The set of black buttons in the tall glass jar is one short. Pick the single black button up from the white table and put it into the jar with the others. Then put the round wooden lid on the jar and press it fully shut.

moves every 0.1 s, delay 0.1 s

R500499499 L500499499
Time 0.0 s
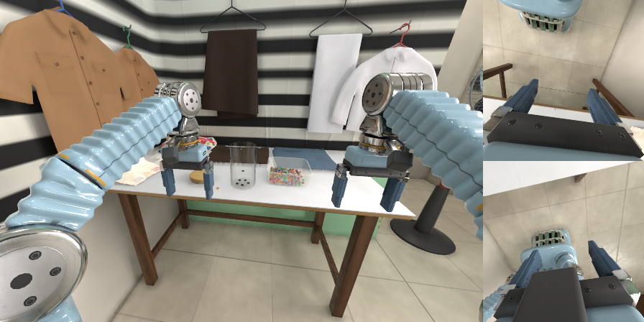C522 R568560331500600500599500485094e566543262 L467563346500600499401500515094e440545283

R500496499 L500496499
R500490499e500492501 L500490499e500492501
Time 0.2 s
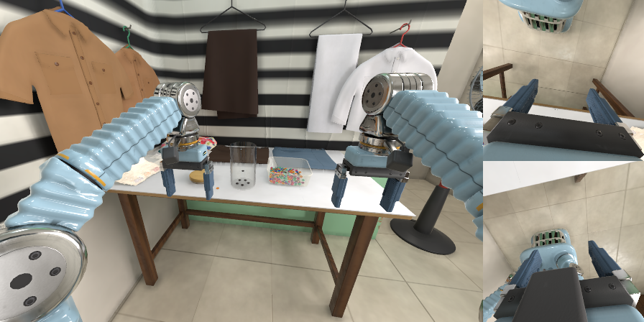C522 R568560330500600500599500485094e565543262 L467563346500600499401500515094e440545283

R500483499e500483500 L500483499e500483500
R500476499e500478501 L500476499e500478500
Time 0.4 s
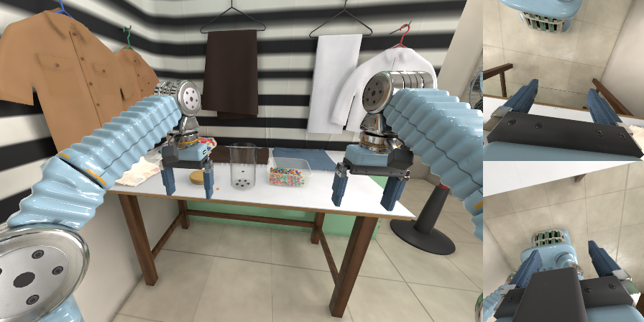C522 R568560330500600500599500485094e565544263 L467563346500600499401500515094e440546283

R500471499e496478504 L500471499e503479503
R500472500e497478503 L500472500e503478503
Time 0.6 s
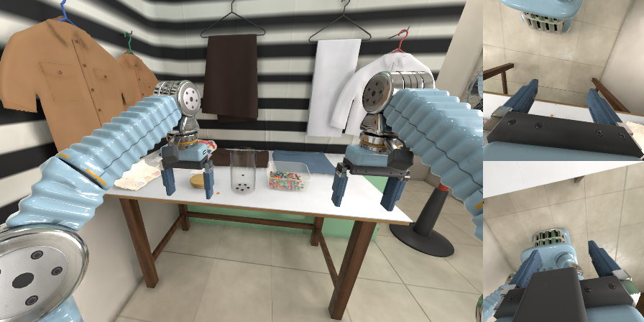C522 R568559330500600500599500485094e565544263 L467562346500600499401500515094e440546283

R500474499e498477501 L500474500e501477501
R500476499e500477500 L500476499e500477500
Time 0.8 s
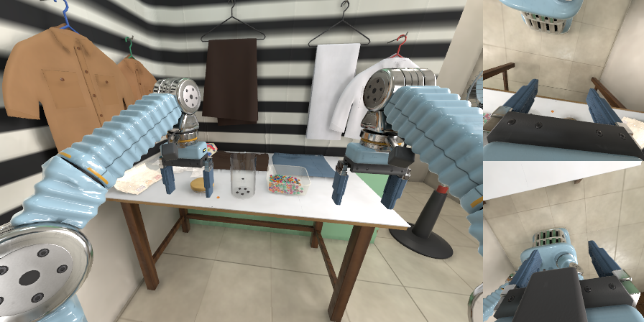C522 R568559331500600500599500485094e565544263 L467562346500600499401500515094e441546284

R500475499e499477500 L499475499e500477500
R500476499e501477501 L500476499e500477500
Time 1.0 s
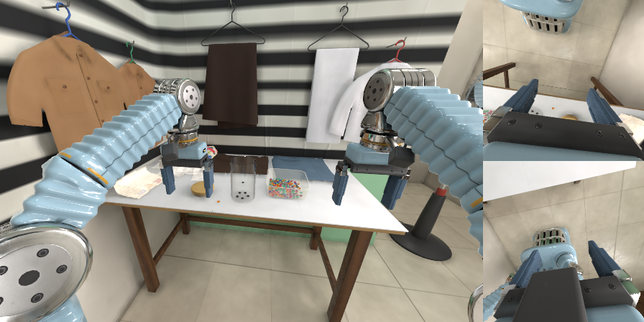C522 R568559330500600500599500485094e564543263 L467562346500600499401500515094e441545284

R500477499e502478501 L500477499e500478500
R500480499e503478499 L500480499e499478499
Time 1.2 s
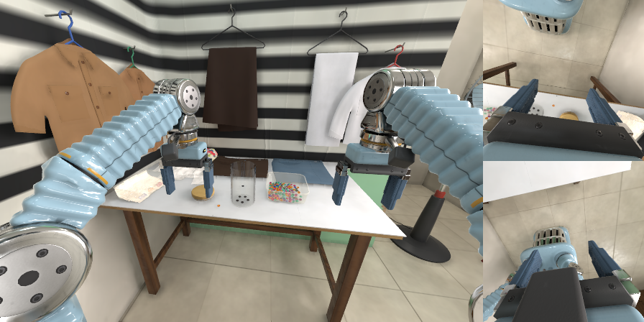C522 R568559330500600500599500485094e565544263 L467562346500600499401500515094e441546284

R500486499e503481497 L500486499e498482498
hold
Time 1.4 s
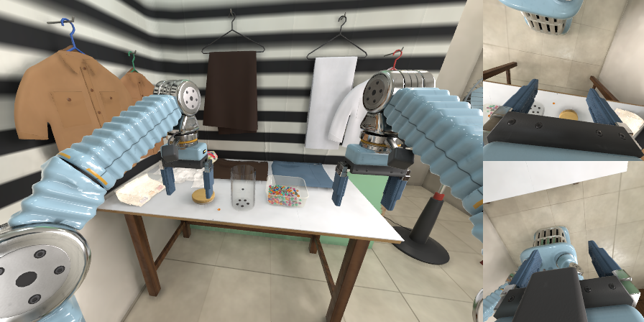C522 R568560330500600500599500485094e565544263 L467563346500600499401500515094e440546283

hold
hold
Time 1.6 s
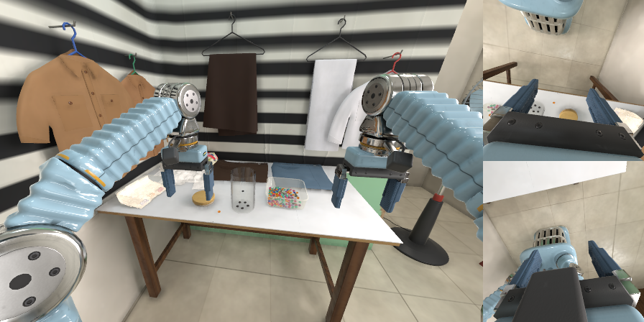C522 R568561331500600500599500485094e566543262 L467564346500600499401500515094e440545283

hold
hold
L501503508497492496500
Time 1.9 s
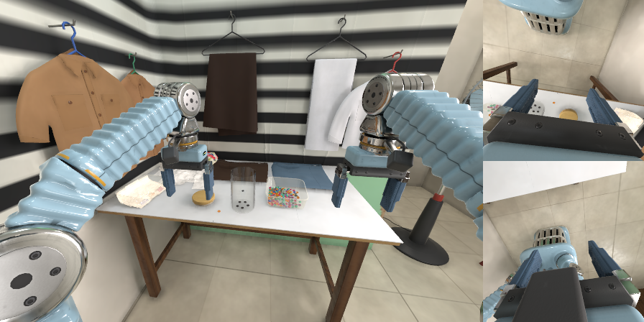C522 R568560330500600500599500485094e566543262 L467563346500600499401500515094e440545283

L502508517493484491500
L502511524491479488500
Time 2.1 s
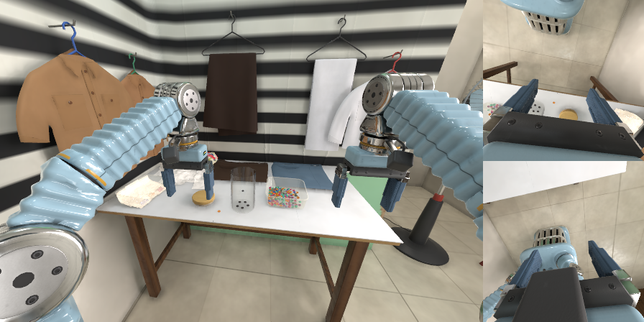C522 R568560330500600500599500485094e566543262 L468564347502600498401502511094e440545284

L502511524491477487500
L503511525491477487500
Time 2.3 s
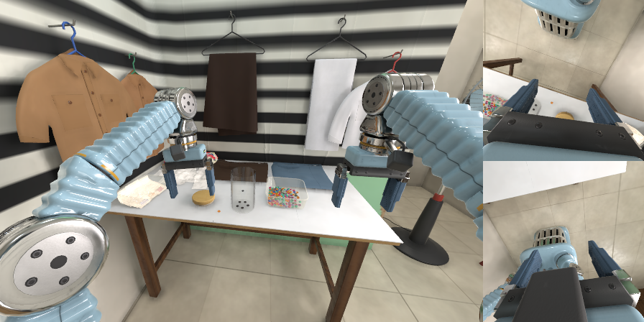C522 R568560330500600500599500485094e566543262 L468566352511599492401510496094e442547289

L503511525491477488500
L503511525491478488500
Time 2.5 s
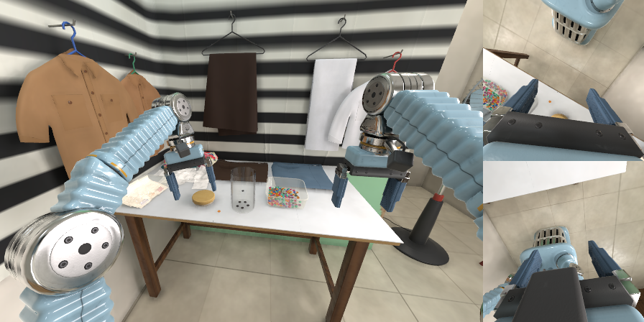C522 R568560330500600500599500485094e566543262 L469569357521597488404518478094e442550295

L503511525491478487500
L503510526492478487500
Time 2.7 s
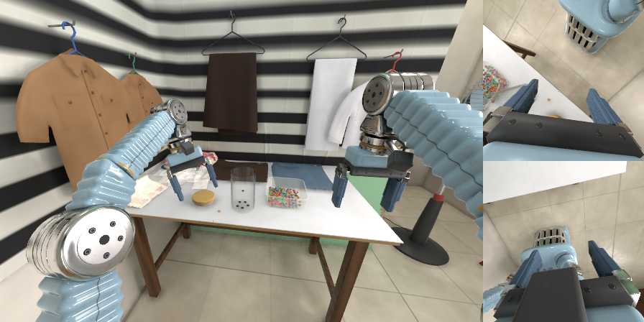C522 R568560330500600500599500485094e566543262 L469572362531594486411524462094e442552300

L503510527491477488500
L503509527491477488500
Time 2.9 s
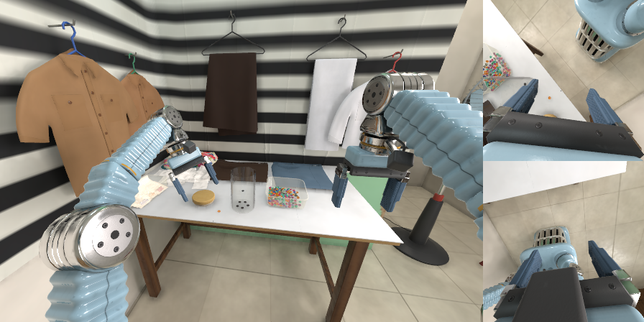C522 R568560330500600500599500485094e566543262 L470574368542590486421529446094e441555304

L503510527491477487500
L502510527492477487500
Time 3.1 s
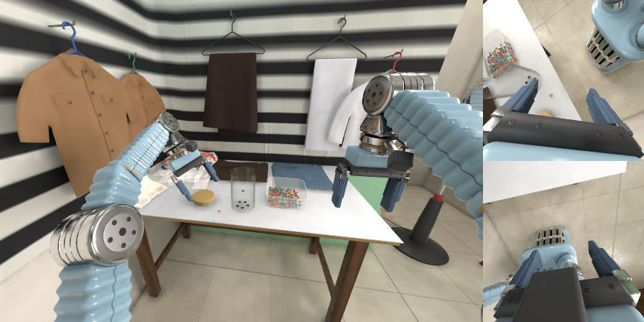C522 R568560330500600500599500485094e566543262 L471576374551585487433530432094e440558307

L502510528492477487500
L502509528491478488500
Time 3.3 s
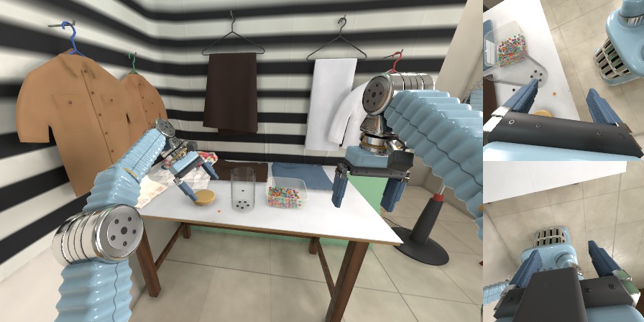C522 R568560330500600500599500485094e566543262 L471579379561579492448531420094e438560309

L502509529491478488500
L501509529491477487500
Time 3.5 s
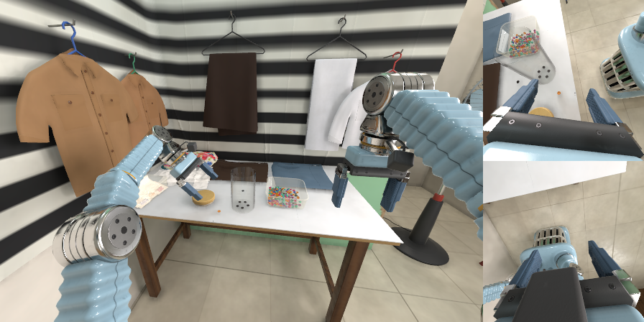C522 R568560330500600500599500485094e566543262 L472581385568573497464529411094e436562311

L501510529492477487500
L501509529492477488500
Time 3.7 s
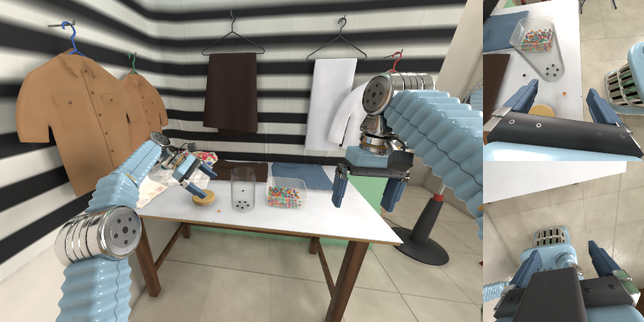C522 R568560330500600500599500485094e566543262 L472583392575566503482525405094e435563312

R500499499 L502509529492477488500
L503509528491477488500e500499499
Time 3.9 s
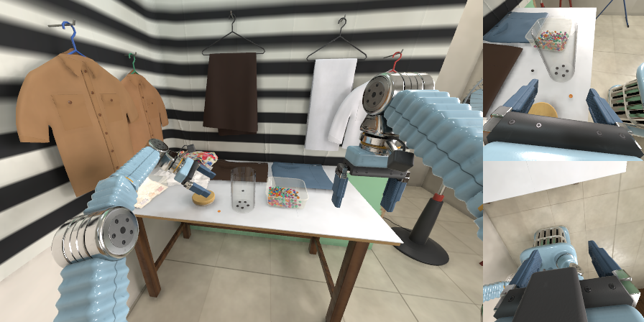C522 R568560330500600500599500485094e566543262 L472586398579560512500520402094e433564312

L505509527491478488460
L510509528493480489460
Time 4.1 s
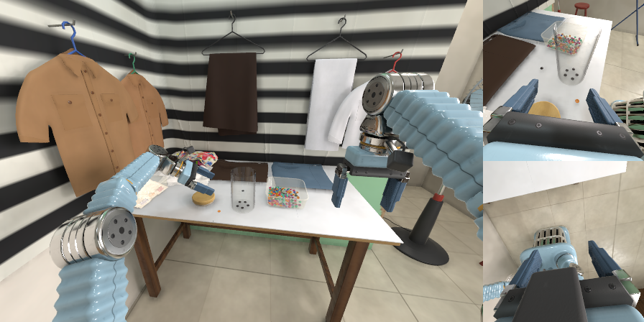C522 R568560330500600500599500485094e566543262 L472588404581554521517512402094e433564312

L515511530495483491460
L526513533497490495463
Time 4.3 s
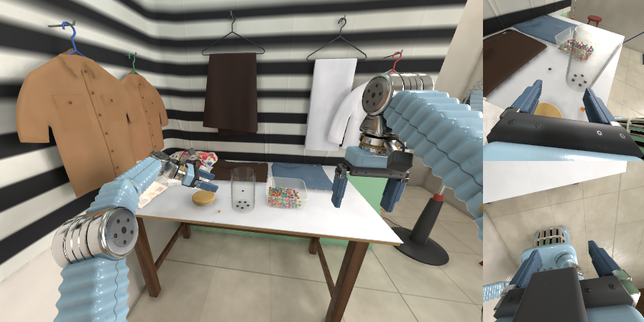C522 R568560330500600500599500485094e566543262 L474590410582549530532504405073e434564312

L535514533
L538513529
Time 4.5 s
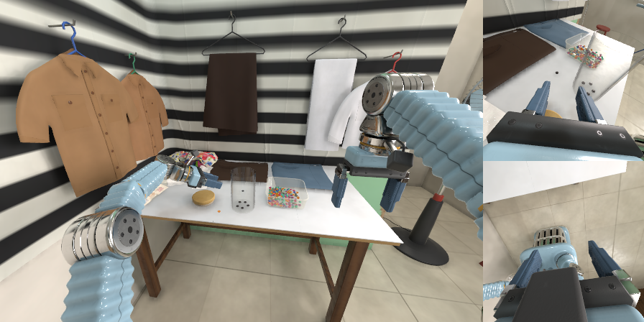C522 R568560330500600500599500485094e566543262 L478593417581547535540500408044e436567316

L534510523
L528506517
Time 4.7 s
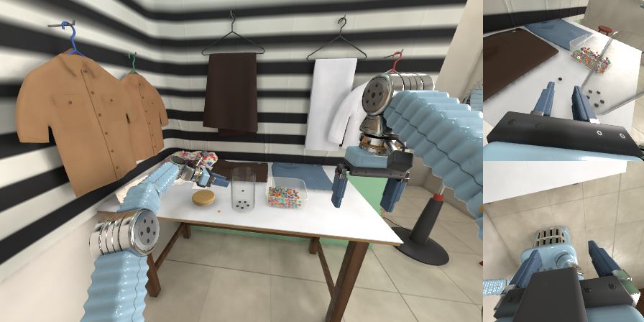C522 R568560330500600500599500485094e566543262 L486597423581547535540499408036e440573322

L519504511
L511501505
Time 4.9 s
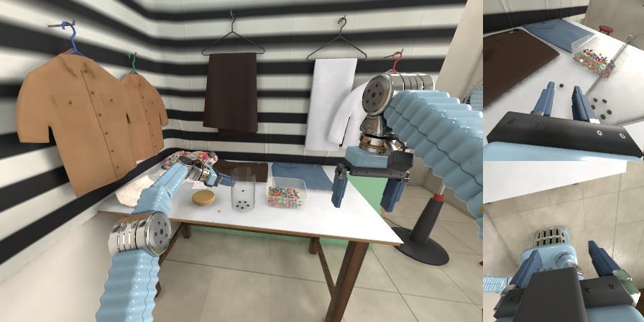C522 R568560330500600500599500485094e566543261 L492599427581547535540500408036e444578326

hold
hold
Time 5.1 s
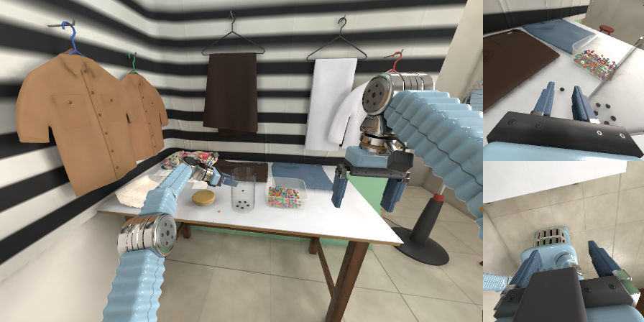C522 R568560330500600500599500485094e566543261 L494599429581547535540500408036e446580328

L500498499
hold
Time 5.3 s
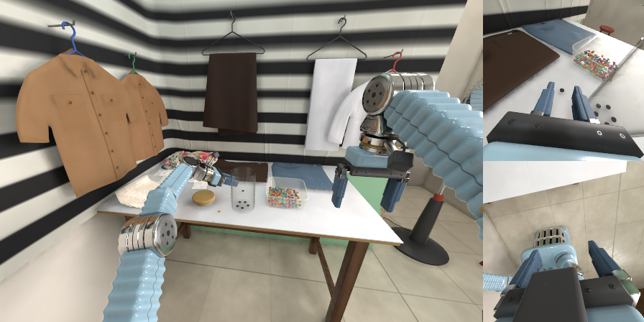C522 R568560330500600500599500485094e566543262 L494599429581547536540500408036e446580328

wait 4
L500497498
hold
hold
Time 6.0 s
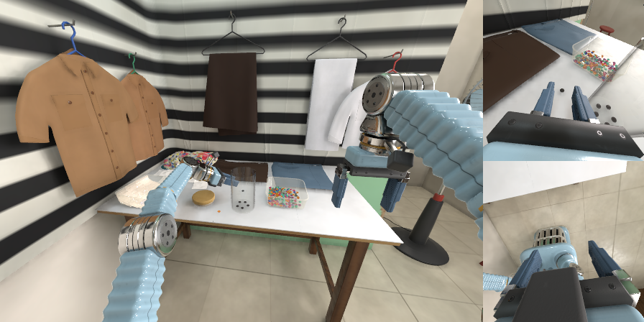C522 R568560330500600500599500485094e566543262 L494599429581547536540500408036e446579328

L500498499
hold
L501499499500500500490
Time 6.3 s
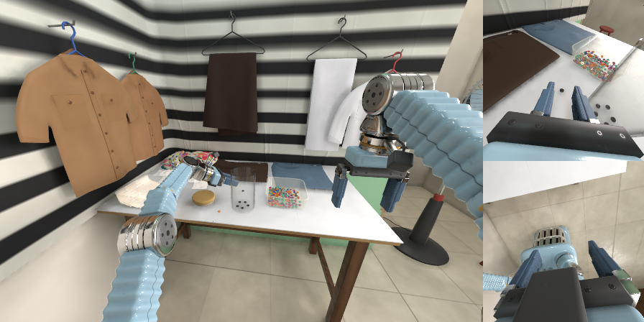C522 R568560330500600500599500485094e566543262 L494599429581547536540500408036e446579328

L507506502
L515514505
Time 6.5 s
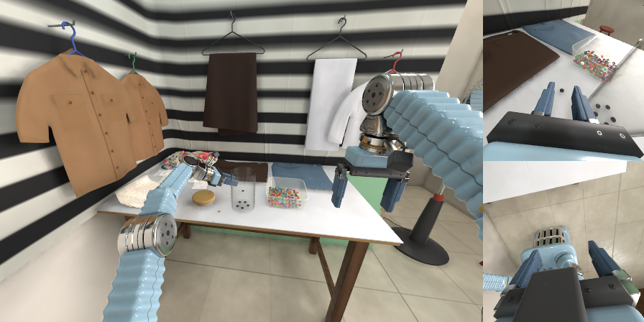C522 R568560330500600500599500485094e566543262 L494599429581547536540500408027e446580328

L520520507500499500500
L521521507
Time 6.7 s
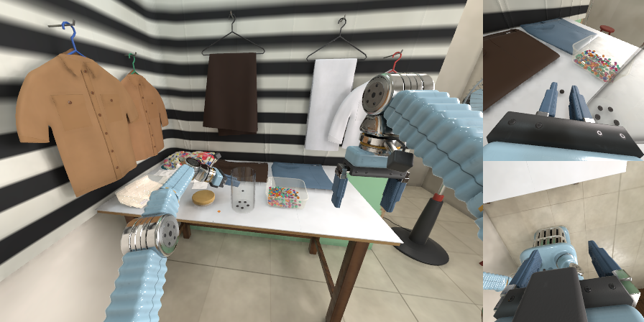C522 R568560330500600500599500485094e566543262 L498603430581547535540500408026e449582330

L517517505
L511512503500500500500
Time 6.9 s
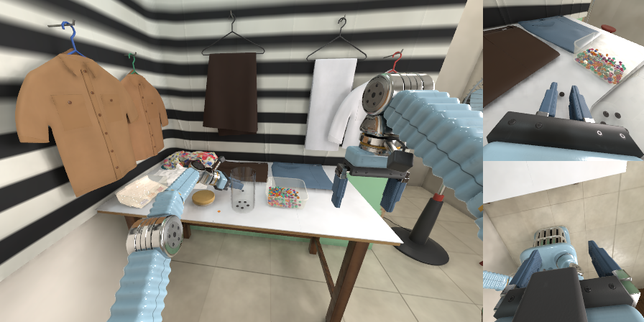C522 R568560330500600500599500485094e566543262 L501607432581547536541500409026e450583330

L506507501
L504507501
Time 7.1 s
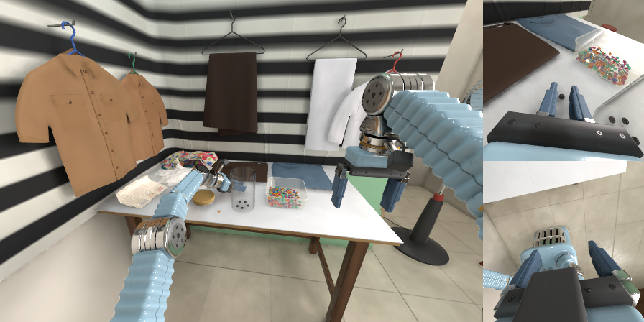C522 R568560330500600500599500485094e566543262 L504610433581547536541500409026e451585331

L502504500
hold
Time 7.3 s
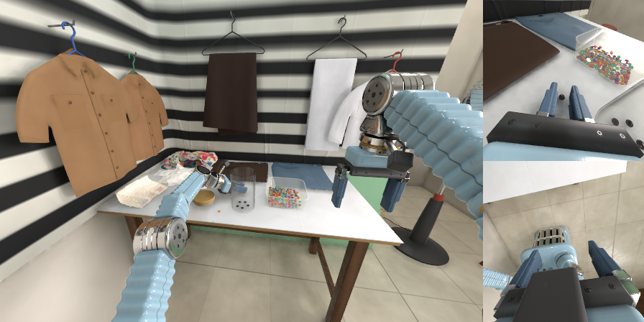C522 R568560330500600500599500485094e566543262 L505611433581547536541500409026e451585332

hold
L500500499500500500497
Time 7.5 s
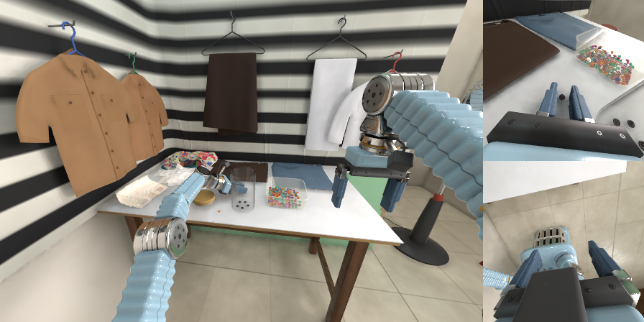C522 R568560330500600500599500485094e566543262 L505612433581547536541500409026e451585332

hold
L500500499500500500497
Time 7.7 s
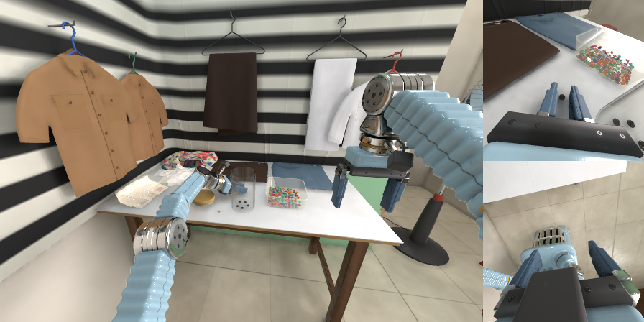C522 R568560330500600500599500485094e566543262 L505612433581547536541500409023e451585332

hold
L500500500500500501497
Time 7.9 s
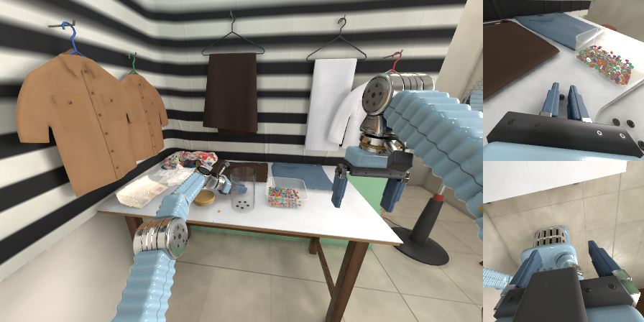C522 R568560330500600500599500485094e566543262 L505612433581546536541500409020e451585332

hold
L500500500500500500497
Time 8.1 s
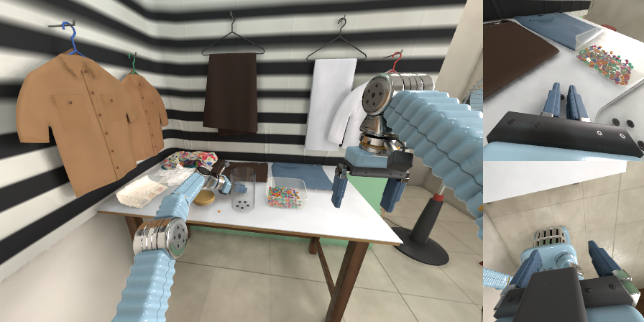C522 R568560330500600500599500485094e566543262 L505612433581547536541500409017e451586332

hold
L500500500500500500497
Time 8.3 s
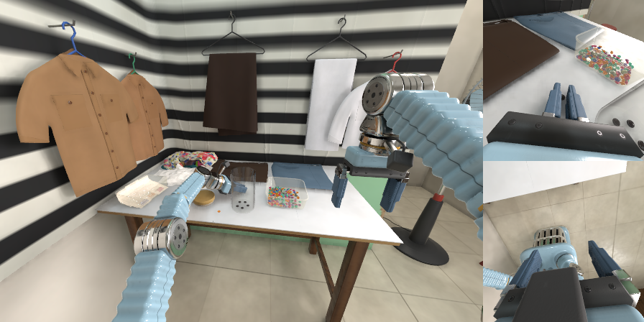C522 R568560330500600500599500485094e566543262 L505612433581547536541499409015e451586332

hold
L499500500500499501497
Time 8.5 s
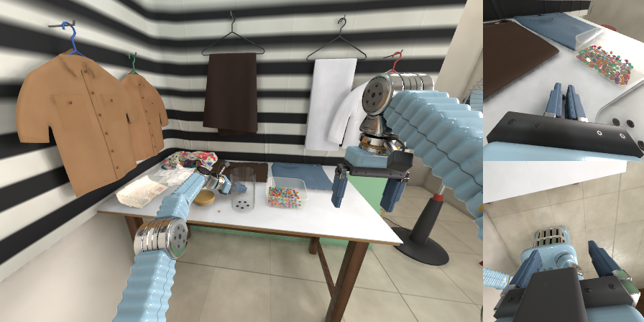C522 R568560330500600500599500485094e566543262 L505612433581546535540499409012e451586332

hold
L498495498
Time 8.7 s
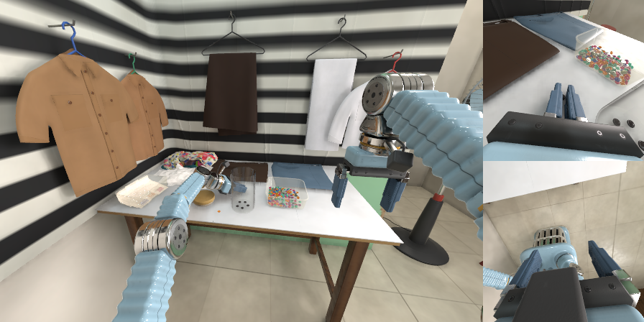C522 R568560330500600500599500485094e566543262 L505612433581547536541499409012e451586332

L495484496
L491470492
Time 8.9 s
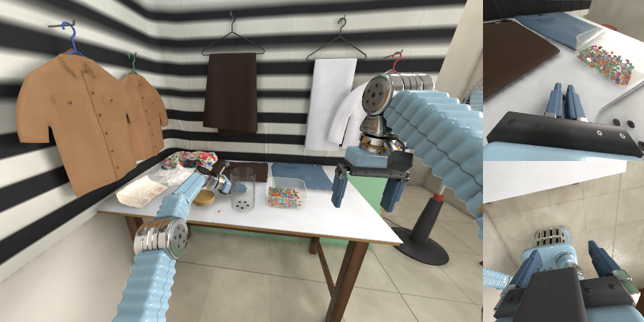C522 R568560330500600500599500485094e566543262 L505611433581547536541499409012e451585331

L486460487
L482455483
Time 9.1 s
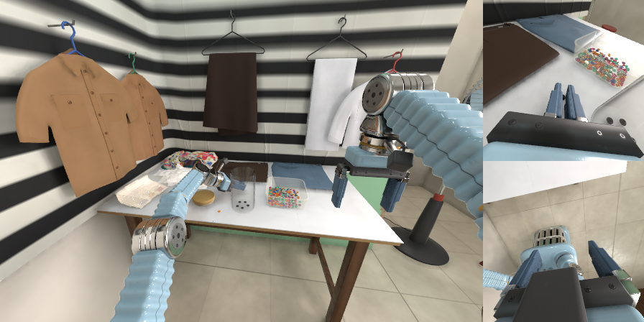C522 R568560330500600500599500485094e566543262 L503606432580547536541500409012e451583330

L480451481
L479449481
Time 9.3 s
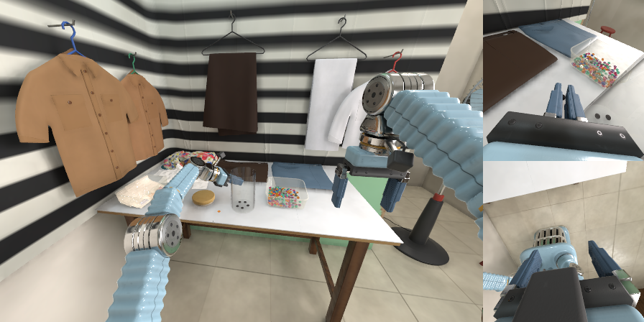C522 R568560330500600500599500485094e566543262 L500597429580547536541500409012e449579328

L480450481500501500500
L482451479
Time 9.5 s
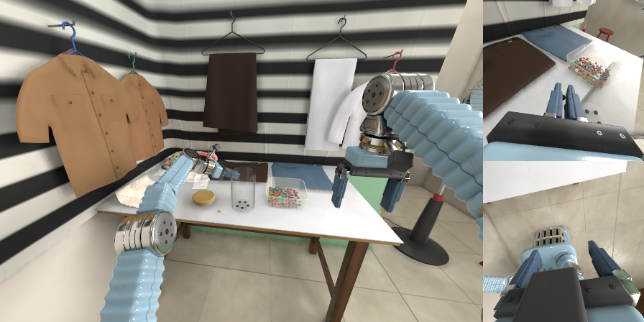C522 R568560330500600500599500485094e566543262 L495587425580547536541500409012e447575325

L487453476500500500500
L495461475498497503500
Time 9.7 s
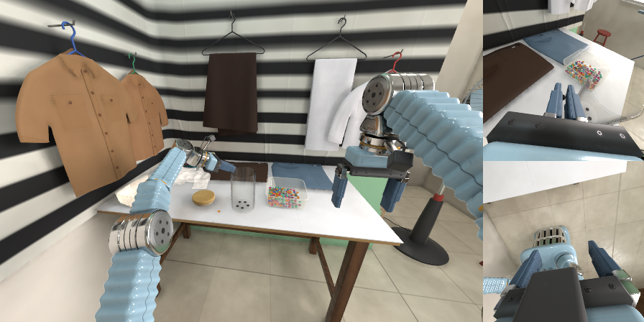C522 R568560330500600500599500485094e566543262 L491577421580547536541500409012e446573323

L503475478495493508500
L510488481492491512500
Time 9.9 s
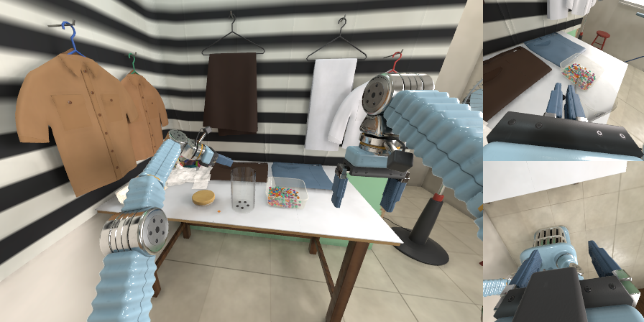C522 R568560330500600500599500485094e566543262 L490569416579549537543500410012e445569320

L515496482491489513500
L518498481492489513500
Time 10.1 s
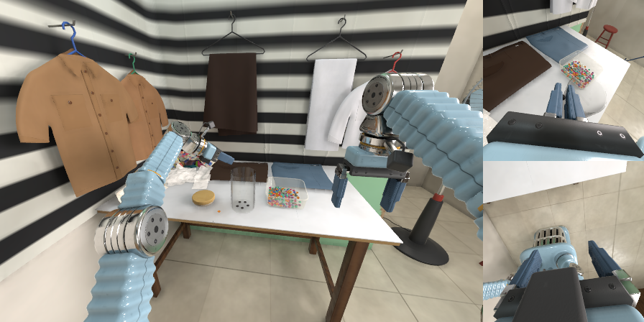C522 R568560330500600500599500485094e566543262 L491566413572557539548498412012e448565316

L520499479492489514500
L518499480492489513500
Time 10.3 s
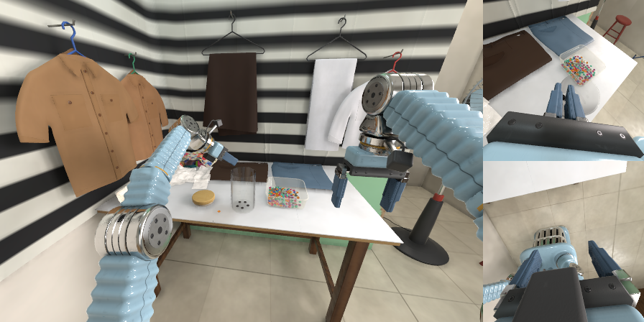C522 R568560330500600500599500485094e566543262 L495566409563566541555498417012e452560312

L516499483493491511500
L511499488495494507500
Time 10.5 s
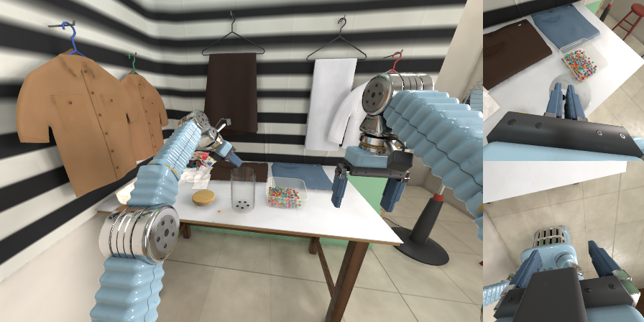C522 R568560330500600500599500485094e566543262 L499566405554574541562499422012e457558309

L506500494497497504500
hold
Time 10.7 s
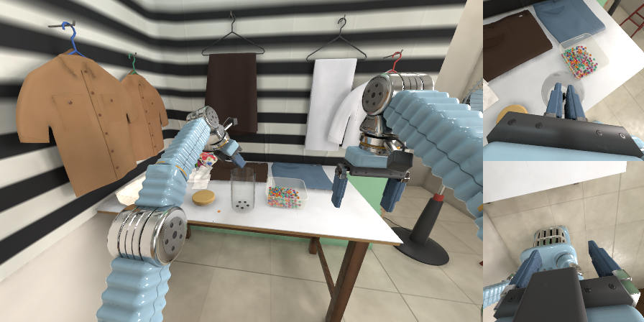C522 R568560330500600500599500485094e566543262 L501566402547578541566500425012e461558309

hold
hold
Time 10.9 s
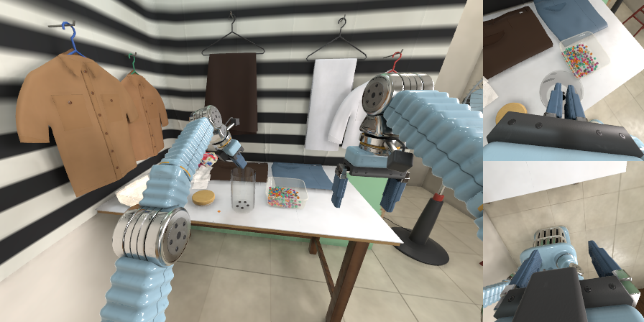C522 R568560330500600500599500485094e566543262 L502566402546579541567500425012e462559309

L504506501501501499494
L508515504501501499494
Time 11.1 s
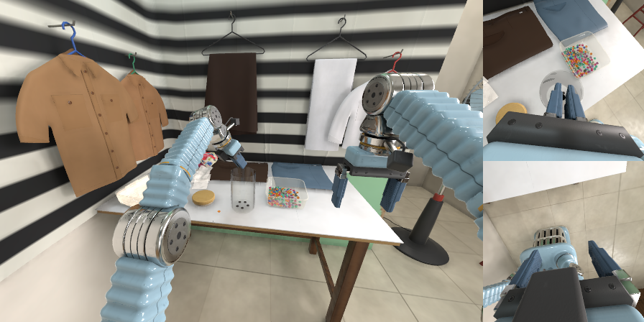C522 R568560330500600500599500485094e566543262 L502567402546579541566500425012e462558309

L509520505500501500494
L507522505500500500500
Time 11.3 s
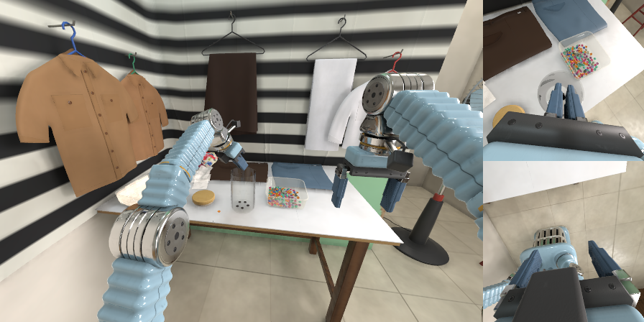C522 R568560330500600500599500485094e566543262 L504570403547579541566500425011e462558308

L505522504
L503521502
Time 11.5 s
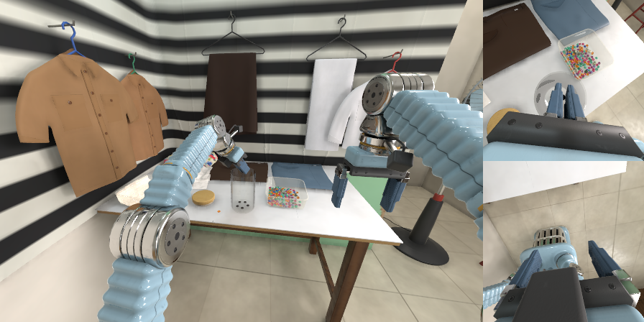C522 R568560330500600500599500485094e566543262 L505575404547579540566500425010e462557308

L503518501
L502515501501500500512
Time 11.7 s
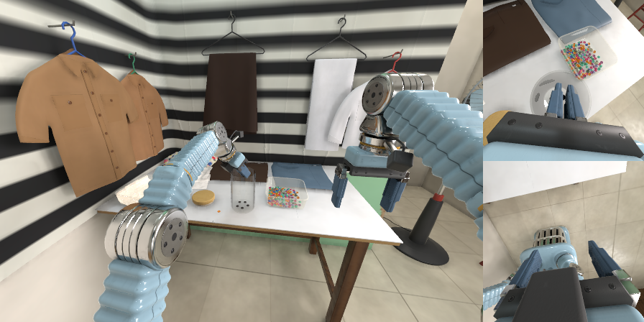C522 R568560330500600500599500485094e566543262 L506579405547579541566500425010e461556306

L501508500
L500502499500500500500
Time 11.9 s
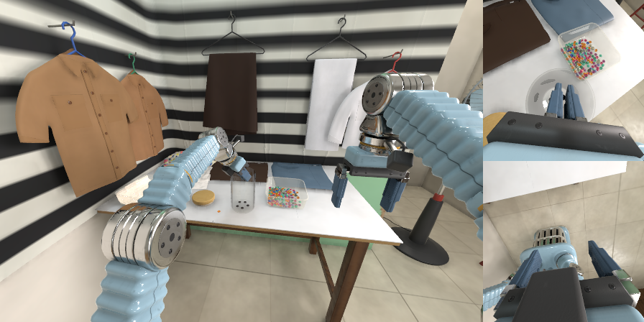C522 R568560330500600500599500485094e566543262 L507583406547578541566500425016e461556306

hold
hold
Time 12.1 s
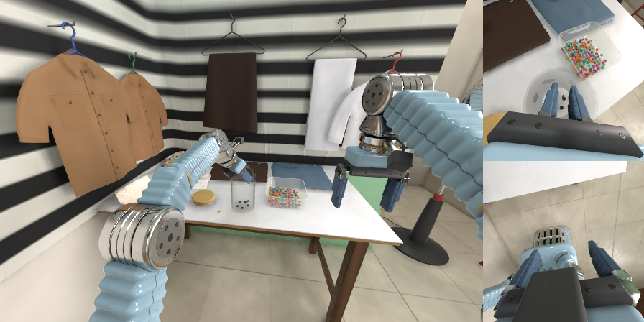C522 R568560330500600500599500485094e566543262 L507584406547578541566500425022e461556305

L499498500
hold
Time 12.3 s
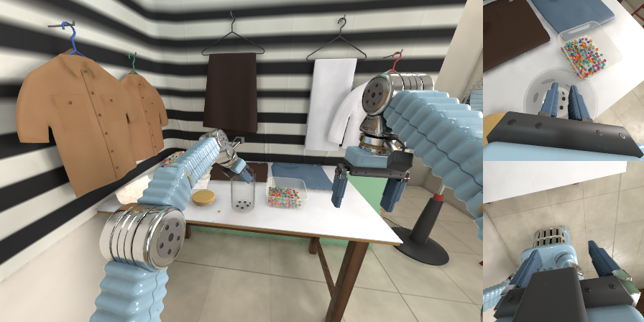C522 R568560330500600500599500485094e566543262 L507584406547578541566500425022e461556305

hold
hold
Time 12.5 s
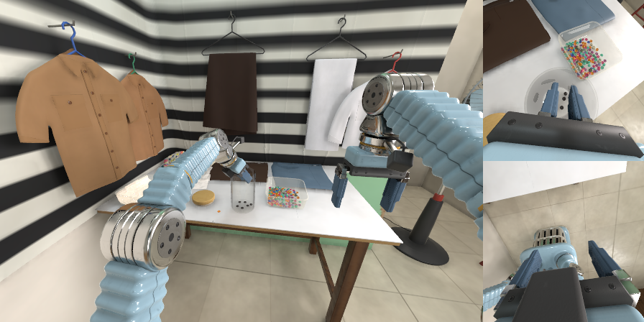C522 R568560330500600500599500485094e566543262 L507584406547578541566500425022e461556306

hold
R490503505503500500500 L496487496
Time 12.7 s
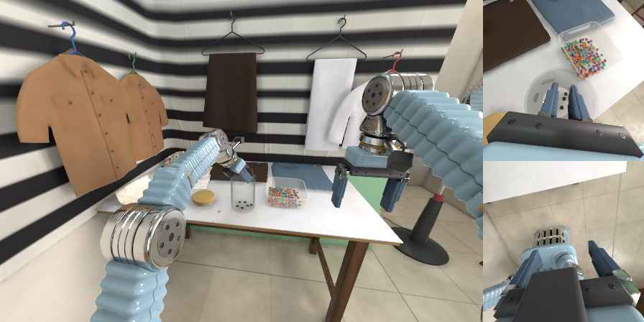C522 R568560330500600500599500485094e566543262 L507584406547578541566500425022e461556306

R479507511506499500500 L492475492
R468511517509498499500 L486462489
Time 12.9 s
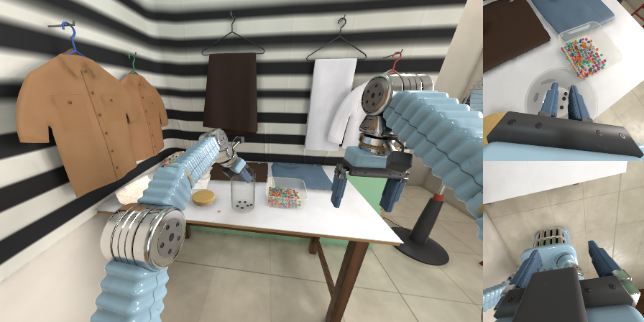C522 R566561331500600501599500485094e565543261 L506582405547578541566500425022e461556305

R462514522511498499500 L480458488
R458516525513498499500 L466470491
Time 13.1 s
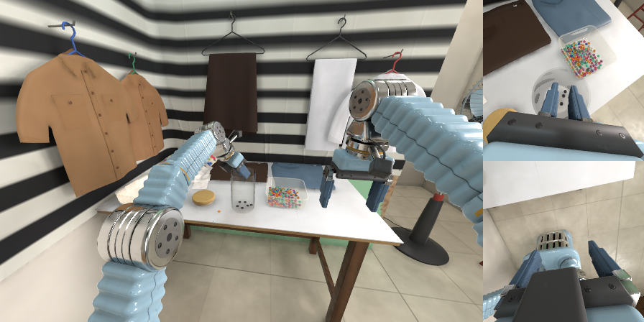C522 R560564335501600507599500486094e565542260 L504575403547578541566500425022e460555305

R455517526514497499500 L454488496500501500540
R455516526513497499500 L450509501501504499540
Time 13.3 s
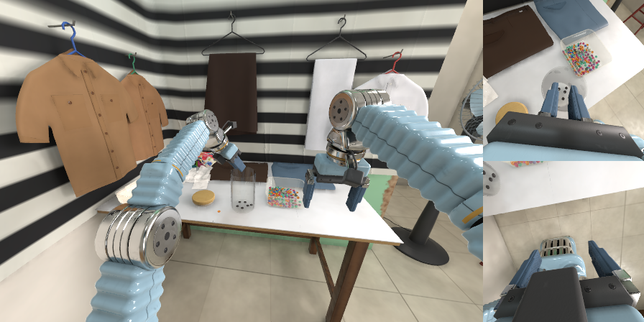C522 R550568341502598518599501488094e562542258 L495568401547578541566500425022e455555305

R454516526513497500500 L452522504502508497540
R455516526514498500500 L455530505502511496540
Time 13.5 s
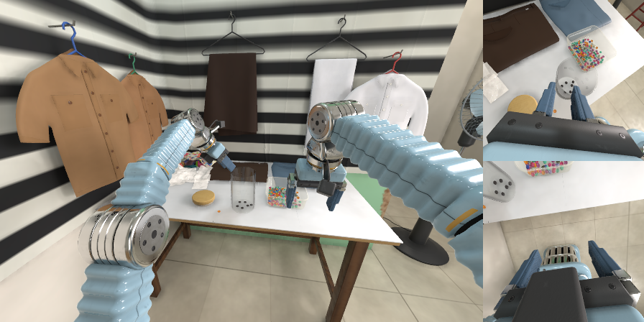C522 R540572347502596526600501490094e560542259 L485571402549577540563500422047e449554304

R455516526514498500500 L458532506502513496534
R455516526514497499500 L459534507502513496500
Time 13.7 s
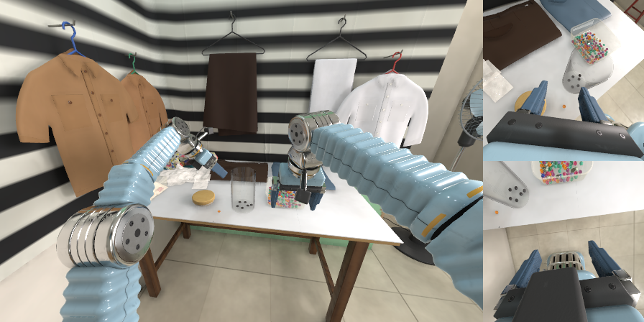C522 R534575351502594533600501491094e558542259 L478576403553576538558499419068e446555304

R455516526514497499500e475502504 L459535507502513497500
R455516526514497500500e472503505 L459534506502513496500
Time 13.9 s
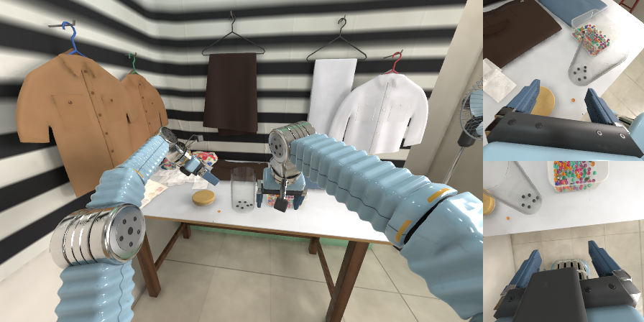C522 R524578357502591542600501493094e554542260 L469583405559573533550499413088e441558307

R455516526514497500500e471504507 L461533506502513496500
R456516527514498499500 L465530506502511496500
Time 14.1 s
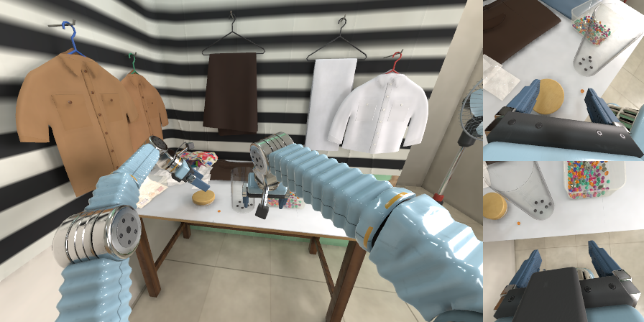C522 R515582362501587550600501495094e549542261 L461590406564571528542499409088e436562311

R457515528514498499460 L470525504502509497500
R460515530513497500460 L478518502502507498500
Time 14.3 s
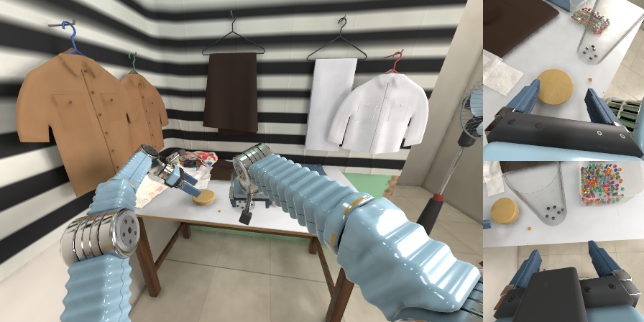C522 R506585368501581558600501497094e542543263 L453597407568569524534499406088e432569316

R462516533512497500460 L485512502501505499500
R465517537509498500460 L493506501
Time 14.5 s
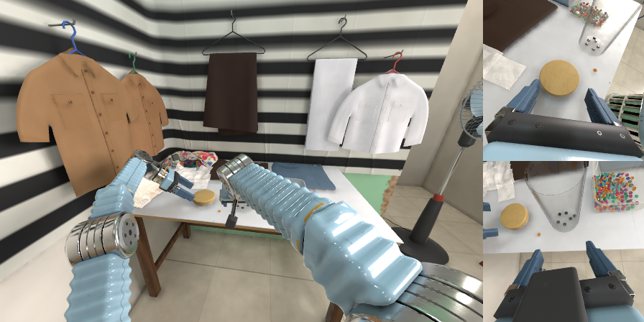C522 R498589374501576565600500498078e536545265 L448601408571567521529500404088e429574319

R469518540505499500460
R474517541503500500460
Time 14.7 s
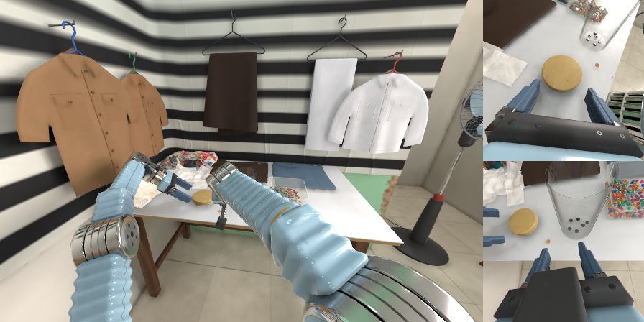C522 R490593381500572570600500500049e529549270 L446603409572567520527500404088e428577321

R477517542503500500465
R481515538503499501500
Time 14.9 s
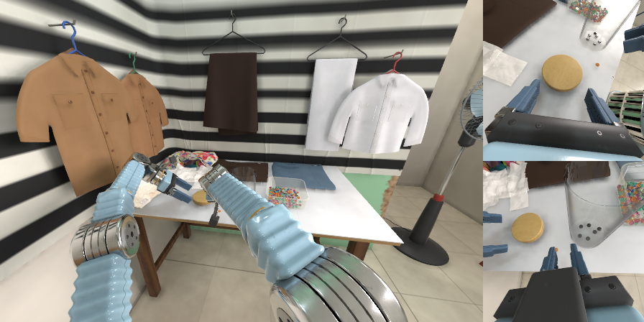C522 R483597392501570571600499500013e520558282 L446603409571567520527500404088e428577321

R485512533
R489508525502499500500
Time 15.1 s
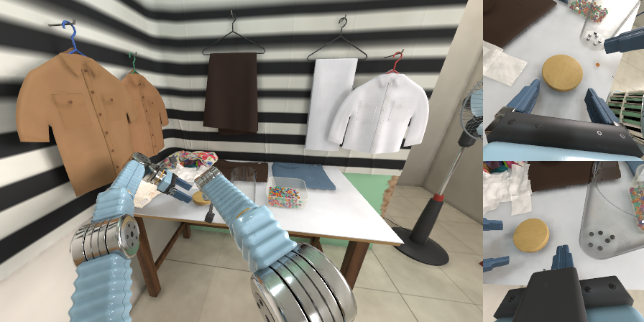C522 R480600398500570572600500500000e519561285 L446603409571567520527500404088e428577321

R492506518
R496501508 L501498498
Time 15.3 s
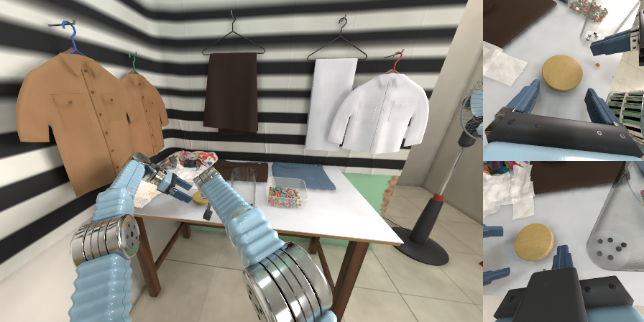C522 R477603404500569572600500501000e516569292 L446603409571567520527500404088e428576321

R499499502
hold
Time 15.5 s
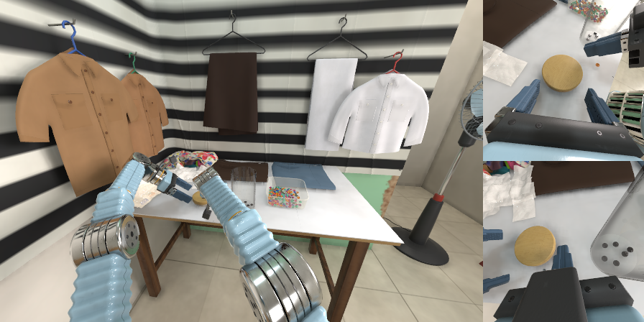C522 R476603406500569573600500501000e515570293 L446603408571567520527500404088e428576321

hold
hold
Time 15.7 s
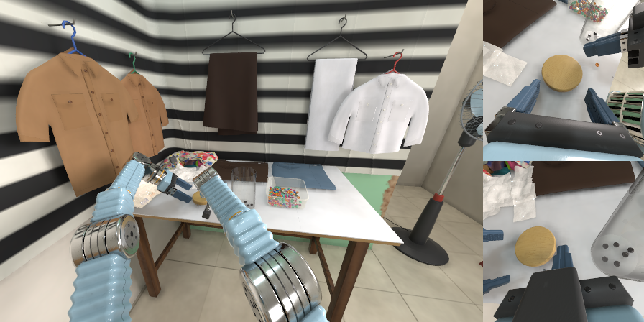C522 R476603406500569573600500501000e515570293 L446603408571567520527500404088e428576321

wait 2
R501497498 L502498499
R501496498
hold
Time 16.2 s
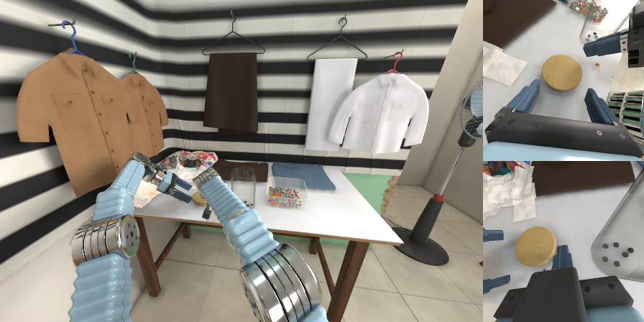C522 R476603406500568573600500501000e515570293 L446603408571567520527500404088e428576321

R501498499
hold
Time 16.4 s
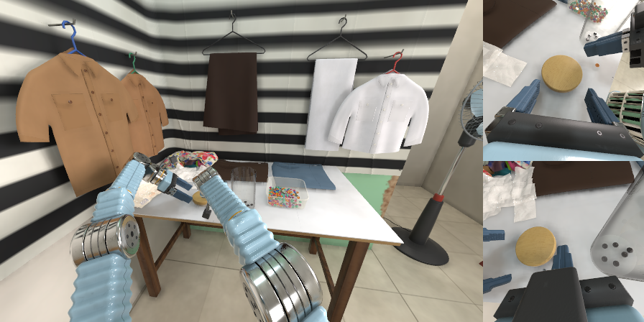C522 R476603406500568573600500501000e515570293 L446603409571567520527500404088e428576321

hold
L502506501
R501499499 L504514503
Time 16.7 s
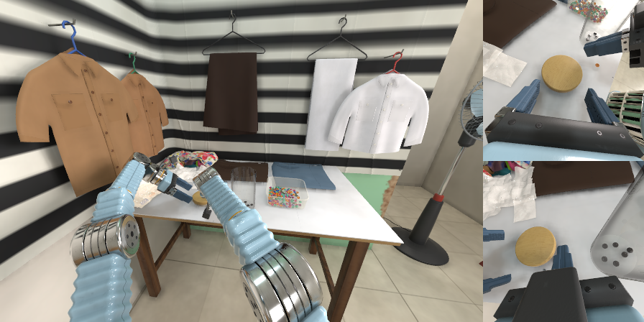C522 R476603406500568573600500501000e515570293 L446603409571567520527500404088e428576321

R502506502 L506518503
R504514506 L506515503
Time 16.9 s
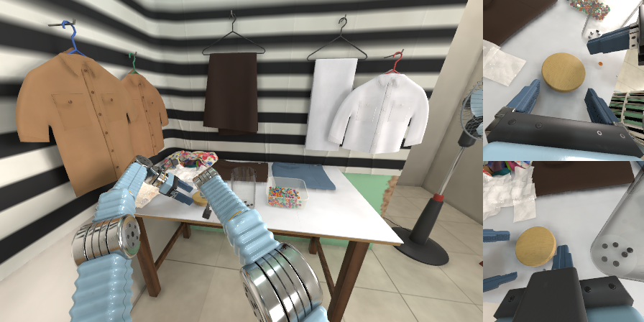C522 R476603406500568573600500501000e515570293 L447607410572567520527500404088e428577321

R505518508501500501500 L507509503
R504518507 L508504502
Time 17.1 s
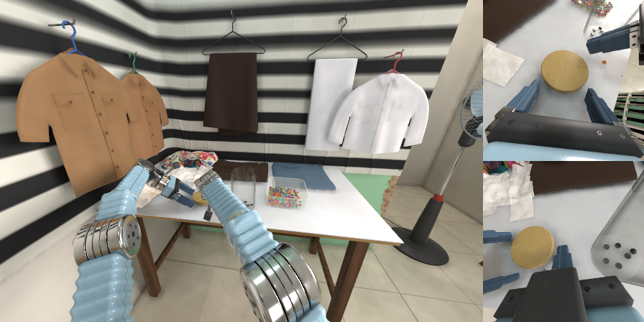C522 R477607408500568573600500501000e515571294 L448611410572567520527500404088e429577321

R500511504 L509500501
R496505502 L508499501
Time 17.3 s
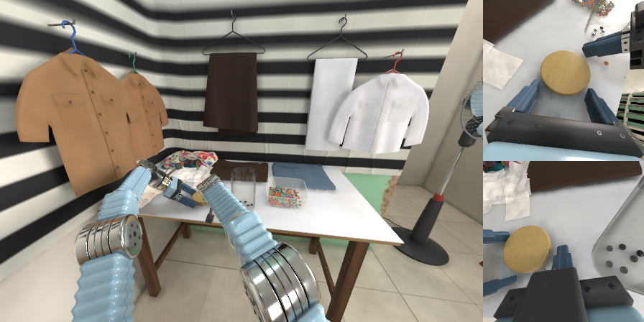C522 R477611409499568573600500501000e515571294 L450611411572567520527500404088e429577322

R493500501 L506499501
R493499500
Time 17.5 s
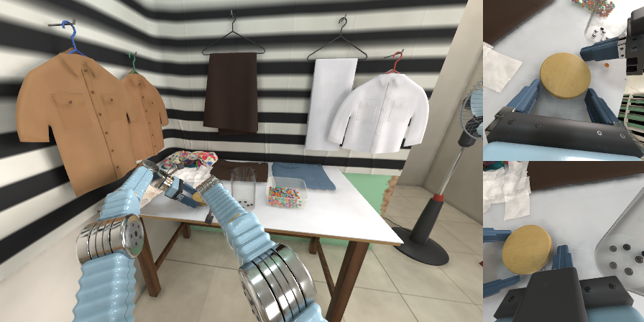C522 R476611410499568573600501501000e514573296 L452612412571567520527500404088e430577322

R493499500
R493499500
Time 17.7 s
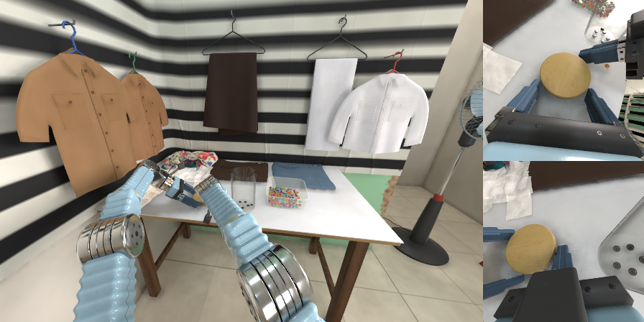C522 R475612410499568573600500501000e514574296 L452612412571567520527500404088e430577322

hold
R498499499500500500500
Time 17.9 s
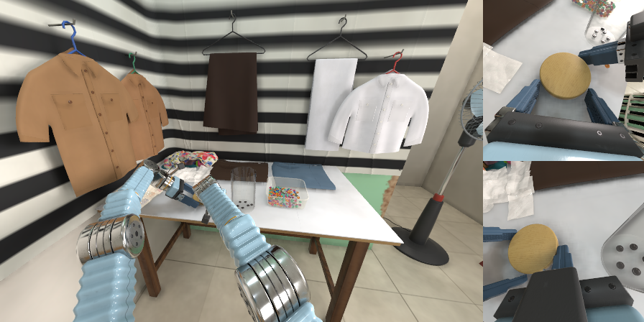C522 R474612410499568573600500501000e513576297 L452612412571567520527500404088e430577322

L502498498500501500497
L502498498500501500509
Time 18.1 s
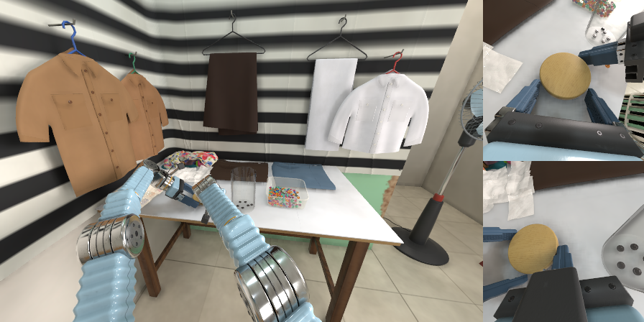C522 R473612410500568573600500500000e513576297 L451612412571567520527500404088e430577322

hold
hold
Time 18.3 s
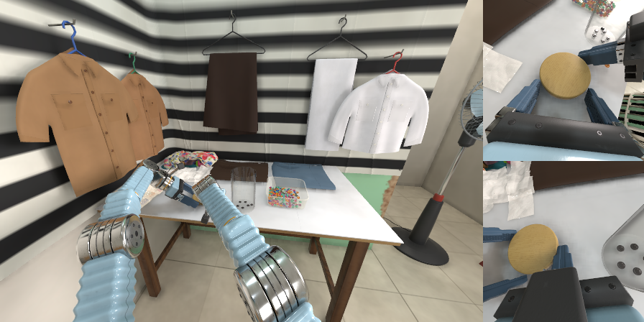C522 R473612410500568573600500500000e513576297 L451612412571567520527500404087e430577322

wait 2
R499499499
R498497499 L502497498
R499488497500498500500 L503488495500499499500
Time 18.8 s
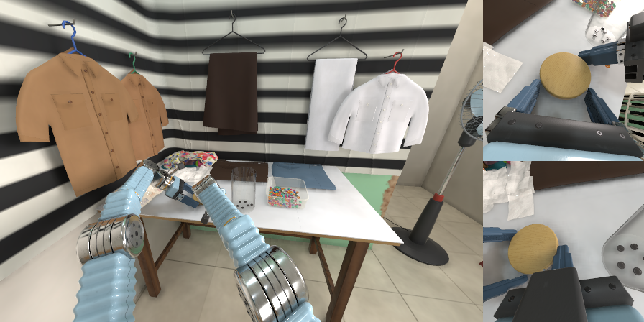C522 R473611410500568573600500500000e513576297 L451612412571567520527500404087e430577322

R501476495500496500500 L505476491500497499500e505485491
R503462490501493501500 L507462485500495500500
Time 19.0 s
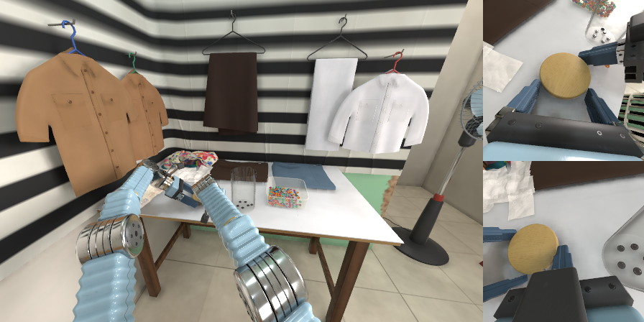C522 R474609409499568573600500501000e514575296 L451609411571567521529500404088e431573319

R505455488500491501500 L509455481500493500500
R505450486500490501500 L509451478500492500500
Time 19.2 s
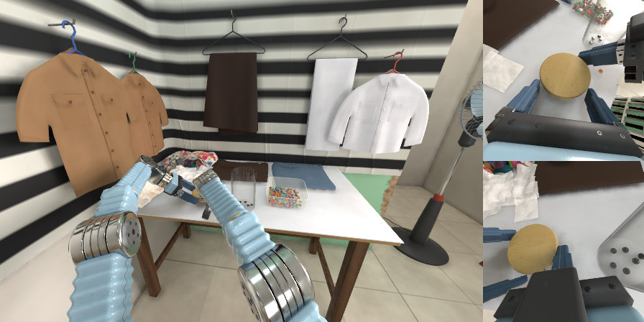C522 R474604408497568573600500505000e515573295 L452604409570567524532500405088e432570317

R506450486500489500500 L510450477500491500500
R508450486501488500500 L513450478500490500500
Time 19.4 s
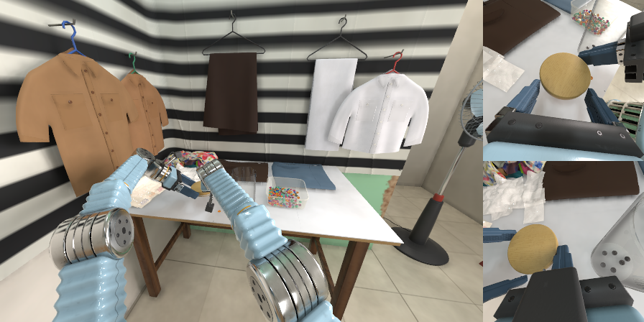C522 R475594406492568573599500511000e519569294 L453594405569567528538500408088e432563311

R512451487501488501500 L517451479500490499500
R520456489500489501500 L525456482500491499500
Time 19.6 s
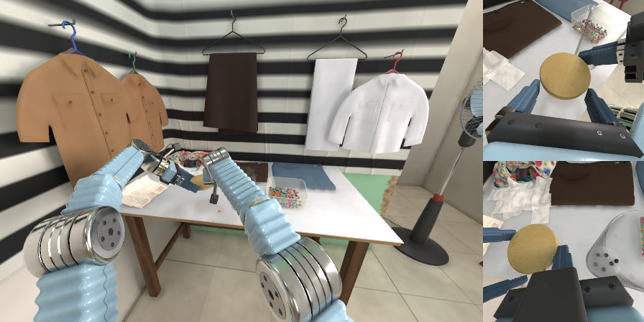C522 R478582403485568572598500521000e525564293 L456582400565567535547500412088e434555300

R529463492500491500500 L534462486500493500500
R538472495500494500500 L543471491500496500500
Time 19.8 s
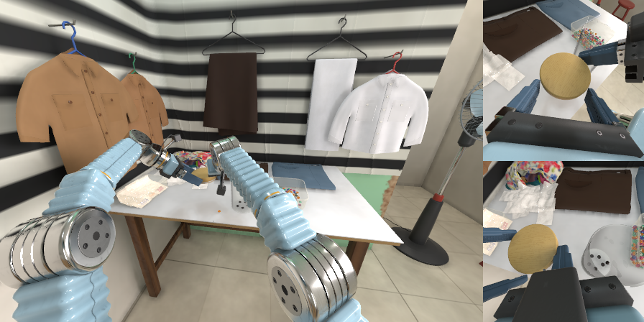C522 R483574401480568570596500528000e530562293 L461574397563567540553500415088e436551295

R544482498 L548481496
R547490501 L551490501
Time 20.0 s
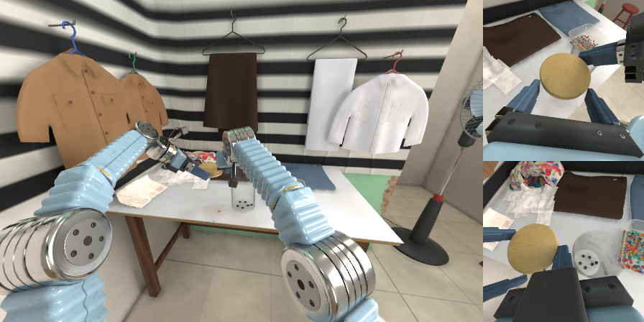C522 R488570401478568570595500530000e533561293 L467570396561567541555500417088e437550294

R548495503 L552495503
R544498503 L548498503
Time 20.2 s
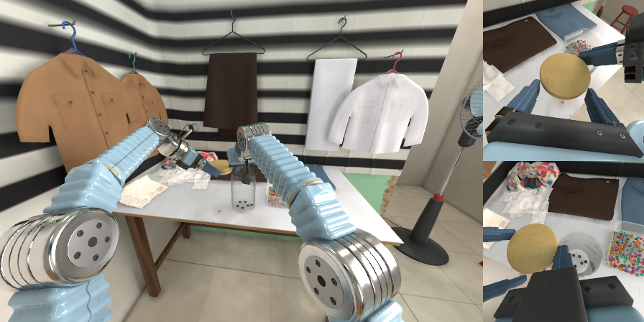C522 R501568401478568570595500531000e542557290 L479568396561567541556500417087e442550295

R538498502 L542498502
R530498501 L534498501
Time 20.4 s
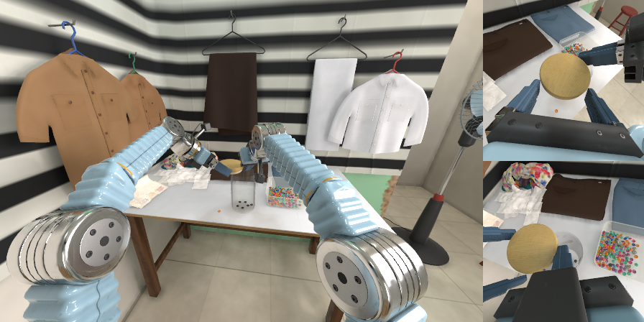C522 R507568402477568570595500531000e545556290 L486568397561567541556500417087e443550295

R521499501 L525498501
R511499500 L515499500
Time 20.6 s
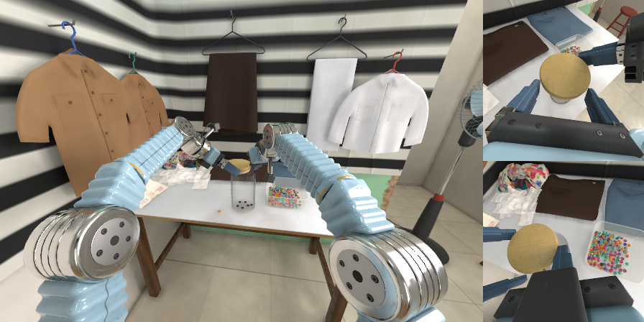C522 R514568403477568570595500531000e548555289 L493568397561567541556500417087e446550297

hold
L503498498
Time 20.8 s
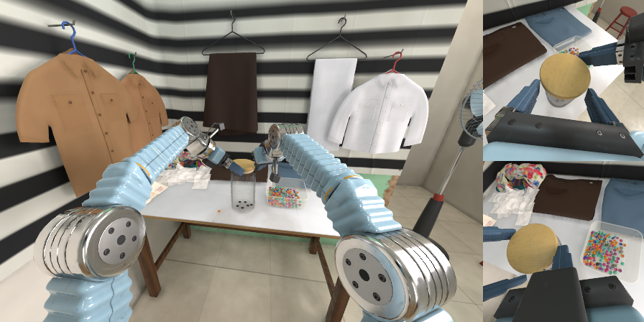C522 R517568403478568570595500531000e550555289 L496568398561567541555500417087e447550297

hold
hold
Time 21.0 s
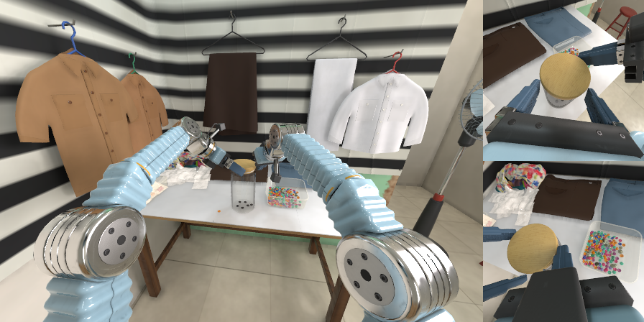C522 R517568403478568570595500531000e550555289 L496568398561567541555500417087e447550297

R499500499 L504501499
R500503499 L504503499
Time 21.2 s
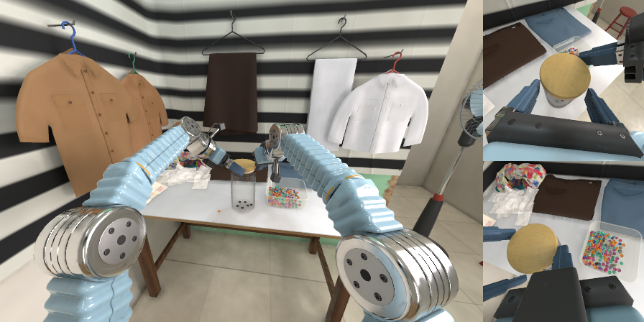C522 R517568403478568570595500531000e550555289 L496568398562567541555500417087e447550297

R500504499 L504504499
R499503499 L503503498
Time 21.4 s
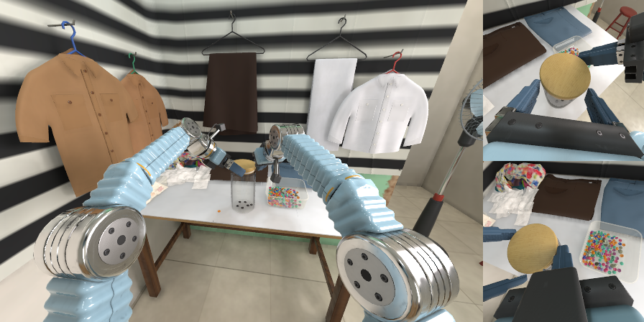C522 R518569403478568570595500531000e550554289 L496569398562567541555500417088e447550297

R499503499 L503503498
R499503499 L503503498
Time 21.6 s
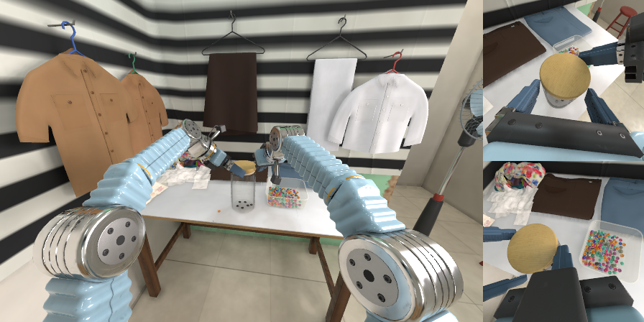C522 R518570403478568570595500531000e551554288 L496570398562567541555500417087e447550297

R499504499 L503503498
R498504498 L503503498
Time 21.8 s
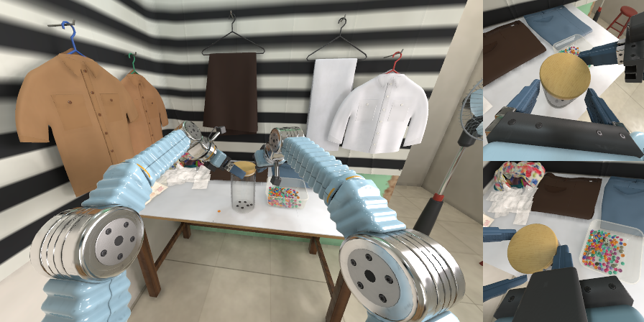C522 R518571403478568570595500531000e551554288 L496571398562567541556500417087e447550296

R498502498 L503502498
hold
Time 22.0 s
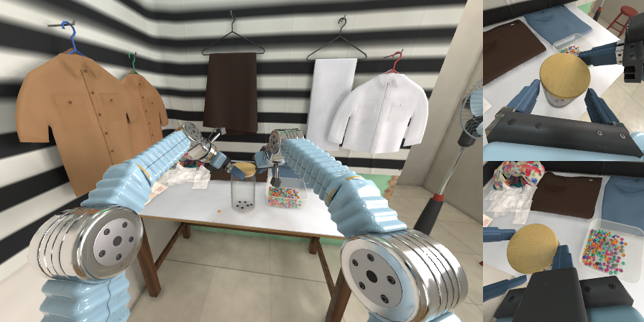C522 R518572403478568570595500531000e551554288 L496572398561567541556500417087e447550296

hold
hold
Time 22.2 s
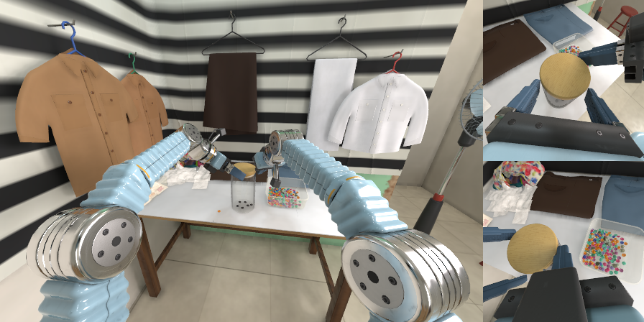C522 R518572403478568570595500531000e551554288 L496572398561567541556500417087e447550296

R504493500501499501500 L503498499500501500507
R508486500502499501500 L502498498
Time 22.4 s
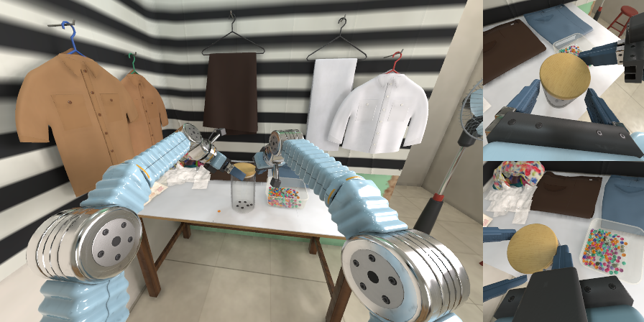C522 R518572403478568570595500531000e551554288 L496572398562567541556500417090e447550296

R500477501504500501500 L496498495
R484473500504500502500 L489498492
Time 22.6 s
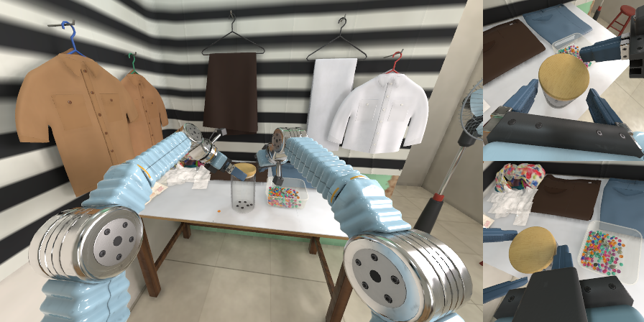C522 R519569403477567571595500531000e552554288 L496572398562567541555500417094e447550296

R468482500503500501500 L482497488
R463494502 L479495485
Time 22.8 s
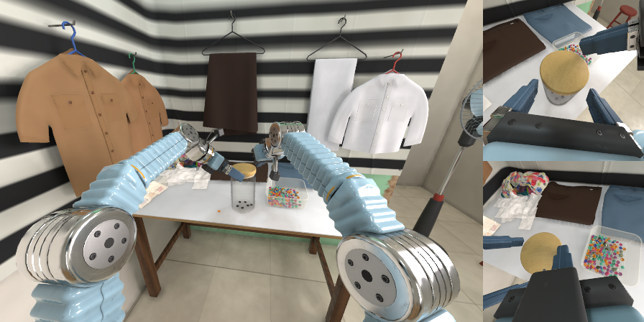C522 R515564404476564573595501531000e550554289 L494572396562567541555500417094e445549295

R467501501 L477494483
R478504501 L476494483
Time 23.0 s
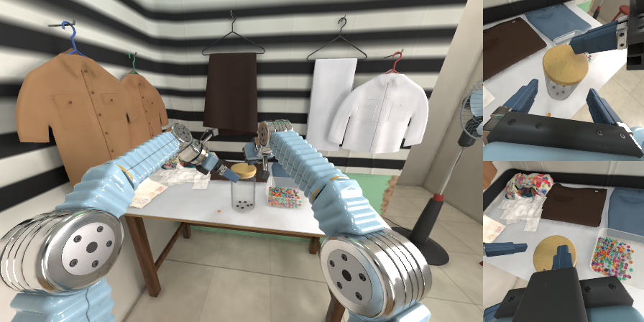C522 R507564404476564573595500531000e545556291 L489571393562567541555500416094e442548292

R490506500 L477495483
R497508499 L478495484
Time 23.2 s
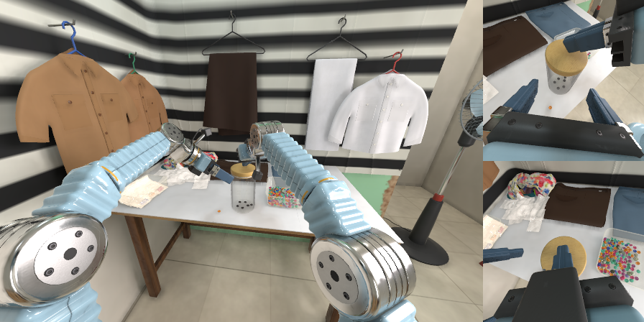C522 R503566405476564573595500531000e542558292 L483570389562567541555500416094e438547286

R501506499 L482495487
R501506499 L487496490
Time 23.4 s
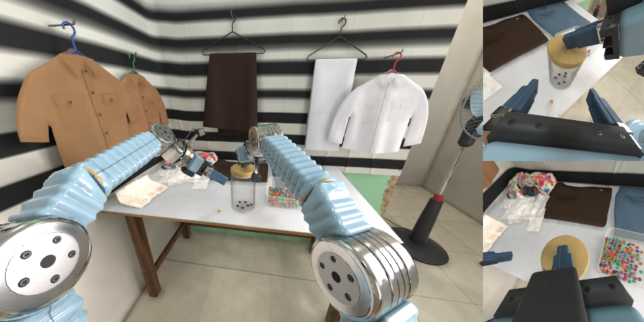C522 R502566405476564573595500531000e542557291 L479570387562567541555500417094e436546285

R501508500 L494498495
R501509500
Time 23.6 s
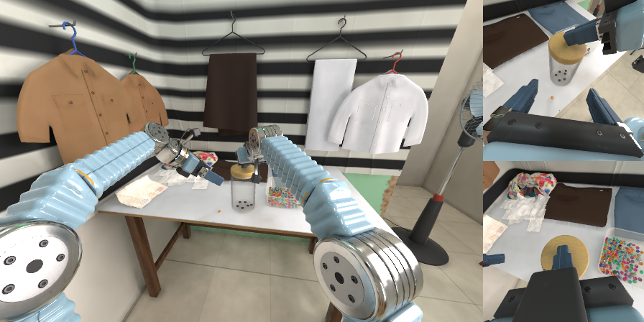C522 R503567405476563574595500531000e543556291 L477569385562567541555500416094e435546283

R501509500
L501499500
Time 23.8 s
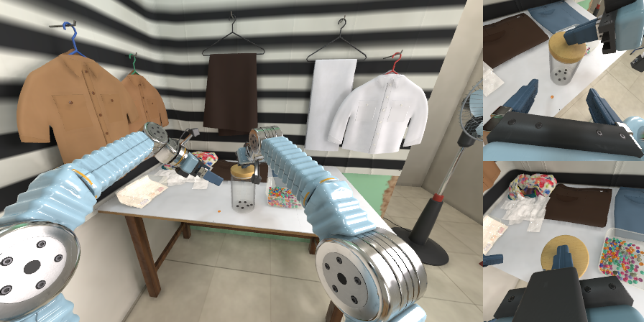C522 R503567405476562574595500531000e543556290 L477569385562567541555500416094e435546283

hold
hold
R501498498
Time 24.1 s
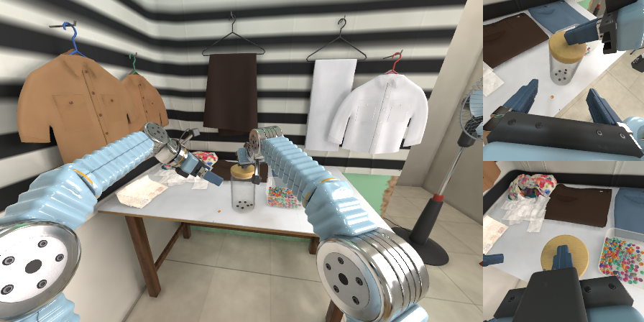C522 R503567405476562574595500531000e543556290 L477569385562567541555500416094e435546283

R502488493498500499540
R507481480499500500540
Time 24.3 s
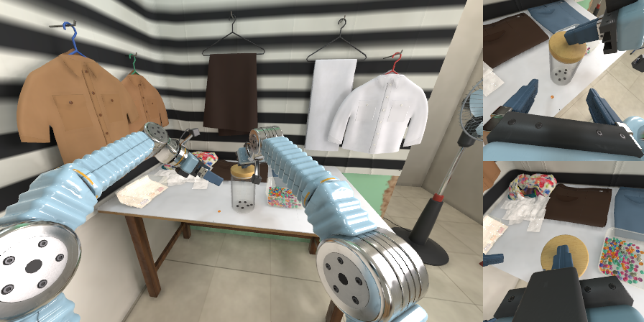C522 R503567404476563574595500531000e543556290 L477569385562567541555500416094e435546283

R512480464500500500540
R516487454500500500540
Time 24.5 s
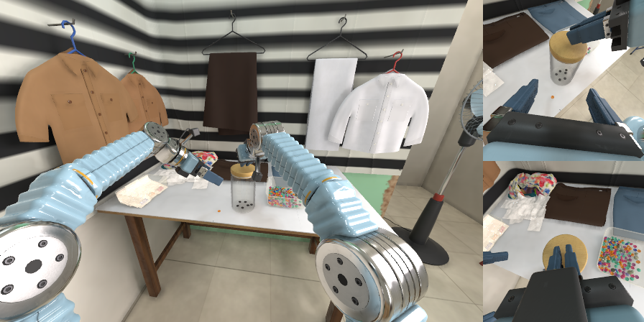C522 R504563401476564573595500531018e544555288 L477569385562567541555500416094e435546282

R517493451499500500540
R516496455499500500540
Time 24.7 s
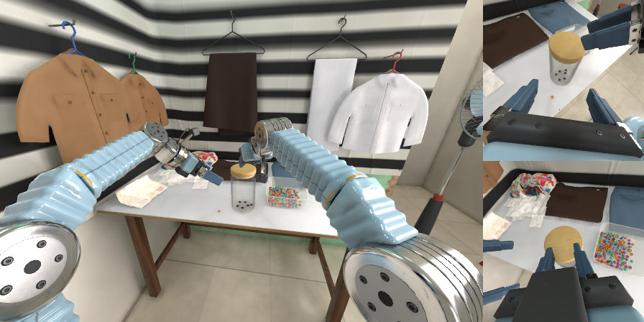C522 R507560392476563574595500531046e549548278 L477569385562567541555500416094e435546282

R513497462499500500533
R509497471
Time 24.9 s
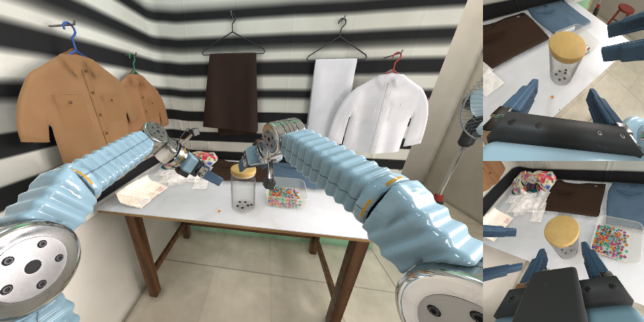C522 R510560383476563573595500531075e555544269 L477569385562567541555500416094e435546283

R507497480
R504498489
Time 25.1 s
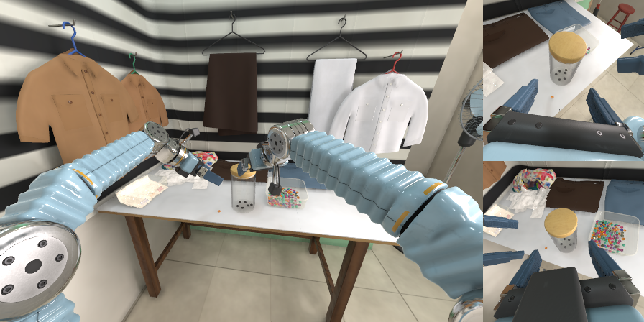C522 R512559377476563573595501531094e559543263 L477569385562567541555500416094e435546283

R502499495
hold
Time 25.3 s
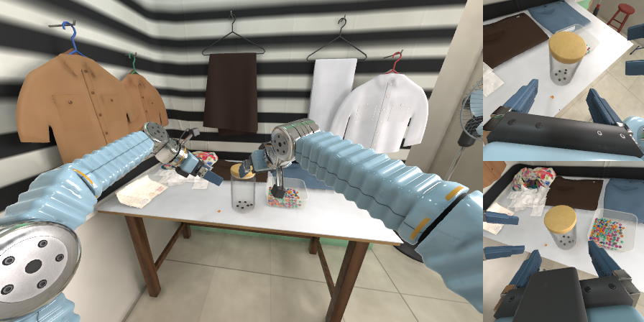C522 R513559374476564573595500531094e561542261 L477569385562567541555500416094e435546283

hold
hold
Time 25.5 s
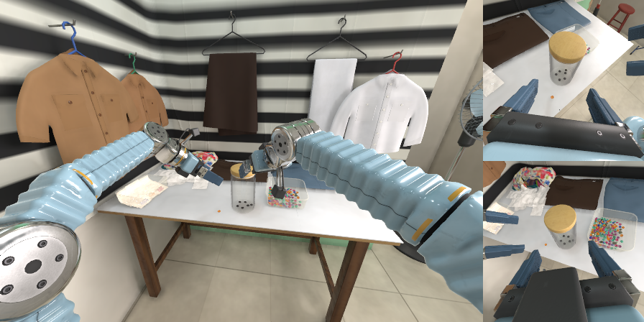C522 R513559374476564573595500531094e561542261 L477569385562567541555500416094e435546283

hold
hold
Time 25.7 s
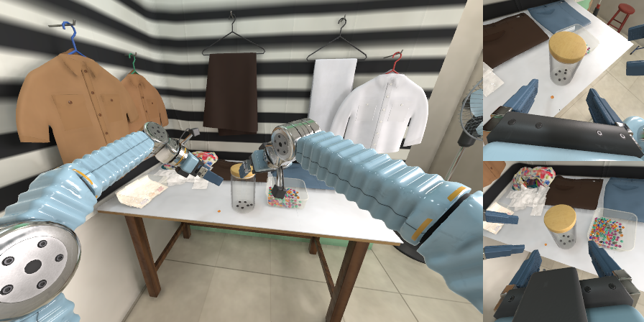C522 R513559374476564573595500531094e561542261 L477569385562567541555500416094e435546283

hold
hold
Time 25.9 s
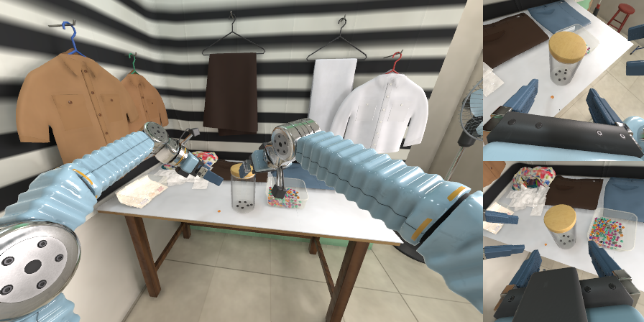C522 R513559374476564573595500531094e561542261 L477569385562567541555500416094e435546283

hold
hold
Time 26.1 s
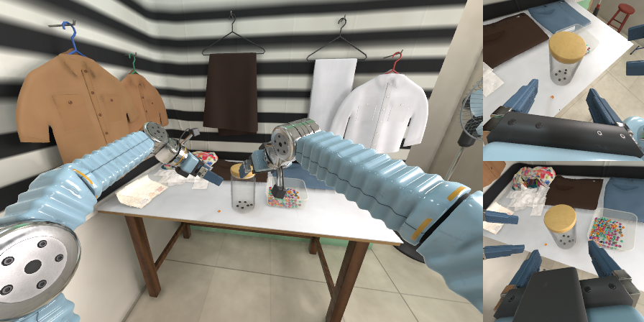C522 R513559374476564573595500531094e561542261 L477569385562567541555500416094e435546283

done
